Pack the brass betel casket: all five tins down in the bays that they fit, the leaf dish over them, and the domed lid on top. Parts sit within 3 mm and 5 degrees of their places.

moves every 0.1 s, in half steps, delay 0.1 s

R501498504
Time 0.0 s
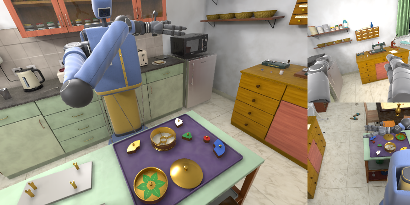C530 R532514507592507539537525410152t500408677i515590678m485590678e415558384

B500500506
B500500521
R503500503 B500500537
B500500544
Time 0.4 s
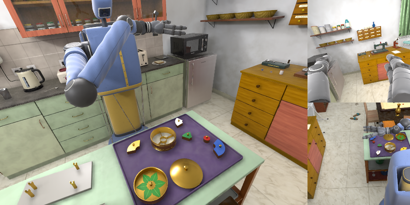C530 R534514514589506545542525413152t500408677i515590678m485590678e425558384

B500500541
B500500527
hold
hold
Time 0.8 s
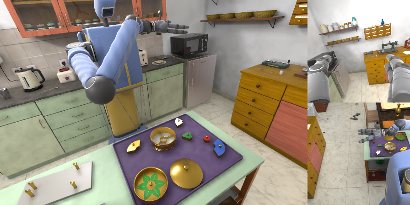C530 R537514525585507552549525417152t500408677i515590678m485590678e438558386

hold
hold
hold
hold
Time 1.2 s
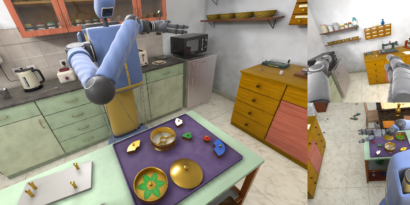C530 R537514525585506552549525417152t500408677i515590678m485590678e438558386

hold
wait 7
R503508492507502509500t500507500i500493500m500493500
R506520477516504521500t500512500i500488500m500488500
R510532461527506533500t500511500i500489500m500489500
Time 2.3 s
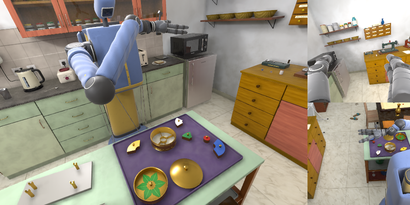C530 R537515523585508551547531417150t500413677i515585679m485585679e436557385

R511542451534508542500t500509499i500490499m500490499
R511548445536512547500t500507499i500489499m500489499
R514552441538516549500t500506500i500489500m500489500
R514552441538520549500t500506500i500488500m500488500
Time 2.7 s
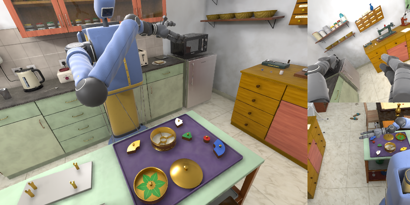C530 R539524513585519550530559425125t500424677i515572678m485572678e430557382

R514552441538522548500t500507500i500488500m500488500
R514552441538524548500t500508500i500488500m500488500
R514554441538526548500t500508500i500488500m500488500
R514554441537530545500t500509500i500488499m500488499
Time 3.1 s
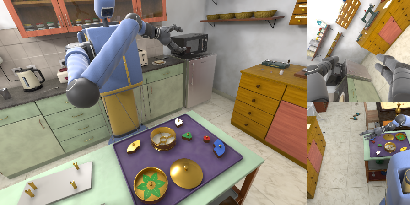C530 R541536500582535545494584446103t500432677i515558678m485558678e424555378

R514554443535532544500t500509500i500488493m500488493
R514554443535534544500t500510500i500488488m500488488
R512554443534536542500t500510500i500487484m500487484
R512554443533538539500t500510498i500489489m500489489
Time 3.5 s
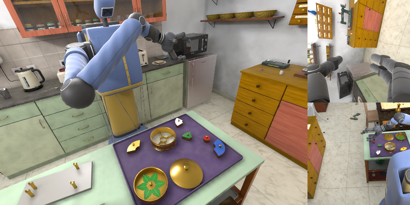C530 R544550484577551538452586482071t500445677i515539669m485539669e420554376

R514554443533540539500t500512490i500490494m500490494
R515554446532542537500t500512485i500492498m500492498e491482495
R515554446530544536500t500512485e486460491
R513554445530546534500t500510491i500497500m500497500e491474495
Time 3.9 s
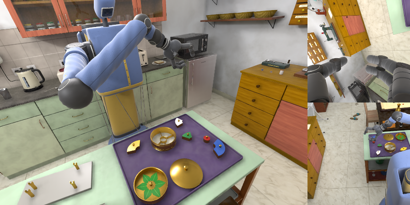C530 R547563471571563531430569520043t500461665i515527660m485527660e418551375

R511554445529546532500t500508496e487472493
R511556445527548531500t500506499e489460494
R513552445525550530500t500505500e497462497
R514554450524550528500
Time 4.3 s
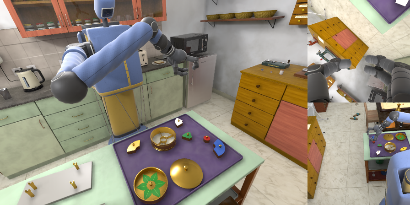C530 R549576458564573522431543558031t500471658i515525660m485525660e416544374

R514554450523550525500
R512554449524550523500e501468498
R511550451522550523500
R509548452519550519500
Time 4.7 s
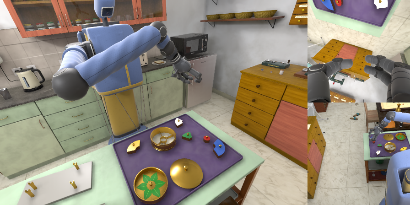C530 R552588446556581515453518586029t500474658i515525660m485525660e418540375

R510552455519550519500
R512550453517550517500
R514548456516550516500
R510548459514550515500
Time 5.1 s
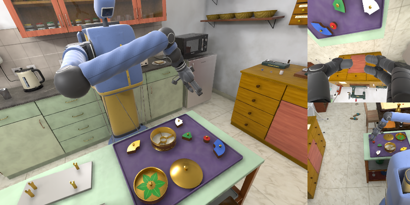C530 R554600436549587507487499599029t500474658i515525660m485525660e422544377

R510546459512548513500
R510544459511546510500
R510542461509546510500
R509542463509546510500
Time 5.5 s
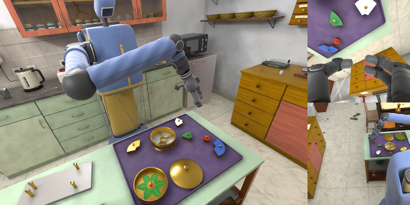C530 R555609427542591502519490598029t500474658i515525660m485525660e425547378

R508542465507544509500
R507536469506538506500
R506528477505530504500
R504518482503522503500
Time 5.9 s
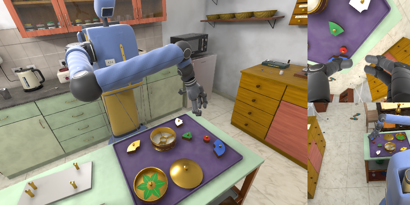C530 R557619418535593495552485584029t500474658i515525660m485525660e430551381

R503510491501514503500
R501504496499508502500
R500502500500504500500
Re494346498
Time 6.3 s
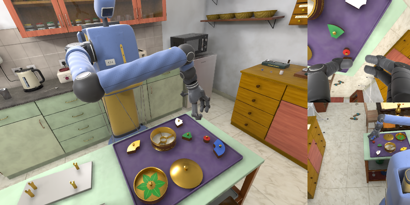C530 R557622416533594493560485579029t500474658i515525660m485525660e431551381

R501498503
hold
hold
hold
hold
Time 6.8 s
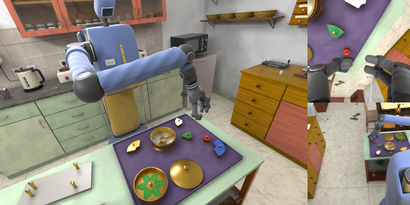C530 R557622416533594493560484578029t500474658i515525660m485525660e431551381

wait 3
R501498504
R502496505
R502496505
Re499342497
hold
hold
R504490495500502500500e504488501
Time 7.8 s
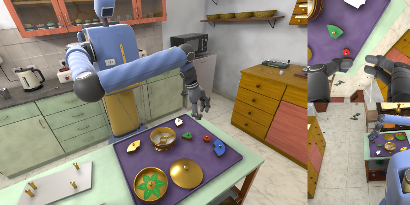C530 R558622416533594493560484578029t500474658i515525660m485525660e431551382

R506484483499506502500e501464498
R512486460499514502500e503444499
R518498438500522500500
R519518435500526500500
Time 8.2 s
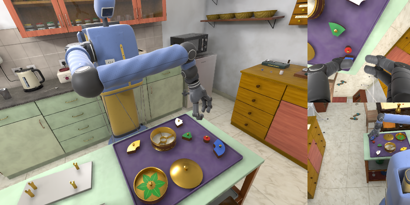C530 R560620409532594490566485574029t500474658i515525660m485525660e432542382

R516548444500526500500
R513564464500526500500
R507574481498526499500
R503572492498524499500
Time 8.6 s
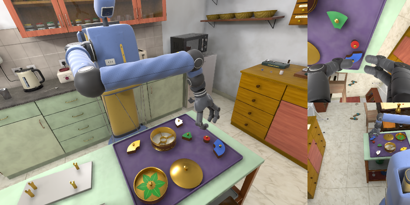C530 R562631398529595486579485559029t500474658i515525660m485525660e435550383

R501562498498520499500
R501544503499514497500e518416504
R501530504499508497500
R498510499498504499500
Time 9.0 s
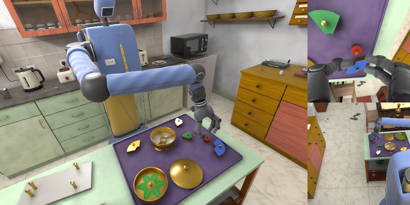C530 R563643398528594481586485549029t500474658i515525660m485525660e438543385

hold
hold
hold
hold
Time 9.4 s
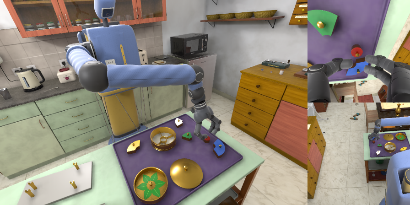C530 R563644397527594480587485548029t500474658i515525660m485525660e438542385

hold
R499510502t500504500i500495500m500495500
R499522502
R499526502i500495500m500495500
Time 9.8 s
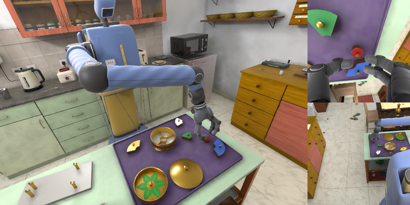C530 R563646397527594481586485548025t500475658i515523660m485523660e438543385

R499522502t500503500i500495500m500495500
R499514502t500503500i500495500m500495500
R499506502t500503500i500495500m500495500
Rt500504500i500495500m500495500
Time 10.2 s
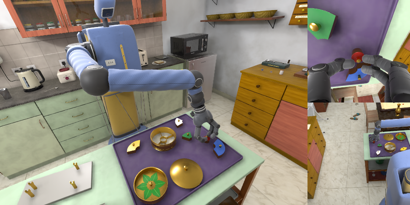C530 R562650397527594480587485548014t500480658i515516660m485516660e438546385

R501502503t500504500i500496500m500495500
Rt500504500i500496501m500495500
Rt500504500i500496501m500495500
Rt500499500i500496501m500495500
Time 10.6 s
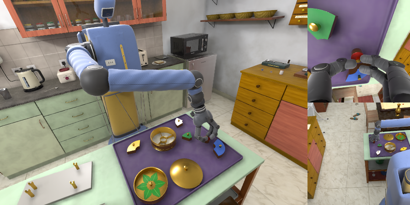C530 R563650397527594481587485548005t500484659i515512659m485511660e438546385

Rt500502499i500499500m500498499
Rt500508495i500495497m500495496
Rt500515491i500491495m500491493
Rt500515491i500489495m500491494
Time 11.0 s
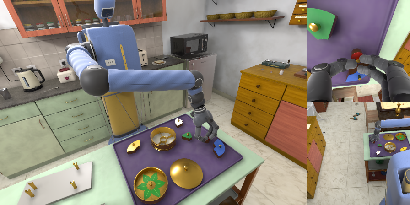C530 R562651397527594481587485548000t500486657i515511658m485506658e438546385

Rt500514492i500487495m500492496
Rt500514492
Ri500485494m500495498
Rt500514491m500495498
R500498500
R500494500498500499500
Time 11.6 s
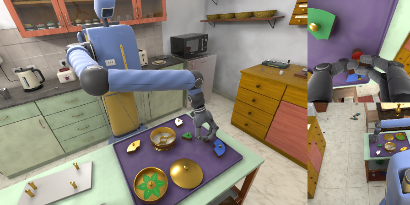C530 R562651397527594481587485548000t500488658i515512659m485500656e438546385

R499484502
R499470504500502500500t500512493i500486495m500497499
R490456503t500509495i500489496m500499500
R477448505500504500500t500506496i500491497m500501501
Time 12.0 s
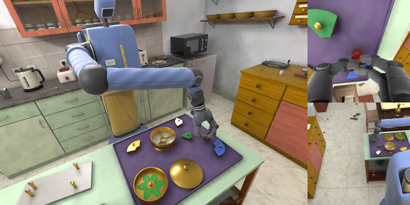C530 R561645397527594480587484547000t500487659i515511660m485500656e436543384

R457448506500504500500t500507496e470462483
R438452508500504500500t500509494i500490495m500499499e457438478
R419462507502506501500t500510493i500488494m500498498e442442473
R407476510504506501500t500512492i500487493m500496497e432468470
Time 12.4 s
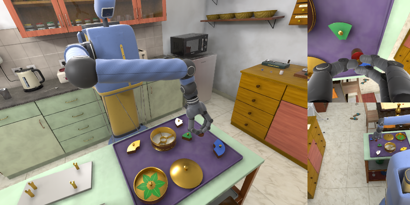C530 R551636398528594479588484544000t500487659i515511660m485500657e430535381

R403490510504506501500t500513491i500486492m500496497e432484471
R404494508501506503500t500515490i500484492m500495497e434462477
R403498510501506503500m500494497e435462479
R405496511502506501500t500516490i500483492e428482476
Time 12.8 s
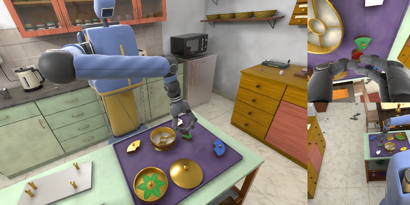C530 R528634400527594479590483540000t500488659i515511660m485500656e411524374

R401502509504506501500e425498478
R404502508503506503500
R416504508501506503500i500482491m500494496
R433504508502504501500
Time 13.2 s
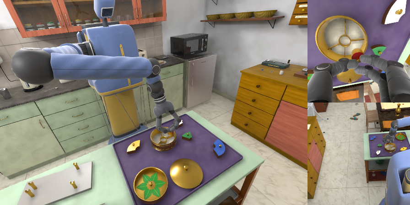C530 R507635402526594479592483535000t500488659i515511660m485499657e396524369

R453508507t500515490i500483491
R473510503501502503500t500513491i500485492m500496497
R489508502t500512493i500486493m500497498
Rt500508495i500488495m500499500
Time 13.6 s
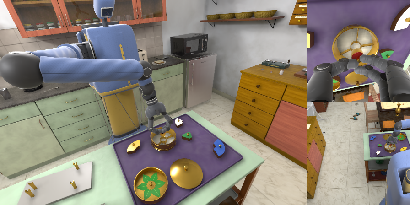C530 R500637402525595479593483534000t500488659i515511660m485499657e390525368

R501500503i500489495m500501500
Rt500508495
Rm500500499
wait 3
R499498502
hold
hold
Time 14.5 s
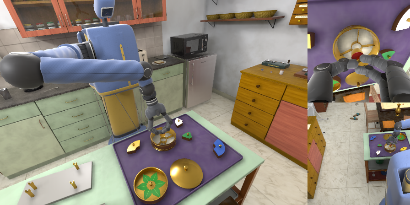C530 R500637402525595479593483534000t500488659i515511660m485501657e390526368

hold
R504504499502500501500
R507512498506500502500
R507518498508500507500
R505520498511500512500
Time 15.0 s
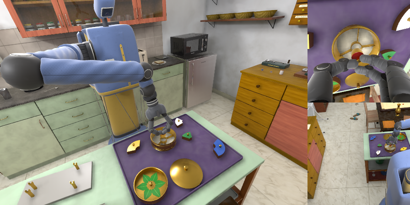C530 R501639401523596482593484533000t500488659i515511660m485501657e391528368

R506518500509500512500e520508503
R504514499507500509500e518502504
R502510501504500506500e508508501
R499508502e504510501
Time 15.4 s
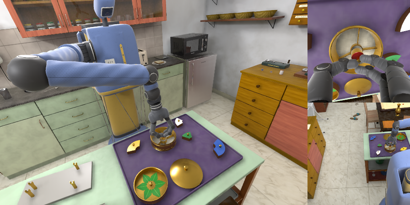C530 R502644401516598488594489533000t500488659i515511660m485501657e395529369

R502504501e504506501
R501502503e502506501
R502496501500500500500e500502500
Re498506499
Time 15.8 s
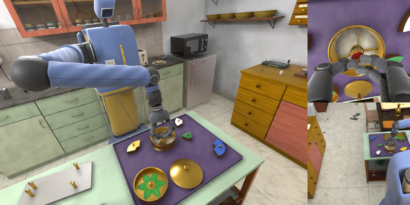C530 R502645401515598489594489533000t500488659i515511660m485501657e395529369

hold
hold
R501498504
R500502506
R500504506
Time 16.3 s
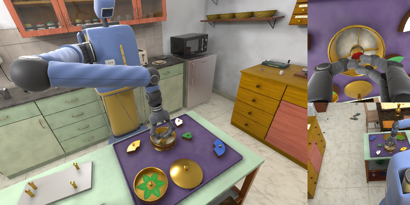C530 R502645401515598489594489533000t500488659i515511660m485501657e395529369

R501506504
R501506503
R502506501
R499504502499500497500
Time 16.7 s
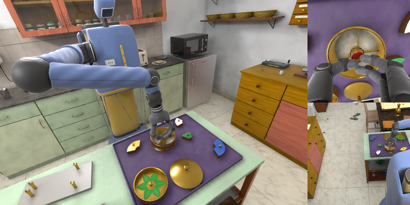C530 R502647402515598489594489533000t500488659i515511660m485501657e396531369

R497504503494500492500
R496504505491500488500
R496504505489500488500i500488493m500498499
R496504505491500488500t500507496i500488494m500499500
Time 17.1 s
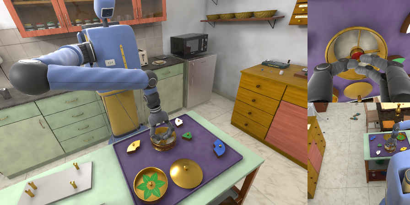C530 R501648402520597485593486533000t500488659i515511660m485501657e393532368

R498504506493500489500
R499504504
Rt500508495m500498499
R501498503t500510494i500486493m500497498
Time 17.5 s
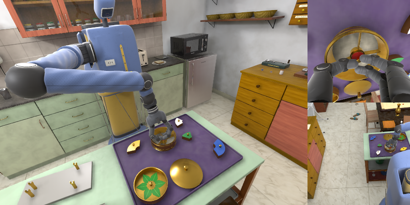C530 R501649402527594481592481534000t500487659i515511660m485501657e390534367

R501498503501500503500t500511494
Rm500497498
hold
R501498503
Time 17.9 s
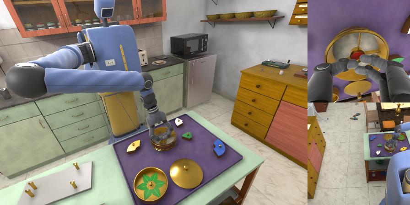C530 R501649402526595481592481533000t500488659i515511660m485500657e390534367

hold
Rt500507496i500490495m500498499
R501498503499496502500t500502499i500497499m500499500
R501496503499494502500t500499500i500501500m500501500
R501496503500494500500t500498500i500502500m500503500
R502496501500494500500t500497500i500503500m500504500
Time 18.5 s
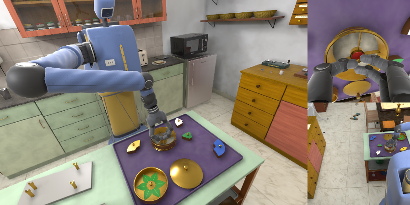C530 R501649402526595482592482536000t500487660i515512661m485500657e390534367

R502494501t500495499i500505499m500508500
R501488503t500486499i500514499m500518502
R505476504501500503500t500489500i500511499m500519502
R518468504502498505500t500494500i500506500m500515502
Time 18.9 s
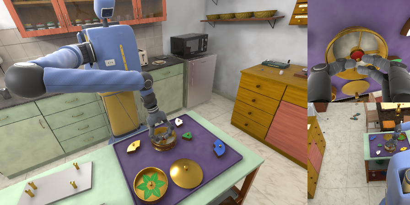C530 R501648402526595483591482538012t500480659i515519660m485509658e389534367

R545470505505496510500
R570480506505494515500
R583488506507492517500e602482530
R587494507508492520500e610476537
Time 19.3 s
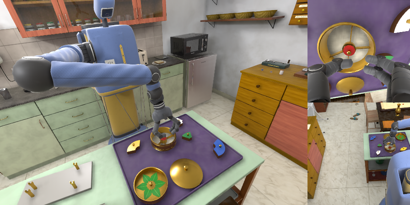C530 R510643403520597486591487540028t500473659i515525660m485524659e400530370

R586494509509492518500e614464545
R582498508507492517500e613456553
R572502506505492515500e603458556
R559504506505494510500e583476548
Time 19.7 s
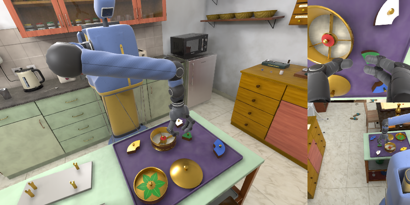C530 R530643404505600494589498546029t500473659i515525660m485524660e430519383

R539506503504496506500
R518510502503498503500
R506508500499500502500
hold
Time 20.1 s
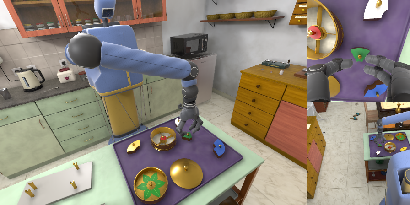C530 R537645405500600498588501548029t500473659i515525660m485524660e438519387

hold
hold
hold
hold
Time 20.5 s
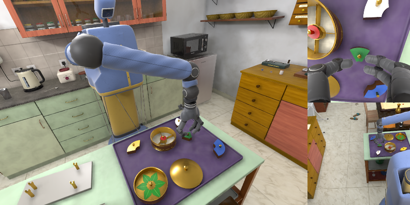C530 R537645405500600497588501548029t500473659i515525660m485524660e438519387

hold
hold
R499500502
hold
R499498502
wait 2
R501508503t500507499i500495500m500496500
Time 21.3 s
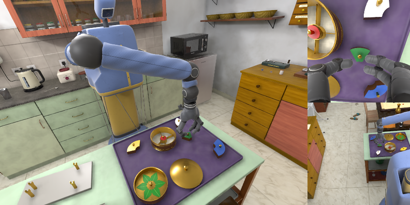C530 R537645405500600497588501548029t500473659i515525660m485524660e438519387

R501520504
R501524504i500495500m500496501
R501520503t500503500i500495500m500496500
R501514503i500495500m500495500
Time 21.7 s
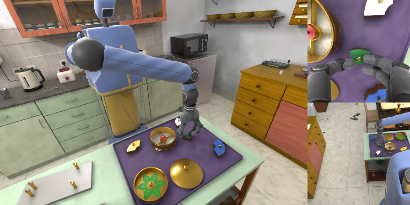C530 R537649405500600497588501548017t500480658i515520660m485520660e438522387

R501508504t500502500i500495500m500495500
Rt500503500i500495500m500495500
R501500503t500503500i500495500m500495500
Rt500504500i500495500m500495500
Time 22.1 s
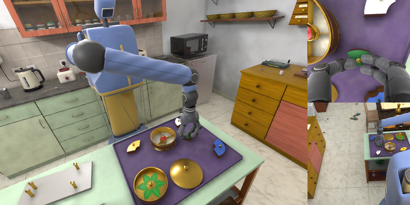C530 R537651405500600497588501548007t500483659i515513660m485514660e439524387

Rt500499500i500495500m500495500
Ri500501500m500495500
Rt500503498i500499499m500499499
Rt500510495i500495497m500495497
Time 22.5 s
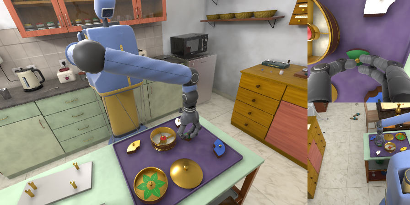C530 R537651405500600497588501548004t500483658i515511659m485508660e439524387

Rt500515492i500489495m500491494
Rt500515491i500487493m500490494
Rt500514492i500485493m500492496
Rt500514491
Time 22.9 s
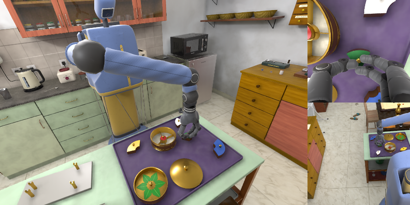C530 R537651405500600497588501548000t500487658i515512659m485501655e439524387

Rt500515491i500484492
R499498502500500500500i500483492m500496498
R501496503
R501492503500498500500
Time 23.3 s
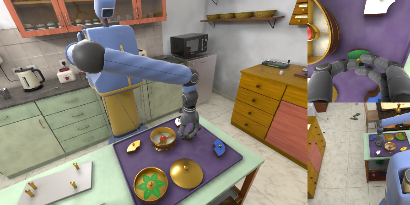C530 R537651405500600498588501548000t500488658i515512660m485500656e438524387

R501486503500494500500
R499478502500488500500t500515490i500481490m500495497
R497474501499478502500
R497470501499468502500e504468508
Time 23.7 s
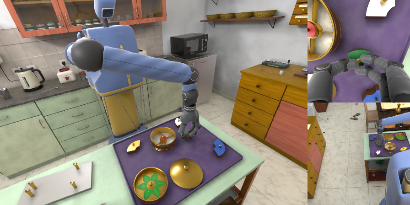C530 R537648405500600498583501556000t500488658i515512660m485500656e438521387

R494464500499456502500e499456508
R487458500499448502500
R478460496501444504500
R472464494501442504500
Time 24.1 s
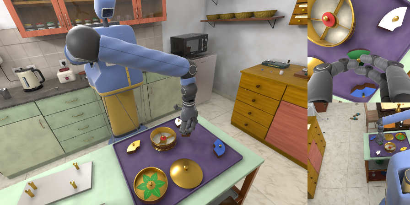C530 R534640405500600498556502583000t500488658i515512660m485500656e436510388

R465470490501442503500
R459476490501442503500e472458496
R458482492501440504500
R458486492501440504500
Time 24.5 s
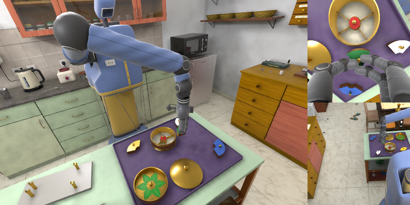C530 R526635402499600498515503599000t500488658i515512660m485500656e430500387

R456492493503440503500
R455494490501442503500
R455498490501442503500e475470500
R455498490501440504500
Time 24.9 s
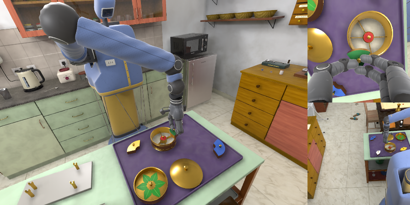C530 R516635400499600498470502595000t500488658i515512660m485500656e423494386

R457496491502440505500
R455498490503440503500
R455500490501440503500
R455500490501442503500e477478500
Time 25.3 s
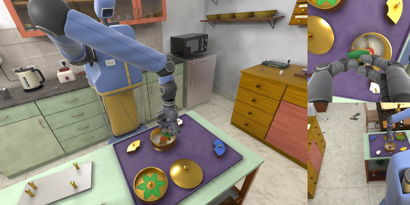C530 R506635397497600498431499572000t500488658i515512660m485500656e417488386

R462500493501448503500e477490494
R470504496501458503500e471518479
R480508497501470503500e480526480
R489508500502480501500e493514491
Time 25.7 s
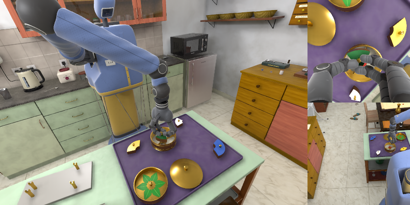C530 R499636396497600498413498549000t500488658i515512660m485500656e412487385

R497504501t500515491i500481489m500495497
R499500502
R499500502499500502500
hold
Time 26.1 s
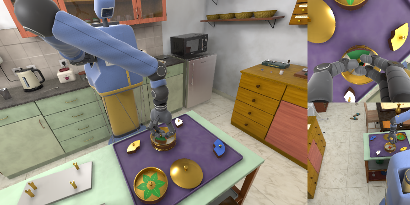C530 R498637396497600499410497543000t500488659i515512661m485500656e412489384

hold
R501496503
hold
hold
R501496503
hold
R501496503
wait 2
R502504507503494492500
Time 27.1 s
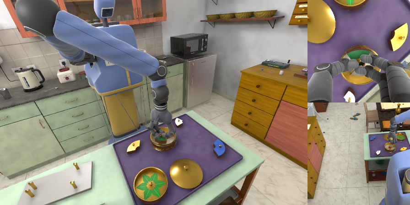C530 R498637396496600499410497543000t500488659i515512661m485500656e412489384

R502512511505490485500
R501518509500494489500
R500520506492498497500
R502520505491500501500
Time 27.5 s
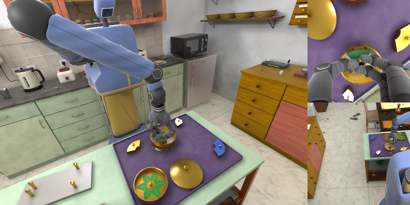C530 R499641397503600499408503539000t500488659i515512661m485500656e409492381

R503516503491500501500
R501512503493500502500t500514491i500480488
R499508502
R497504501
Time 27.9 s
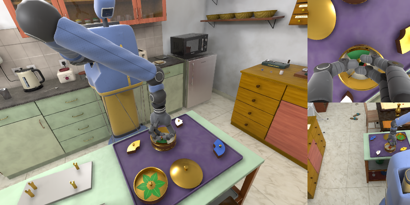C530 R499645397502600494408504538000t500488659i515512661m485500656e412493382

hold
R501498503
R502498501
hold
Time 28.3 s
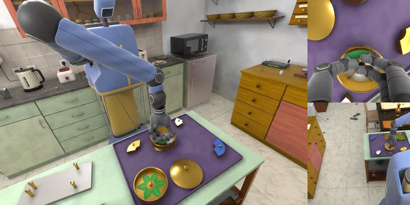C530 R499645397502600494408504539000t500488659i515512661m485500656e412493382

hold
hold
R501500503
R502504501
R501506498
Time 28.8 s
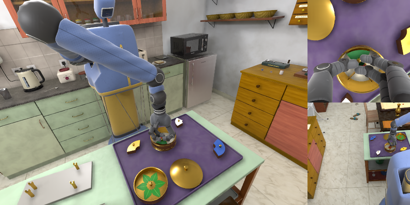C530 R499646397502600494408504539000t500488659i515512661m485500656e412494382

R500506500
R501506503
R501506503
R501506503
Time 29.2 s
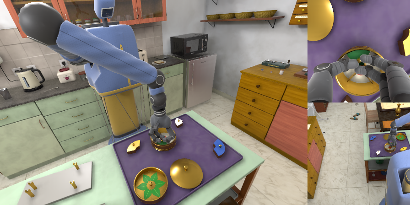C530 R499648396502600494408504539000t500488659i515512661m485500656e413495381

R501506504
R501504504
R501504503
hold
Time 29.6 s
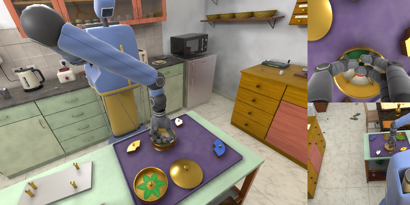C530 R499649396502600494408504539000t500488659i515512661m485500656e413496381

hold
hold
R501496504502498501500t500507496i500489494m500497498
R501496504502494501500t500500499i500499500m500499500
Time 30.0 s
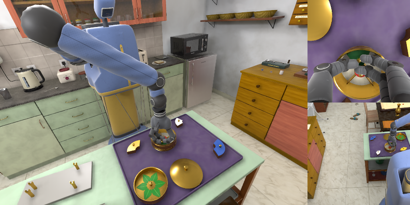C530 R499650397502600494408504538000t500488659i515512661m485500656e413497381

R499496502500494500500t500498500i500501500m500502500
R499494502498494499500t500497500i500503500m500503500e504492506
R501490503t500497500i500504500m500505500e502492505
R501486503t500493499i500508499m500513501
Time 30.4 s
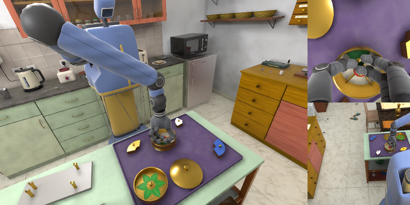C530 R499649397502600494406504534001t500485659i515514661m485502656e413496382

R506478500500506500500t500487500i500513499m500519502
R520470498502514501500t500491500i500508499m500518503
R547472493502530501500i500504500
R574480488502544501500
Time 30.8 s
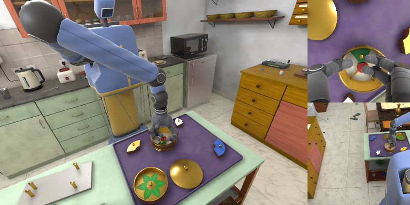C530 R504644396501600495411504545027t500474659i515525660m485522659e415494383

R592486486503552499500
R595492483501554498500m500501501e566536517
R595494483501556498500
R596496485500556500500
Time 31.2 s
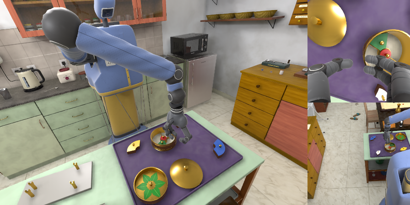C530 R524642392500600497436502577028t500474659i515525660m485524660e429501386

R596496485500556500500
R597498484498556499500
R597498484499554497500
R597498484499554497500
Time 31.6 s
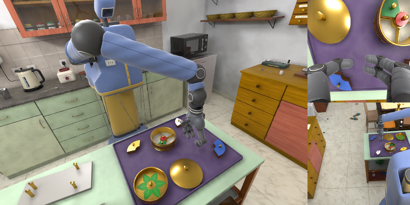C530 R545642388498600499474501596028t500474659i515525660m485524660e445512393

R597498484498556499500
R595500485497554501500e596556570
R585502488498548499500e591554573
R572504489498540499500
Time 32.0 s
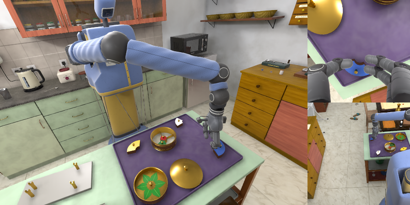C530 R565643384497600501514500599028t500474659i515525660m485524660e464523407

R548506491498528499500
R527508497496518499500
R511506498496508499500
hold
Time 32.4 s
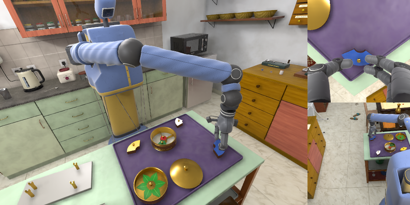C530 R572645383497600500529501596028t500474659i515525660m485524660e472530415

R497500501
hold
hold
hold
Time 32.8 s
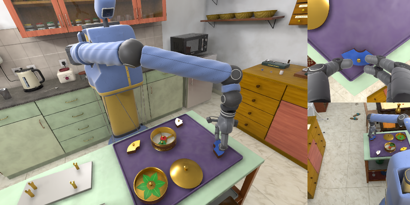C530 R572645383497600500529501596028t500474659i515525660m485524660e472530414

hold
hold
R496498501
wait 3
R495510502t500506500i500495500m500495500
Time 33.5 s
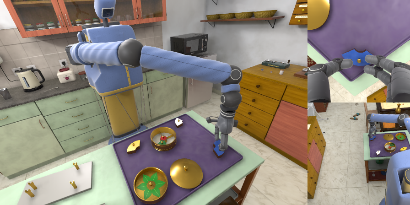C530 R572645383497600500529501596028t500474659i515525660m485524660e472530414

R493520502
R493526502i500495500m500495500
R495522502t500503500i500495500m500495500
R497516503t500503500i500495500m500495500
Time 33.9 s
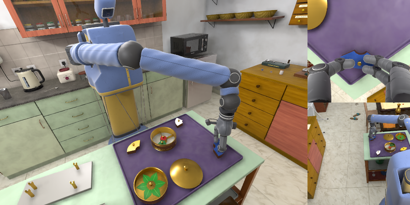C530 R571650383497600500529501596018t500479659i515520660m485519660e471533413

R497508501i500495500m500495500
Rt500504500i500495500m500495500
Rt500504499i500495500m500495500
Rt500504499i500495500m500495500
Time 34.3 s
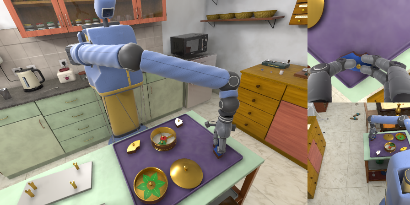C530 R571652383497600500529501596008t500483659i515514660m485513660e471534413

Rt500499499i500495500m500499500
Rt500500499i500498500
Rt500506497i500497498m500496498
Rt500513493i500493495m500491495
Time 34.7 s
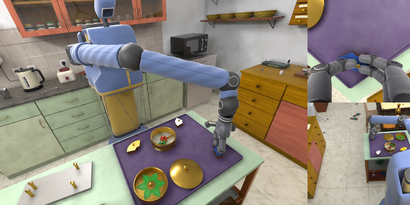C530 R571652383497600500529501596005t500483659i515509660m485511660e471534413

Rt500516490i500489493m500487493
Rt500514491i500492495
Rt500514491i500494497m500484492
Rt500514492
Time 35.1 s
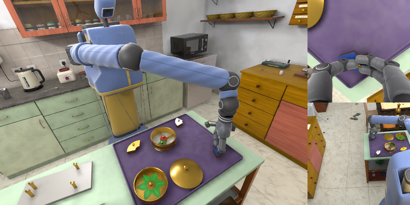C530 R571652383498600500529501596000t500488658i515500655m485512660e471534413

hold
Ri500496498
R499496504
R499492504t500514491m500482491
R497486501499496502500
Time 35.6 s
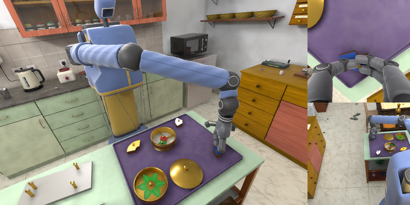C530 R571651383498600500528501596000t500488658i515500655m485512660e471533413

R497478501499488502500
R494468504500478500500
R487462506500466500500t500515492i500495498m500481490
R476458507502456501500
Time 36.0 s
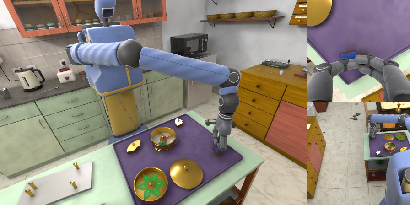C530 R570647383497600500516501599000t500488658i515500655m485512661e471530413

R469460510502448501500
R459464513502442501500e468442478
R452468515502440501500t500514490i500494496m500480488
R447474517504438501500
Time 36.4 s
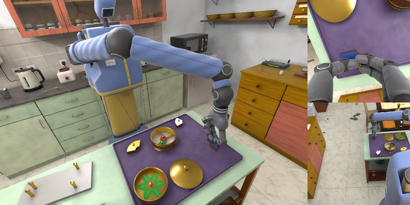C530 R562639386497600499470500596000t500489659i515500657m485512662e461514406

R445480517504438501500
R445484517503438503500
R445486519501440503500
R446488519502440501500
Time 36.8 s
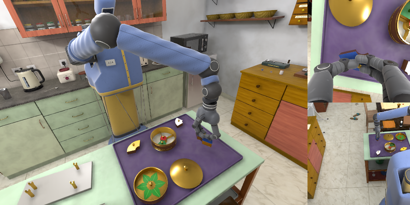C530 R550636389497600499430499572000t500489659i515500656m485512662e452502402

R445490519504438501500e467454492
R445492519504438501500e470460494
R445494519504440501500e461484478
R445496519503440503500e463488478
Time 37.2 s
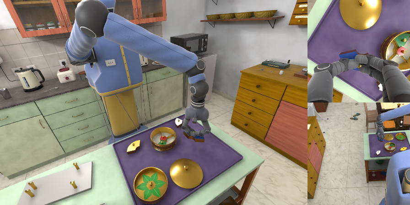C530 R538635393497600499405498532000t500489659i515500656m485512662e443494398

R445498519501438503500
R446496519502438501500
R446496521504438501500e462490480
R446494519503438503500t500514491m500479487e463496478
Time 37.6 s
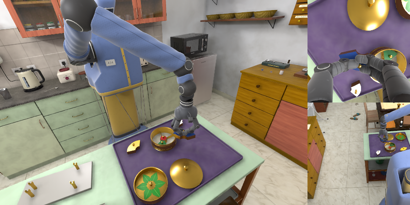C530 R526635397497600499401497486000t500489659i515500656m485512662e435488396

R445498519503438503500e469488487
R446498519502438501500e462496480
R446498521502438501500e462498480
R445498519503440503500e471484492
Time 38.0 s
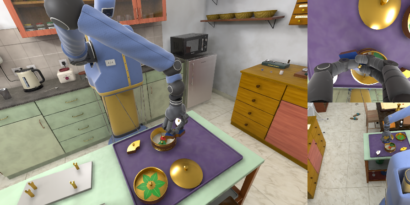C530 R514635400497600498418497442000t500489659i515500656m485512662e426485392

R446496519503440503500e468490489
R448496520503438503500e461504480
R446500519504438501500e465496485
R445500519502438501500e464500483
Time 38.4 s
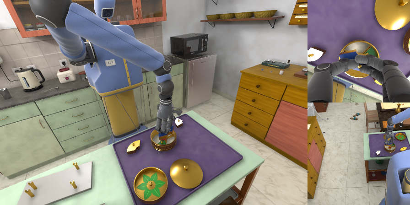C530 R502635404497600499453498412000t500489659i515500656m485512662e418482389

R446500519501440503500e459510477
R453502517503446503500
R463502514503456503500
R474502512501468503500
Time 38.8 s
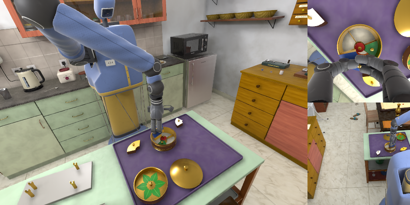C530 R493636407497600499488498401000t500489659i515500656m485512662e412483387

R484506509500480500500
R495504502500492500500
hold
R501498503t500513492m500479486
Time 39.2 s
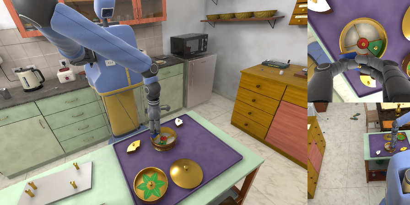C530 R490638408497600499501499400000t500489659i515500656m485512662e411482387

hold
hold
R499496502500498500500
hold
hold
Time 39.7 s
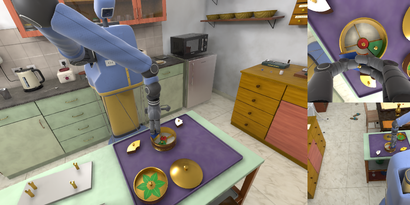C530 R490638408496600499501499400000t500489659i515500656m485512661e411482387

hold
hold
R503496503
hold
Rm500478485
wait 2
R508504501499500504500
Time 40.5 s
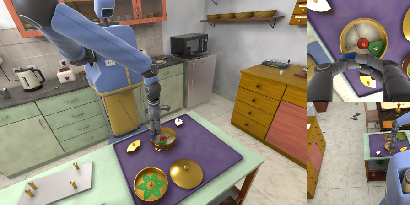C530 R490638408496600499502499400000t500489659i515500656m485512661e411482387

R513510498500498506500
R513516500501498509500
R506520500500500511500
R504518501501500509500
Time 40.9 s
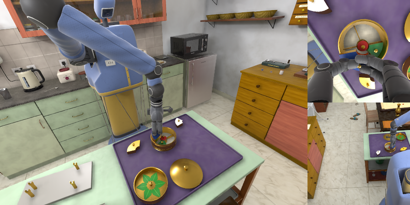C530 R492641408491600499502500400000t500489659i515500656m485512661e418485388

R501512503501500509500
R499510502
R499508502
R499504502
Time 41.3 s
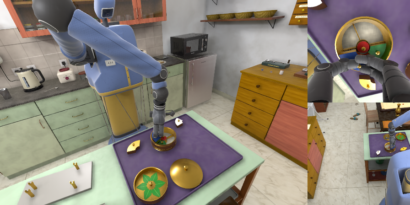C530 R492645407486599500502500400000t500489659i515500656m485512661e422487389

R501500503
hold
hold
hold
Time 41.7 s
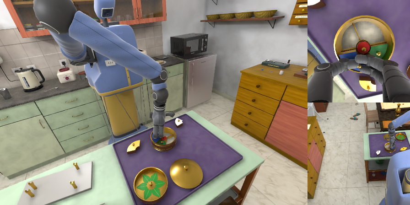C530 R492645407486599500502500400000t500489659i515500656m485512661e422488389

R499498502t500513493m500478484
R499500504499498502500
R499502504
R499502504
R499504502
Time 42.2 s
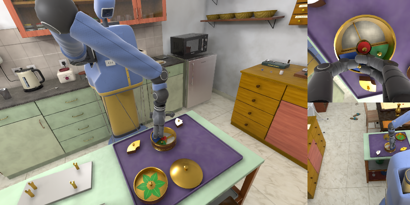C530 R492646408486599500503500400000t500489659i515500657m485512661e423488389

R499504502501500498500
R499504502
R499504502499500497500
R501504503
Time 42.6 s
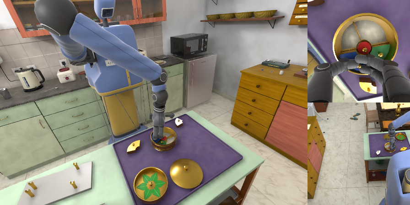C530 R491648408487599500503501400000t500489659i515500657m485512661e422489388

R501504503
R501504503
R501502503
R501496503
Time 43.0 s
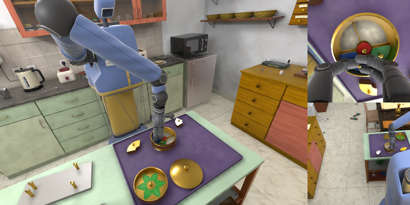C530 R492649407487599500503500400000t500489659i515500657m485512661e422490388

hold
Rt500512494m500477483
hold
hold
hold
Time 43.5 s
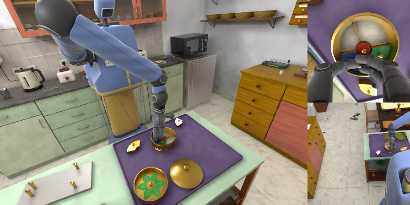C530 R492649408487599500503500400000t500488659i515500657m485512661e423490388

R499498502500504500500t500509495i500496497m500483489
R499496502500506500500t500503498i500499499m500493496
R499496502500506500500t500499500i500501500m500501500
R501494503498506499500t500498500i500502500m500502500
R501490503t500497500i500504500m500503500
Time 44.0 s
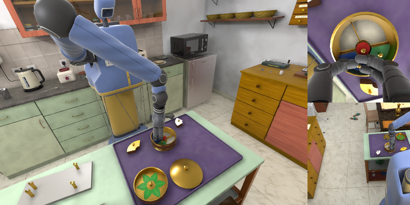C530 R491649407487599501500501400000t500487659i515500657m485513662e422491387

R499486502500502500500t500496499i500505500m500503499
R492474497500506500500t500489500i500517502m500510499
R481466493497514497500t500489501i500519503m500510499
R454470481496528492500t500492500i500516502
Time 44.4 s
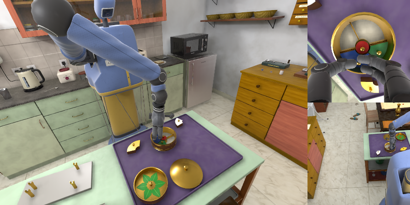C530 R490645407488599500495500400014t500479659i515512658m485520661e417488386

R423480471495540490500i500509501
R405492462496548488500t500499499i500504501
R405498464498550489500i500502501
R416502468500546489500e362542457
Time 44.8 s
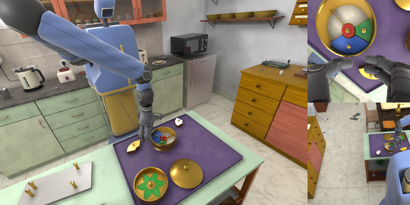C530 R476642401495600499469498405028t500474659i515524659m485525661e398487380

R431504473499538491500e369566458
R451508483498528495500e403568468
R472510490499518497500e443548482
R491508497e475526491
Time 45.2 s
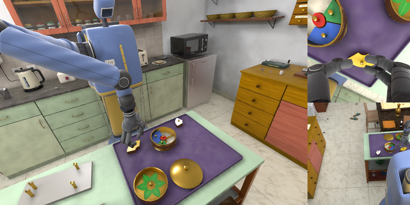C530 R460644394502600499442501419029t500474659i515524660m485525661e369500371

R499504502
hold
hold
R499498502
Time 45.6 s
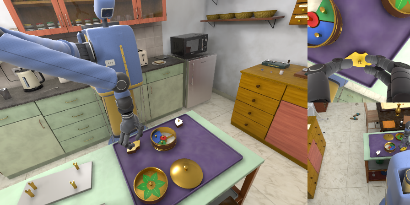C530 R459645394502600499440501420029t500474659i515524660m485525661e368501371

hold
hold
hold
R500508500t500506500i500495500m500494499
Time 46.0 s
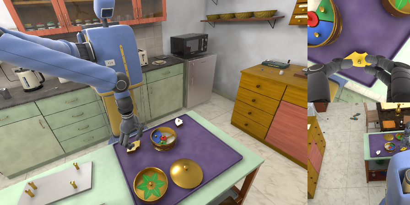C530 R459645394502600499440501420029t500474659i515524660m485525661e368501371

R498518499
R497524501i500495500m500494500
R497522501t500503500i500495500m500495500
R499516502t500502500i500495500m500495500
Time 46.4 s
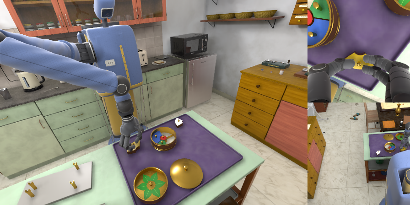C530 R459650393502600499440501420016t500480659i515519660m485518660e369505370

R501508503t500503500i500495500m500495500
Rt500504500i500495500m500495500
Rt500504500i500495500m500495500
Rt500504500i500495500m500495500
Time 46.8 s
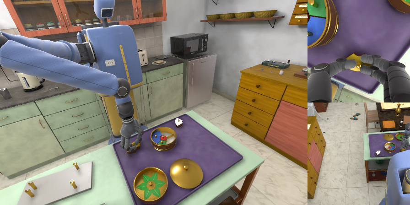C530 R459651393502600499440501420008t500483659i515513660m485513660e369506370

Rt500501500i500495500m500495500
Rt500502498i500498499m500498499
Rt500508494i500495496m500493496
Rt500514491i500491494m500489493
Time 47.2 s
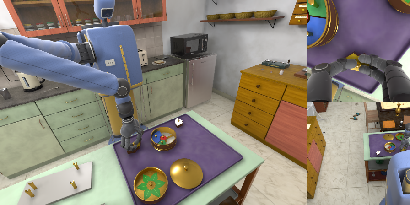C530 R459651393502600499440501420003t500484659i515508660m485511661e369506370

Rt500515490i500490494m500488492
Rt500515492i500492496m500486492
R499498502501502498500t500511495i500497500m500487494
Rt500507497i500501501m500489495
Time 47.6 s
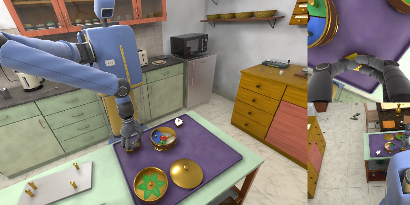C530 R459651393502600499440501420000t500488657i515501656m485512660e369506370

Rt500505498m500490496
Rt500504498i500502501
R504496501t500505497
R501490503
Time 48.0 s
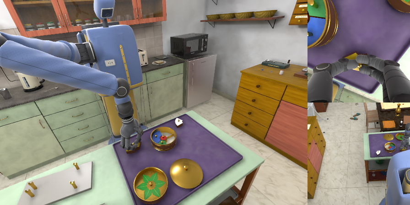C530 R459651393503600500440501420000t500488658i515503657m485512661e369506370

R501484503498504499500
R501478503498512499500
R504472501500524500500
R506466502503536499500
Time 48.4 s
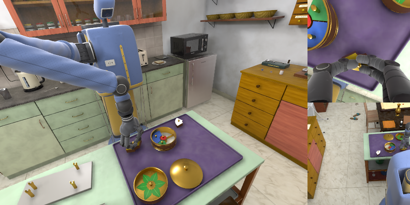C530 R459647393503600499432501426000t500488658i515503657m485512661e368504370

R513462505503548499500t500507496i500499500m500489494e495490502
R520460505502556501500t500508495i500498499m500488493e506490502
R530460506502560501500t500510494i500497498m500486492e514492503
R538466507503564499500t500511493i500496497m500485491e518498502
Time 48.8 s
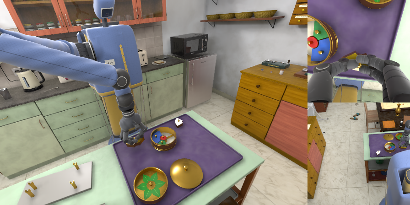C530 R463639394503600500409503459000t500488658i515502656m485511661e368502371

R544472507503566499500t500512492i500495497m500484490e525502500
R545478510504566501500t500513492m500483490e532506499
R547484510504566501500t500514492i500494497m500482489e537514498
R550488509503566499500e537518498
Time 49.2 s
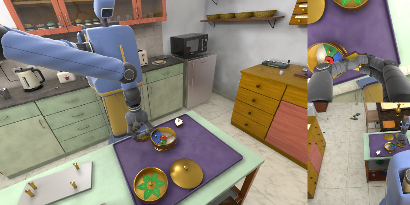C530 R471635395503600501400503502000t500489658i515501656m485512661e373502371

R552492510503564499500e537518498
R552494510503564499500
R552496510502566501500
R550496509502566501500
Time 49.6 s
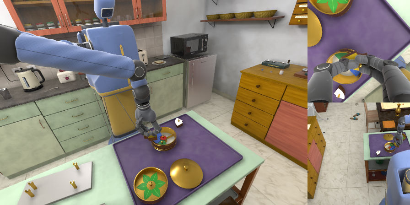C530 R484634397503600501416502554000t500489658i515500656m485512661e384506371

R552496508502566501500
R550498509503566499500e540524501
R550500509503566499500e539520503
R550498509502566501500m500481489
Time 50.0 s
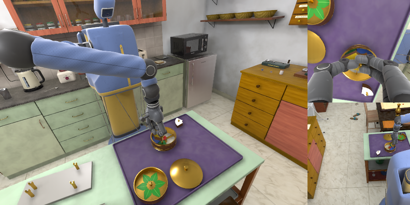C530 R495634398504600502452500588000t500489658i515500656m485512661e393510371

R552500510502564501500
R550500509503564499500
R543502509503558499500
R536504506502548501500e533506508
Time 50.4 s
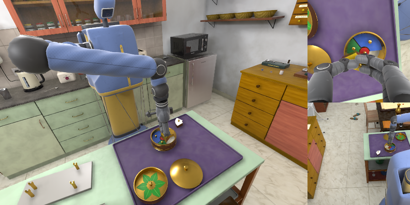C530 R505635400504600503498497600000t500489658i515500656m485512661e402516372

R526504505502534501500e526488509
R515504505500520500500e518484509
R505504504500510500500e506498502
R501502503e502502501
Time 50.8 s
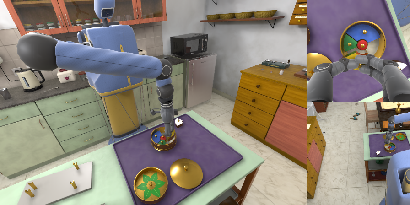C530 R509637400504600503515497599000t500489658i515500656m485512661e406514374

hold
Rt500513493m500480488
hold
hold
R501506504499504497500
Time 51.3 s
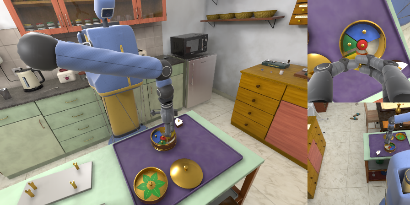C530 R509637400504600503516496599000t500489658i515500656m485511661e406514374

R501514504499508496500
R499520504498506493500
R499522504497502490500
R499520504495502490500
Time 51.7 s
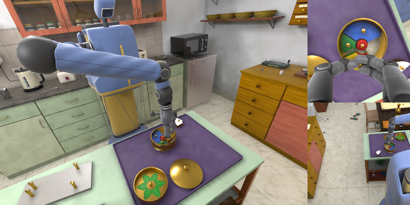C530 R509640401507600502519497598000t500489658i515500656m485511661e405517373

R499514502497500490500
R501510504
R501508503499500497500
R501504503
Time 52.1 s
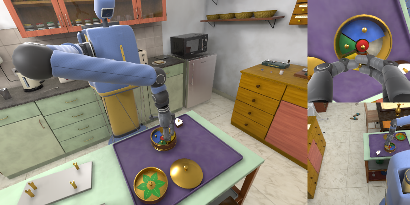C530 R509645401513599500519497598000t500489658i515500656m485511661e401521371

R501500503
hold
hold
R500498500
R502500501m500480486
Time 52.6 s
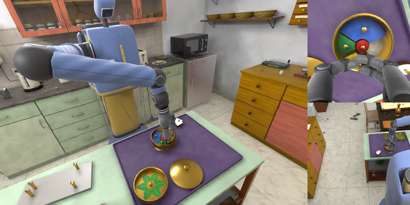C530 R509645401514599500520498598000t500489658i515500656m485511661e401521371

R502504501
R502504501
R501504503
R501504503499500502500
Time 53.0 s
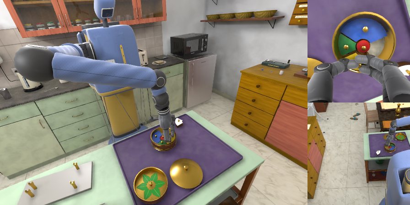C530 R509647400514599500520498598000t500489658i515500656m485511661e401522371

R501506503
R499506504
R499506504
R499504502
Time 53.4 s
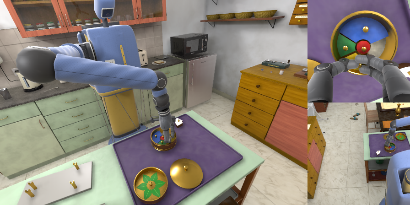C530 R509649401513599499520498598000t500489658i515500656m485511661e402523371

R499502502
hold
hold
R501498503
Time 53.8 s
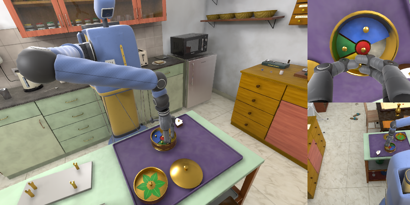C530 R509649401513599499520499598000t500489658i515500656m485511661e402523371

hold
Rt500512494m500479486
hold
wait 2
R501498503502504501500t500508496i500496497m500486491
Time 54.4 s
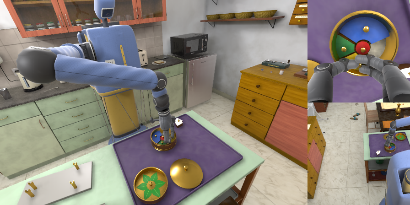C530 R509649401513599499520498598000t500489658i515500656m485511661e402523371

R501496503502506501500t500502499i500499499m500496498
R499496502500506500500t500499500i500501500m500501500
R501494503500506500500t500498500i500503500m500502500
R501490503t500497499i500504500m500503499
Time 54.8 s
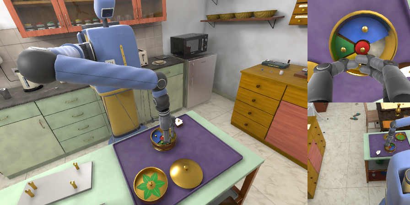C530 R509649401513599499523498597000t500488659i515501657m485513661e402524371

R502486505t500495500i500508501m500504499
R505476510499500502500t500485500i500519503m500513499
R510468520499498502500t500489500i500519502m500510499
R524470547499494504500t500493500i500514502
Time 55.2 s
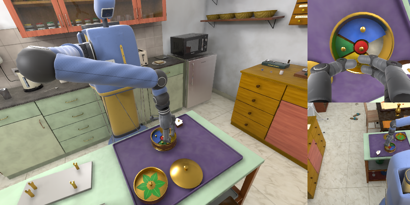C530 R510645402512599499525498597018t500477659i515514658m485521660e404521372

R537480570498492506500t500499500i500507501
R546488586497492508500e586488533
R548494591500492506500e587494535
R548498593500490506500e590498540
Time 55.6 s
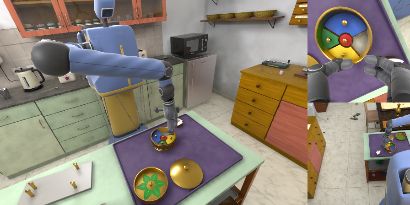C530 R518642417508600499519500598028t500474659i515524660m485525660e420518378

R546500591500490506500
R541502581500492506500
R533504567499494504500
R524508547499494504500
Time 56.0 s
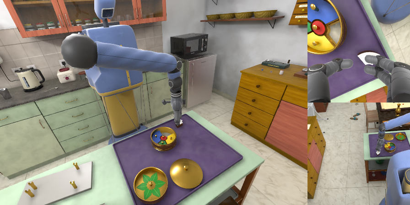C530 R526642434504600499513500599028t500474659i515524660m485525660e434518385

R513510528
R506508513
R503504503
hold
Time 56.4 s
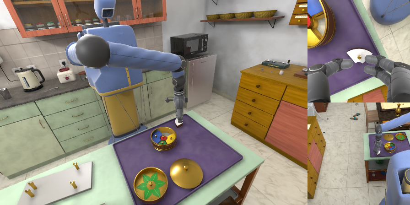C530 R529644440502600499511501599028t500474659i515524660m485525660e441520389

hold
R499498502
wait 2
R501510503t500506500i500496501m500496501
R501522503t500507500
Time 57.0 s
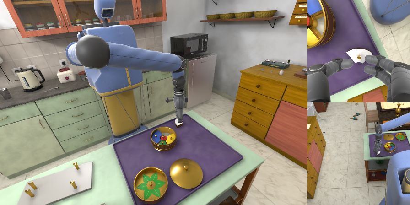C530 R530645440502600499511501599028t500474659i515524660m485525660e441520389

R501526503i500495500m500495500
R501524503t500503500i500495500m500494500
R501516503t500502500i500495500m500495500
R501508503t500502500i500495500m500495500
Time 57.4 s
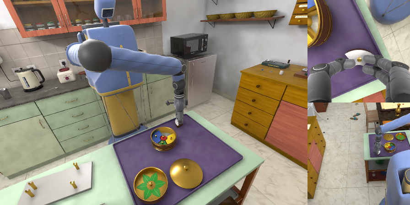C530 R530651440502600499511501599015t500481659i515518660m485519660e442525389

Rt500503500i500495500m500495500
R499500502t500504500i500495500m500495500
Rt500504500i500495501m500495500
Rt500499499i500495500m500495499
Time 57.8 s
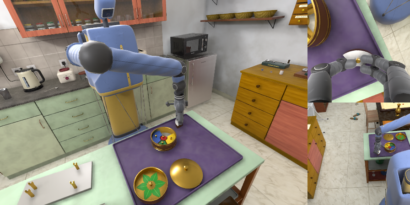C530 R530651440502600499511501599007t500483659i515513660m485514660e442525389

Ri500501500m500495500
Rt500504498i500498499m500498499
Rt500511494i500494496m500495496
Rt500516491i500489494m500491493
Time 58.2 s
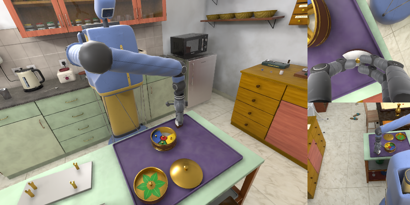C530 R530651440502600499511501599003t500484658i515511659m485508660e442525389

Rt500515491i500487493m500491494
Rt500515491i500486493m500493496
Ri500484493m500496499
Rm500496499
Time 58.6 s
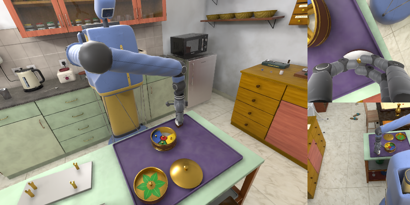C530 R530651440502600499511501599000t500487658i515512660m485500655e442525389

Rt500515491i500483492
R501496503
R501492503
R499486502500504500500i500481491m500495498
R499480502500512500500
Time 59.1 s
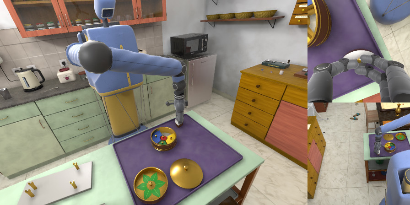C530 R530650440502600499512501599000t500488658i515512661m485500656e442525389

R500472500501524498500e492486497
R498468499501534498500e495466502
R493462495502544501500e492454504
R488458492502552501500e481472493
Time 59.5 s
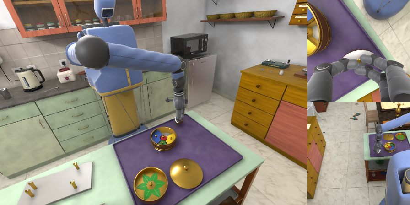C530 R529644440503600499535500593000t500488659i515512661m485500656e441518389

R484458486503558499500e471484486
R478464477503562499500e468464489
R473470474503562499500e462464487
R468476472504562499500t500516490i500481489m500495497e455492478
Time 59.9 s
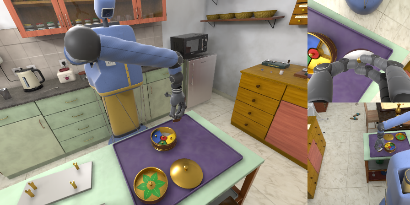C530 R525637436503600500569498572000t500488659i515512661m485500656e436513387

R466486469504562501500e453514471
R468492465504562501500e453520471
R467496467504562501500e458496481
R465498468502562501500e459480485
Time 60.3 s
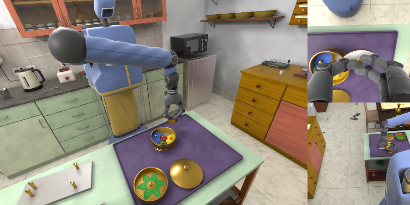C530 R518634428503600501594496533000t500488659i515512661m485500656e425513382

R465496468502562501500e457494483
R465498466504562501500e451514476
R465500466504562501500e448524473
R467500467502562501500e451524476
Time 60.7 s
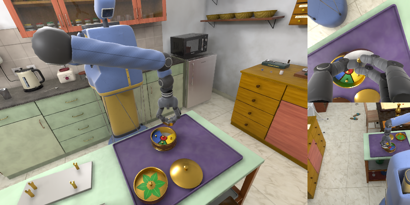C530 R509634420504600502598497481000t500488659i515512661m485500656e413512376

R471504473502554501500e460520482
R476506479502544501500
R484506486502532501500
R492506493502520501500
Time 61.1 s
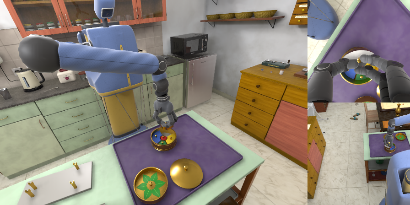C530 R504636414504600503586498449000t500488659i515512661m485500656e405516373

R498504499500510500500
R501502503
hold
hold
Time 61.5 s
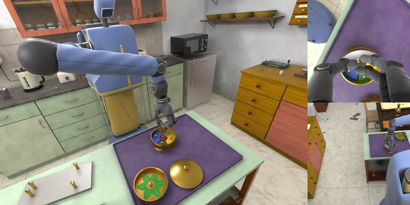C530 R503637414504600503583498445000t500488659i515512661m485500656e405518373

R499498502i500480488
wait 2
R499504497502498501500
R498514493504496501500
R498520493504498499500
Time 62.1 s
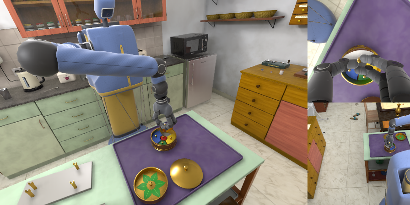C530 R503639413504600504584499446000t500488659i515512661m485500656e404519372

R499522497508500496500
R500518500508500494500t500515491
R499516502508500496500
R501512503505500498500
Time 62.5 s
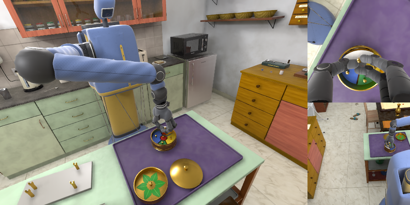C530 R503643412506599509584500446000t500488659i515512661m485500656e401523371

R501510503503500499500
R501504503e500502500
hold
R501498503
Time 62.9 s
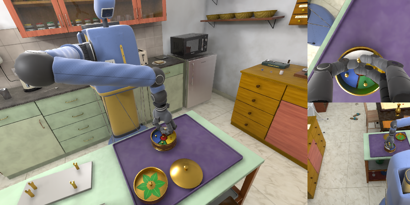C530 R503645413507599511584500446000t500488659i515512661m485500656e400525370

R499498502
hold
hold
R501498503
R501500504
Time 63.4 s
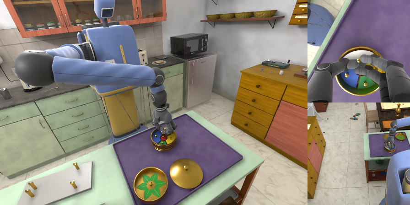C530 R503646412507599511584500446000t500488659i515512661m485500656e400526370

R501502504500502500500
R501504504i500479487
R501506503
R501506503499500502500
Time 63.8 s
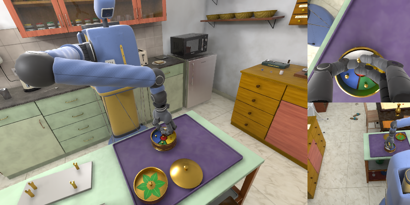C530 R503647413507599511584500446000t500488659i515512661m485500656e400526370

R501504503
R501504503
R499506502498500499500
R499506502
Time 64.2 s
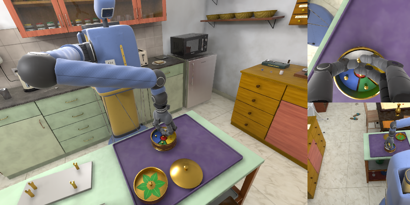C530 R503649413506599510584500445000t500488659i515512661m485500656e401528370

R499504502
R499502502
hold
hold
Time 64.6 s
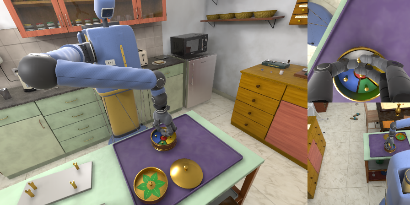C530 R503649413506599510584500445000t500488659i515512661m485500656e401528370

R499498502500496500500t500507496i500489494m500497498
R499498502500494500500t500499500i500499500m500499500
R499498502500494500500t500498500i500501500m500502500
R499496502500494500500t500497500i500502500m500503500
R500492500t500497500i500503500m500505500
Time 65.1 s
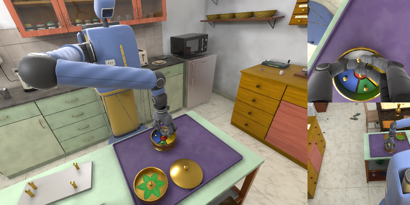C530 R503649413506599511586500449000t500486660i515514662m485501657e401528370

R500488500500496500500t500493500i500507499m500513501
R500476494498496499500t500487499i500515498m500518502
R496466482496494501500t500490499i500511499m500518503
R488468455490490499500t500494500i500505500m500513503e479466499
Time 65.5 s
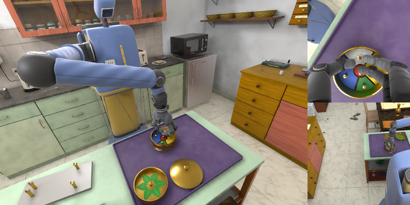C530 R503646411506599510587500451021t500476659i515524660m485515658e400525370

R481478428487486495500t500499500e462468495
R475486410485482495500i500499500e455472495
R474490406482480496500e457478495
R474492406482480498500
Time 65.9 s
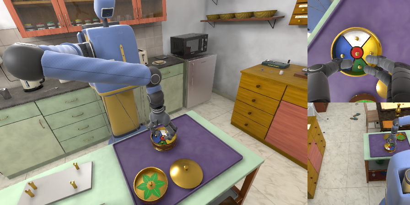C530 R498642394508600501592493462030t500473659i515526661m485525660e391518370

R475494404482482498500
R473496401482482498500
R473498403482482498500e459488496
R473498403480482497500
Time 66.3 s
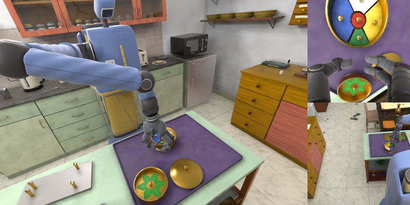C530 R493642375511599491596488475030t500473659i515526661m485525660e384516369

R475498404479482499500
R474502406481480500500
R476506407481482500500e473504497
R476512417483484500500e475502498
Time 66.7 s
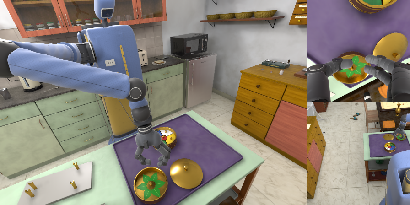C530 R486642351514597479599484493029t500473659i515526661m485525660e375514368

R481512434485486501500
R487516459487490500500
R495518479491496501500
R498512493496498501500
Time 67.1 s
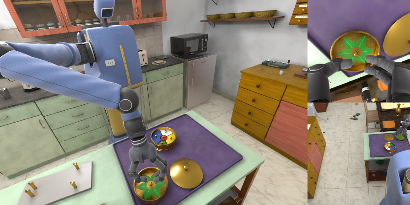C530 R483646338516594471599484504029t500473659i515526660m485525660e373516368

R502504501
hold
hold
hold
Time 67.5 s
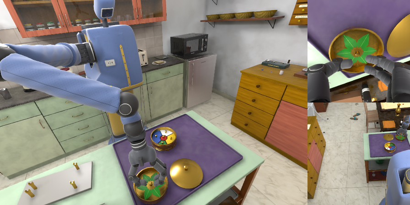C530 R483648337516594470599485505029t500473659i515526660m485525660e372516367

R499508502t500506500i500494500m500495500
R499520502
R499524502i500494500m500495500
R501522504t500503500i500494500m500495500
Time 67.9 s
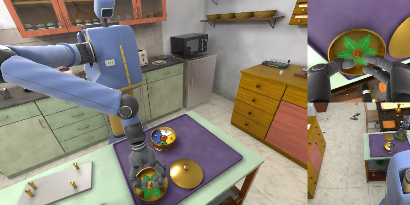C530 R482651337516594470599485504020t500478659i515521661m485521660e373518367

R501514504t500502500i500494500m500495500
R501506503t500503500i500494500m500495500
Rt500504500i500494500m500495500
Rt500504500i500494500m500495500
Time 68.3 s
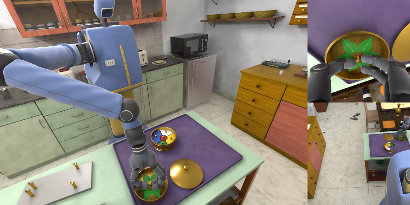C530 R482654337516594470599485504010t500482659i515514661m485515660e373521367

R499498502t500504500i500500499m500495500
Rt500499499i500501499m500495499
Rt500501499i500498499m500499500
Rt500506496i500492497m500496497
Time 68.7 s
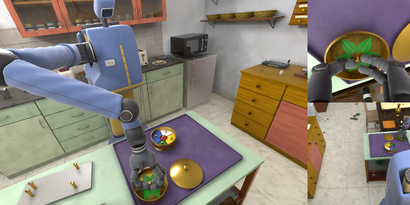C530 R482654337516594470599485504006t500483659i515514660m485510660e373521367

Rt500512493i500488495m500492495
Rt500516490i500486492m500489493
hold
R501496503t500515491i500484493m500495498
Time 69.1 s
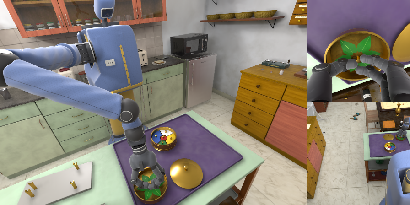C530 R482654337516594470599485504000t500486658i515512660m485501654e373521367

Ri500483492
Rt500515490m500496499
Rt500515490
R501492503
R501488503
R501478503e499488502
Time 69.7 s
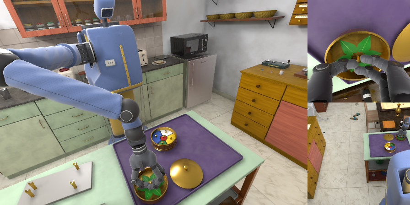C530 R482654337516594470599485504000t500487659i515512660m485500655e373521367

R501466504500498500500e497480503
R504452514500496500500e492476504
R507446528502494501500e490472505
R515444548502490501500e498472506
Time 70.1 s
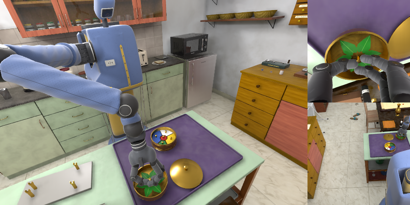C530 R483648338517594470599485506000t500487659i515512660m485500655e372516367

R520450571502488501500e506472506
R522462586500488500500e511476506
R525474596500488500500e520486505
R528486601503488499500e527494503
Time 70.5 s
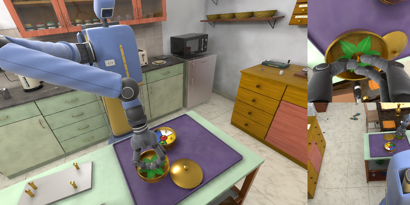C530 R487638352519594472598484514000t500487659i515512660m485500655e373509369

R530490602503488499500e533496503
R527496603502488501500e535496504
R527498603502488501500e541502504
R527498603501488498500e543504505
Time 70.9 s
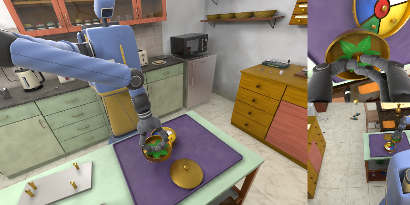C530 R493636376522594475596484524000t500487659i515512660m485500655e382507371

R526500600501488498500e545504505
R524504589503488499500e544504507
R521502573502490501500
R514506552502494501500
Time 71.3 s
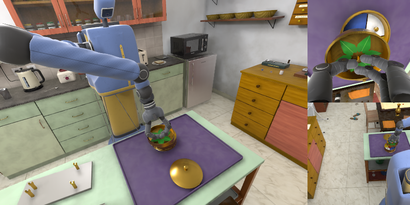C530 R499637396525594477593482532000t500487659i515512660m485500655e393506372

R509508533503496499500
R503506516
R500502506
R501500503
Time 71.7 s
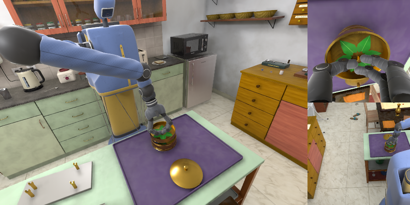C530 R500639402526594479592482534000t500487659i515512660m485500655e395508372

hold
hold
hold
R501498503497500501500
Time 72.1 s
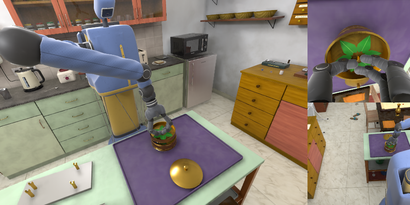C530 R501639402526594479592482534000t500487659i515512660m485500655e395508372

R502502501495500502500
R504506501495500502500
R503508503497500503500
R501508503
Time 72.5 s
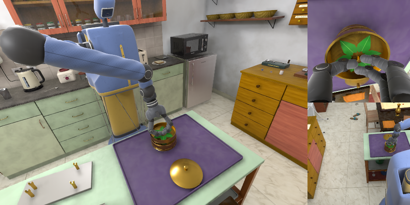C530 R501641402525594476593484534000t500487659i515512660m485500655e399509373

R499508502
R499508502
R499508502
R501508503
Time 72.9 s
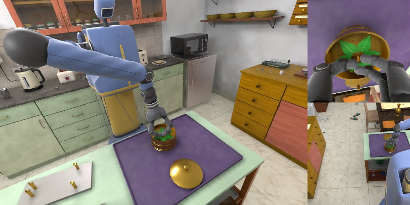C530 R501643402525594476593484534000t500487658i515513660m485500655e399510373

R501496503
R499494502
hold
hold
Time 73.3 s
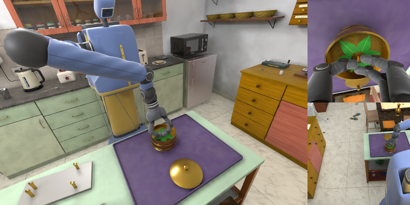C530 R501643402524594476593485534000t500487659i515512660m485500655e399510373

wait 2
R499490502
R499482502
R501480503
R501484503
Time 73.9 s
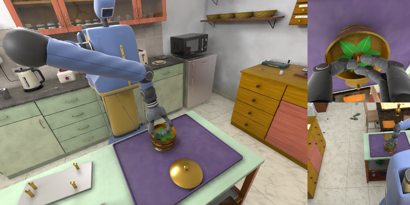C530 R501641402524594476593485534000t500487659i515512660m485500655e399509373

R501490503
R501494503
Ri500482491
hold
hold
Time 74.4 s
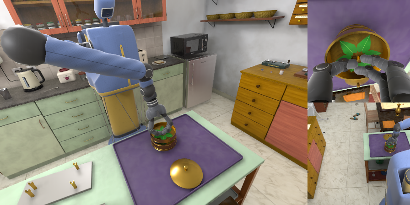C530 R501640402524594476593485534000t500487659i515512660m485500655e398508373

R501498504
R501502504
R501508504499500497500
R501508503
R501508503
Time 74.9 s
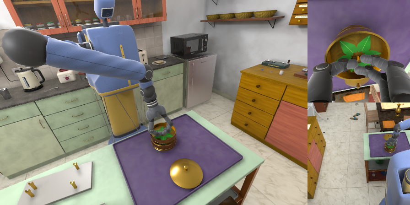C530 R501641402526594476592484534000t500487659i515512660m485500655e398510373

R501506503
R501508503
R499508502
R499508502
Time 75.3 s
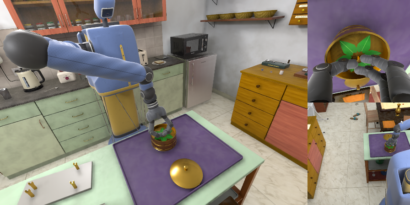C530 R501643402526594476592484534000t500487659i515512660m485500655e399512372

R499496502
hold
hold
hold
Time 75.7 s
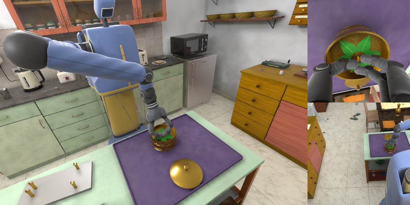C530 R501643402526594476592484534000t500487659i515512660m485500655e398512372

hold
hold
hold
R499500502
hold
R501502503
hold
R499504504
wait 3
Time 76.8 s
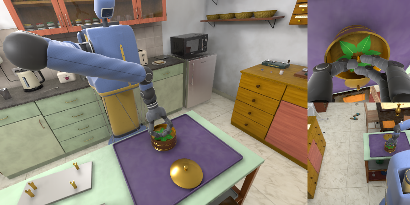C530 R501643402526594476592483534000t500487658i515512660m485500655e398512372

hold
R501500503
R501498503
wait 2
R501498503500496500500t500508496i500490496m500498499
R501496503500494500500t500501500i500499500m500499500
R499496502500494500500t500498500i500501500m500502500
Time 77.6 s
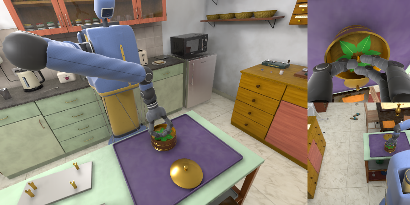C530 R501643402526594477592483536000t500487659i515512660m485500656e398512372

R501496503500494500500t500497500i500502500m500503500
R501494503t500496499i500503499m500505500
R502490501t500493499i500507499m500513502
R506476496t500485499i500516499m500518502
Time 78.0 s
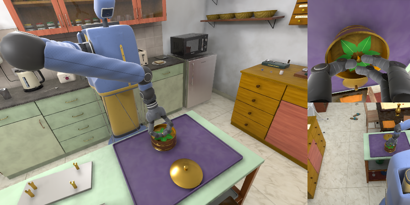C530 R501643402527594478591483539004t500483659i515516660m485503656e396512372

R509464486499502502500t500489500i500512500m500519503
R520462456499504502500i500507500m500516503e492478504
R532470429500508500500t500498501e493486502
R540482410500508500500e498500499
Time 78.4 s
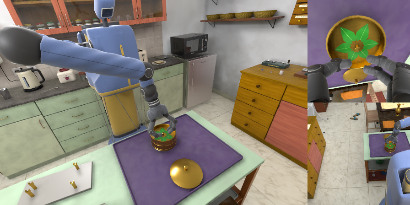C530 R505635393526594477592484536034t500470659i515528660m485526660e395507373

R543492403500508500500t500501500e504508499
R544496401500510500500t500501499
R546496402498510499500
R545502403497508501500e527522501
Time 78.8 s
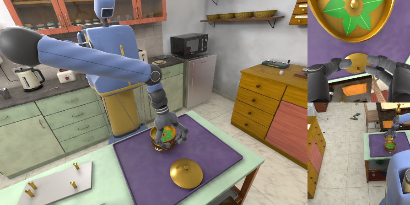C530 R515635371523594476594484529035t500471658i515528660m485528660e398509373

R542510405497508501500e533524503
R537522420498508499500e529528502
R528530440496508499500
R516530466496506499500
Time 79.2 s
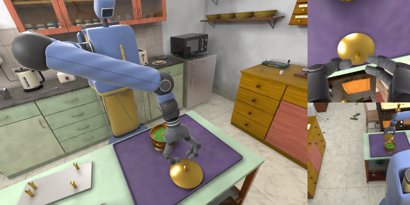C530 R522639355521595475596485525035t500471658i515528660m485528660e403513373

R507526487
R502518501
R501506503
hold
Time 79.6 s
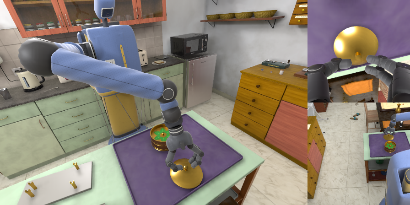C530 R523644351521594474596485523035t500471658i515528660m485528660e406518373

R501498503
hold
hold
R499508504t500504500i500496500m500496500
R499520504i500495500m500495500
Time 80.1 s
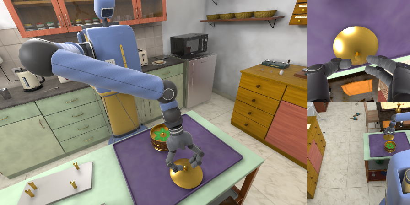C530 R523644351521594473596485523034t500471658i515528660m485528660e406518373

R499524504t500504500m500495500
R501522503t500503500i500495500m500495500
R501516503i500495500m500495500
R501508503t500502500i500495500m500495500
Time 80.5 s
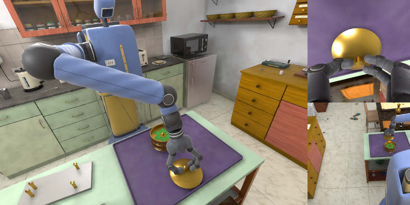C530 R523650351521594473596485523022t500476658i515522660m485520660e407522373

Rt500502501i500495500m500495500
Rt500503501m500495500
R499502502t500503501i500496501m500495500
Rt500504501i500496501m500495500
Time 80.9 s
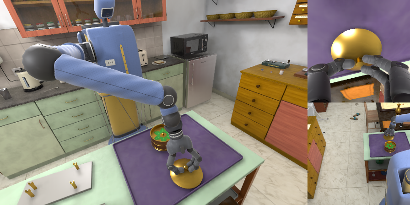C530 R523650351521594473596485523015t500479658i515518659m485515660e407522372

Rm500495500
Rt500504500i500495500m500495500
Rt500499500m500495500
Rt500499500i500500501m500499500
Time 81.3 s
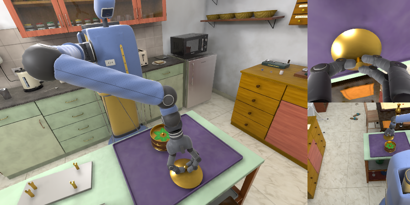C530 R523650351521594474596485523008t500481658i515515660m485509660e406522372

Rt500506497i500496498m500497497
Rt500512494i500492496m500493495
Rt500516491i500487494m500489493
Rm500491495
Rt500515492i500486495m500492496
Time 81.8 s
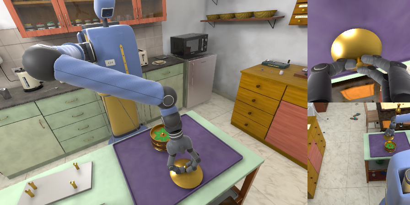C530 R523650351521594474596485523003t500484657i515515658m485505657e406522372

hold
Ri500485494
R501498503
R501494503e506498502
R501482503e503488503
R501470504e501486503
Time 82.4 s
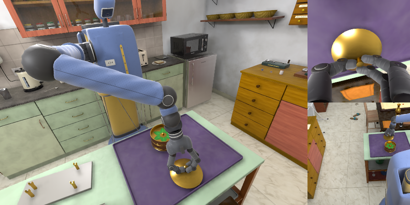C530 R523650351521594474596485523002t500485658i515516659m485504658e406521373

R500454506500500500500i500483493m500494498e493478502
R496442511500498500500t500510494i500486494m500498500e487470502
R489430524502496501500t500512493i500484493m500497499e478462501
R483426541503496499500t500513491i500483491m500495497e472458501
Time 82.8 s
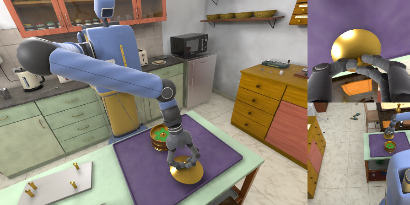C530 R522640353522594474596484524001t500486658i515516660m485503658e403513373

R475434559503496499500t500515490i500482490m500494496e468458501
R468450573502494501500
R464468583504494501500t500516490i500481490m500494497
R462482588504496499500e472488496
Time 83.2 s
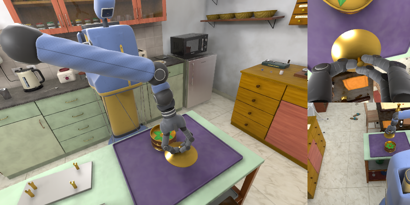C530 R516627366524594476595483527001t500486658i515516660m485502658e395505373

R462492590504496499500e477490498
R461496592504494501500e480496497
R461502592504494501500e484502497
R462502590504496499500e486500497
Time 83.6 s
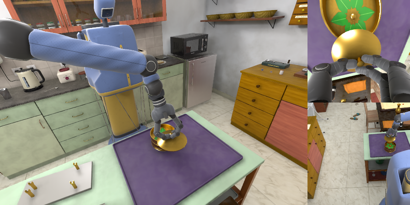C530 R508626385525594479593482531000t500486658i515516661m485502658e391503373

R467504582503496499500e491502497
R471504568502496501500i500480489m500495498e495508496
R481508546e499508497
R490510528502498501500e497510497
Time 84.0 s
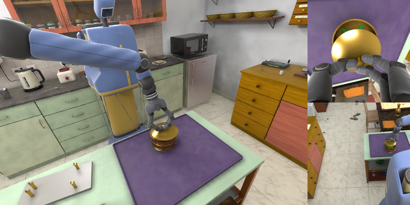C530 R501627401527594481592481533000t500486658i515516661m485502658e390503373

R495508515e495510496
R498504506502500501500e497508497
hold
hold
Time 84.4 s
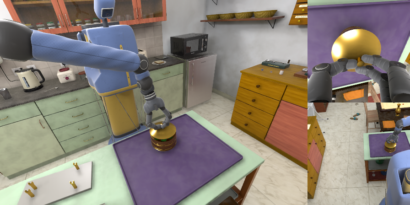C530 R500629403526595482592481533000t500486658i515516661m485502658e390504372

hold
R501498503i500480488m500496499
R502502501
R502506501
R501506503
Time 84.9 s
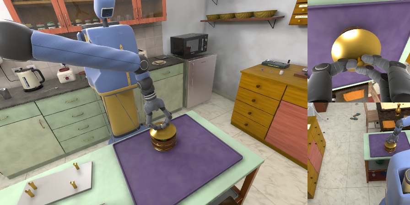C530 R500629403526595482592481533000t500486658i515516661m485502659e390504372

R501506503
R501508503
R499508502
R499508502
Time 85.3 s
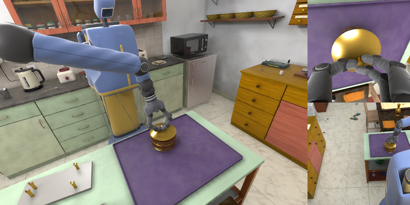C530 R500632403526595482592481533000t500486658i515516661m485502659e391506372

R501506503i500479487m500497498
hold
R499498502
hold
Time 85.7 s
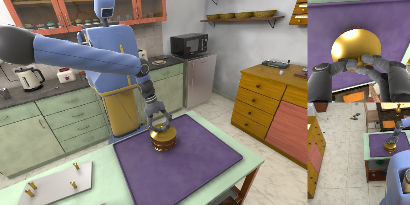C530 R500633403526595482592480533000t500486658i515516661m485502659e391507372

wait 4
Rt500509495i500487493m500499499
Rt500501500i500498500m500499500
R501498504500500500500t500499500i500501500m500501500
Rt500497500i500503500m500503500
R501498503t500496500i500503500m500504500
Rt500493500i500507499m500511500
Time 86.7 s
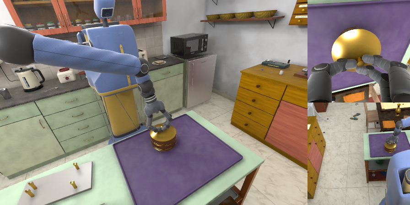C530 R500633403526595482592480533004t500484658i515518661m485503659e391507372

Rt500484501i500516499m500522500
Rt500475502i500524505m500530499
Rt500476502i500517505m500527500
Rt500481502i500504500m500514501
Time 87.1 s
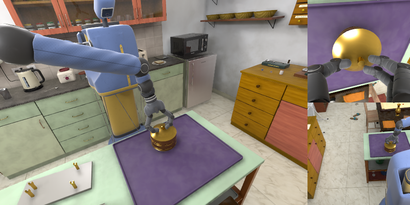C530 R500632403526595482592480533044t500466659i515537663m485528659e391507372

Rt500488502i500495495m500503501
Rt500493503i500494496
R501500503t500497503
R499498502t500499504
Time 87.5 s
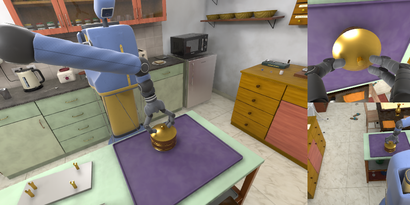C530 R500632403526595482592481533058t500455660i515535660m485535659e391506372

R499490502t500500504
R501472503t500501503
R501448503t500505500
R496422505t500508496e476456508
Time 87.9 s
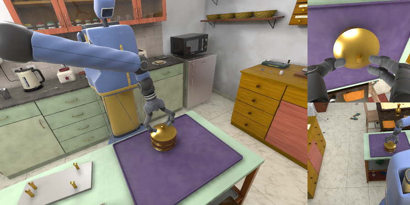C530 R500626403526595482592480533056t500456663i515535660m485535659e389503373

R485410512t500507496e466444511
R474408525e459440513
R461424533t500502499e459448513
R452448538e461464509
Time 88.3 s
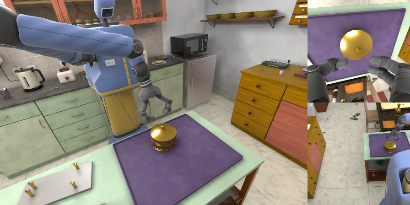C530 R494608407527595482592480533049t500463659i515535660m485535659e382490376

R455472537e465482502
R464490530e477494500
R478498520e485498499
R492498510
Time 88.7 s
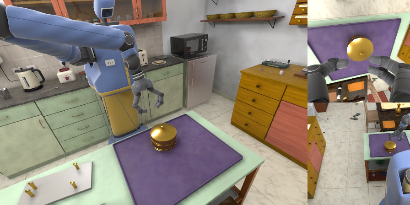C530 R487605413527595482592480533048t500464659i515535660m485535659e378487377

hold
hold
hold
R510510495499500504500
R521526484496500505500
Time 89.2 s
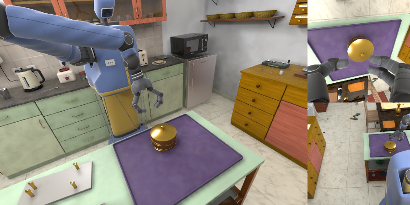C530 R486605413526595482592481533048t500464659i515535660m485535659e379487377

R533544473493502508500
R539558469490502511500
R539570469490502511500e585532505
R533576473490502511500
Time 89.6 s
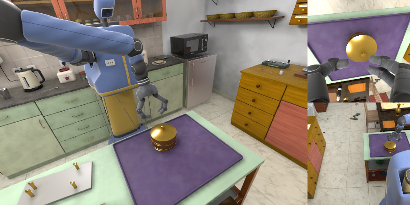C530 R493616407519595477594489533048t500464659i515535660m485535659e394492377

R521568482491500507500
R512558491
R505540498
R499526502
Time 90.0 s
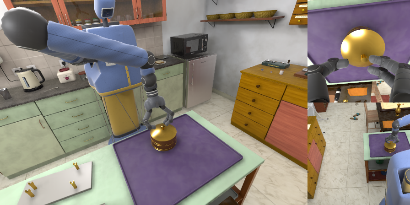C530 R497630403514595473594495533048t500464659i515535660m485535659e403500376

R497510501
R496502501
R494500500
R494500500
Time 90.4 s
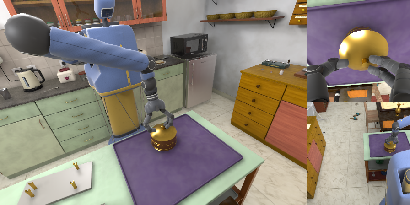C530 R497633403515595473594494533049t500464659i515535660m485535659e402502376

R496500501
R496500501
hold
hold
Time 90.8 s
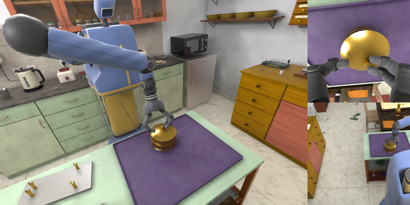C530 R496633403515595473594494533049t500464659i515535660m485535659e401502376

hold
R499498502e498498499
R499496502e498498499
R497496501e496498499
R497496501
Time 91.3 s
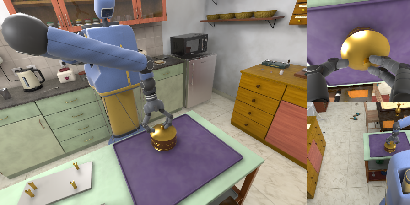C530 R496632402515595473594494533049t500464659i515535660m485535659e401501376

Ri500499500
Ri500498500
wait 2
R503496503
R507496505
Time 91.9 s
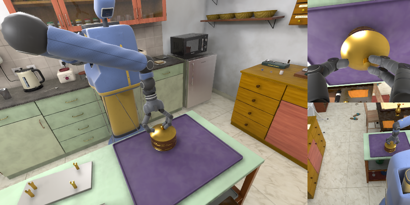C530 R495632402515595473594495533048t500464659i515534660m485535659e401501376

R511494506i500500499
R511490506i500501500
R509476505i500501500
R506462508
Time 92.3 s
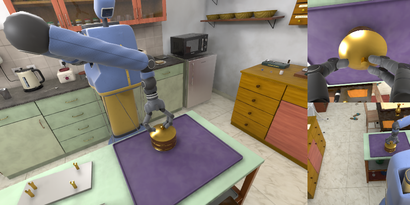C530 R497631403515595473594495533048t500464659i515534660m485535659e403499377

R500444513
R493430519e483452513
R480422527e472444513
R466424537e466446513
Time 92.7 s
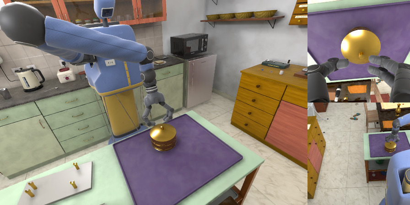C530 R496618406515595473594494533048t500464659i515534660m485535659e399489380

R457438538
R458454534e469448516
R465470526e477442524
R476482519e483458517
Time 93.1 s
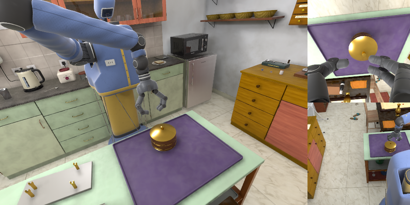C530 R488607412516595473594494533048t500464659i515534660m485535659e394480382

R488492511
R497496503
hold
R501498503
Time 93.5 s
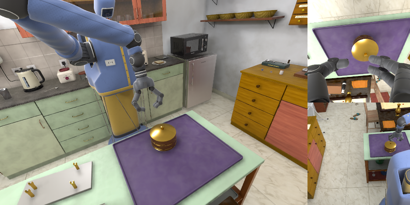C530 R485605414515595473594494533048t500464659i515534660m485535659e392474385

hold
hold
hold
hold
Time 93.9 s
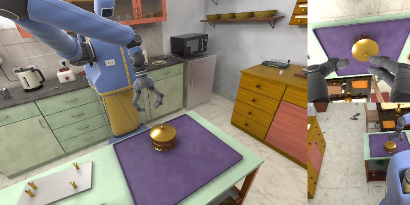C530 R485605414515595473594495533048t500464659i515534660m485535659e392474385

hold
hold
hold
hold
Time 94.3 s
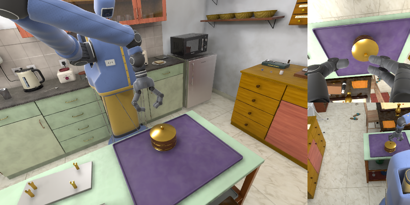C530 R485605414515595473594495533048t500464659i515534660m485535659e392474385

done
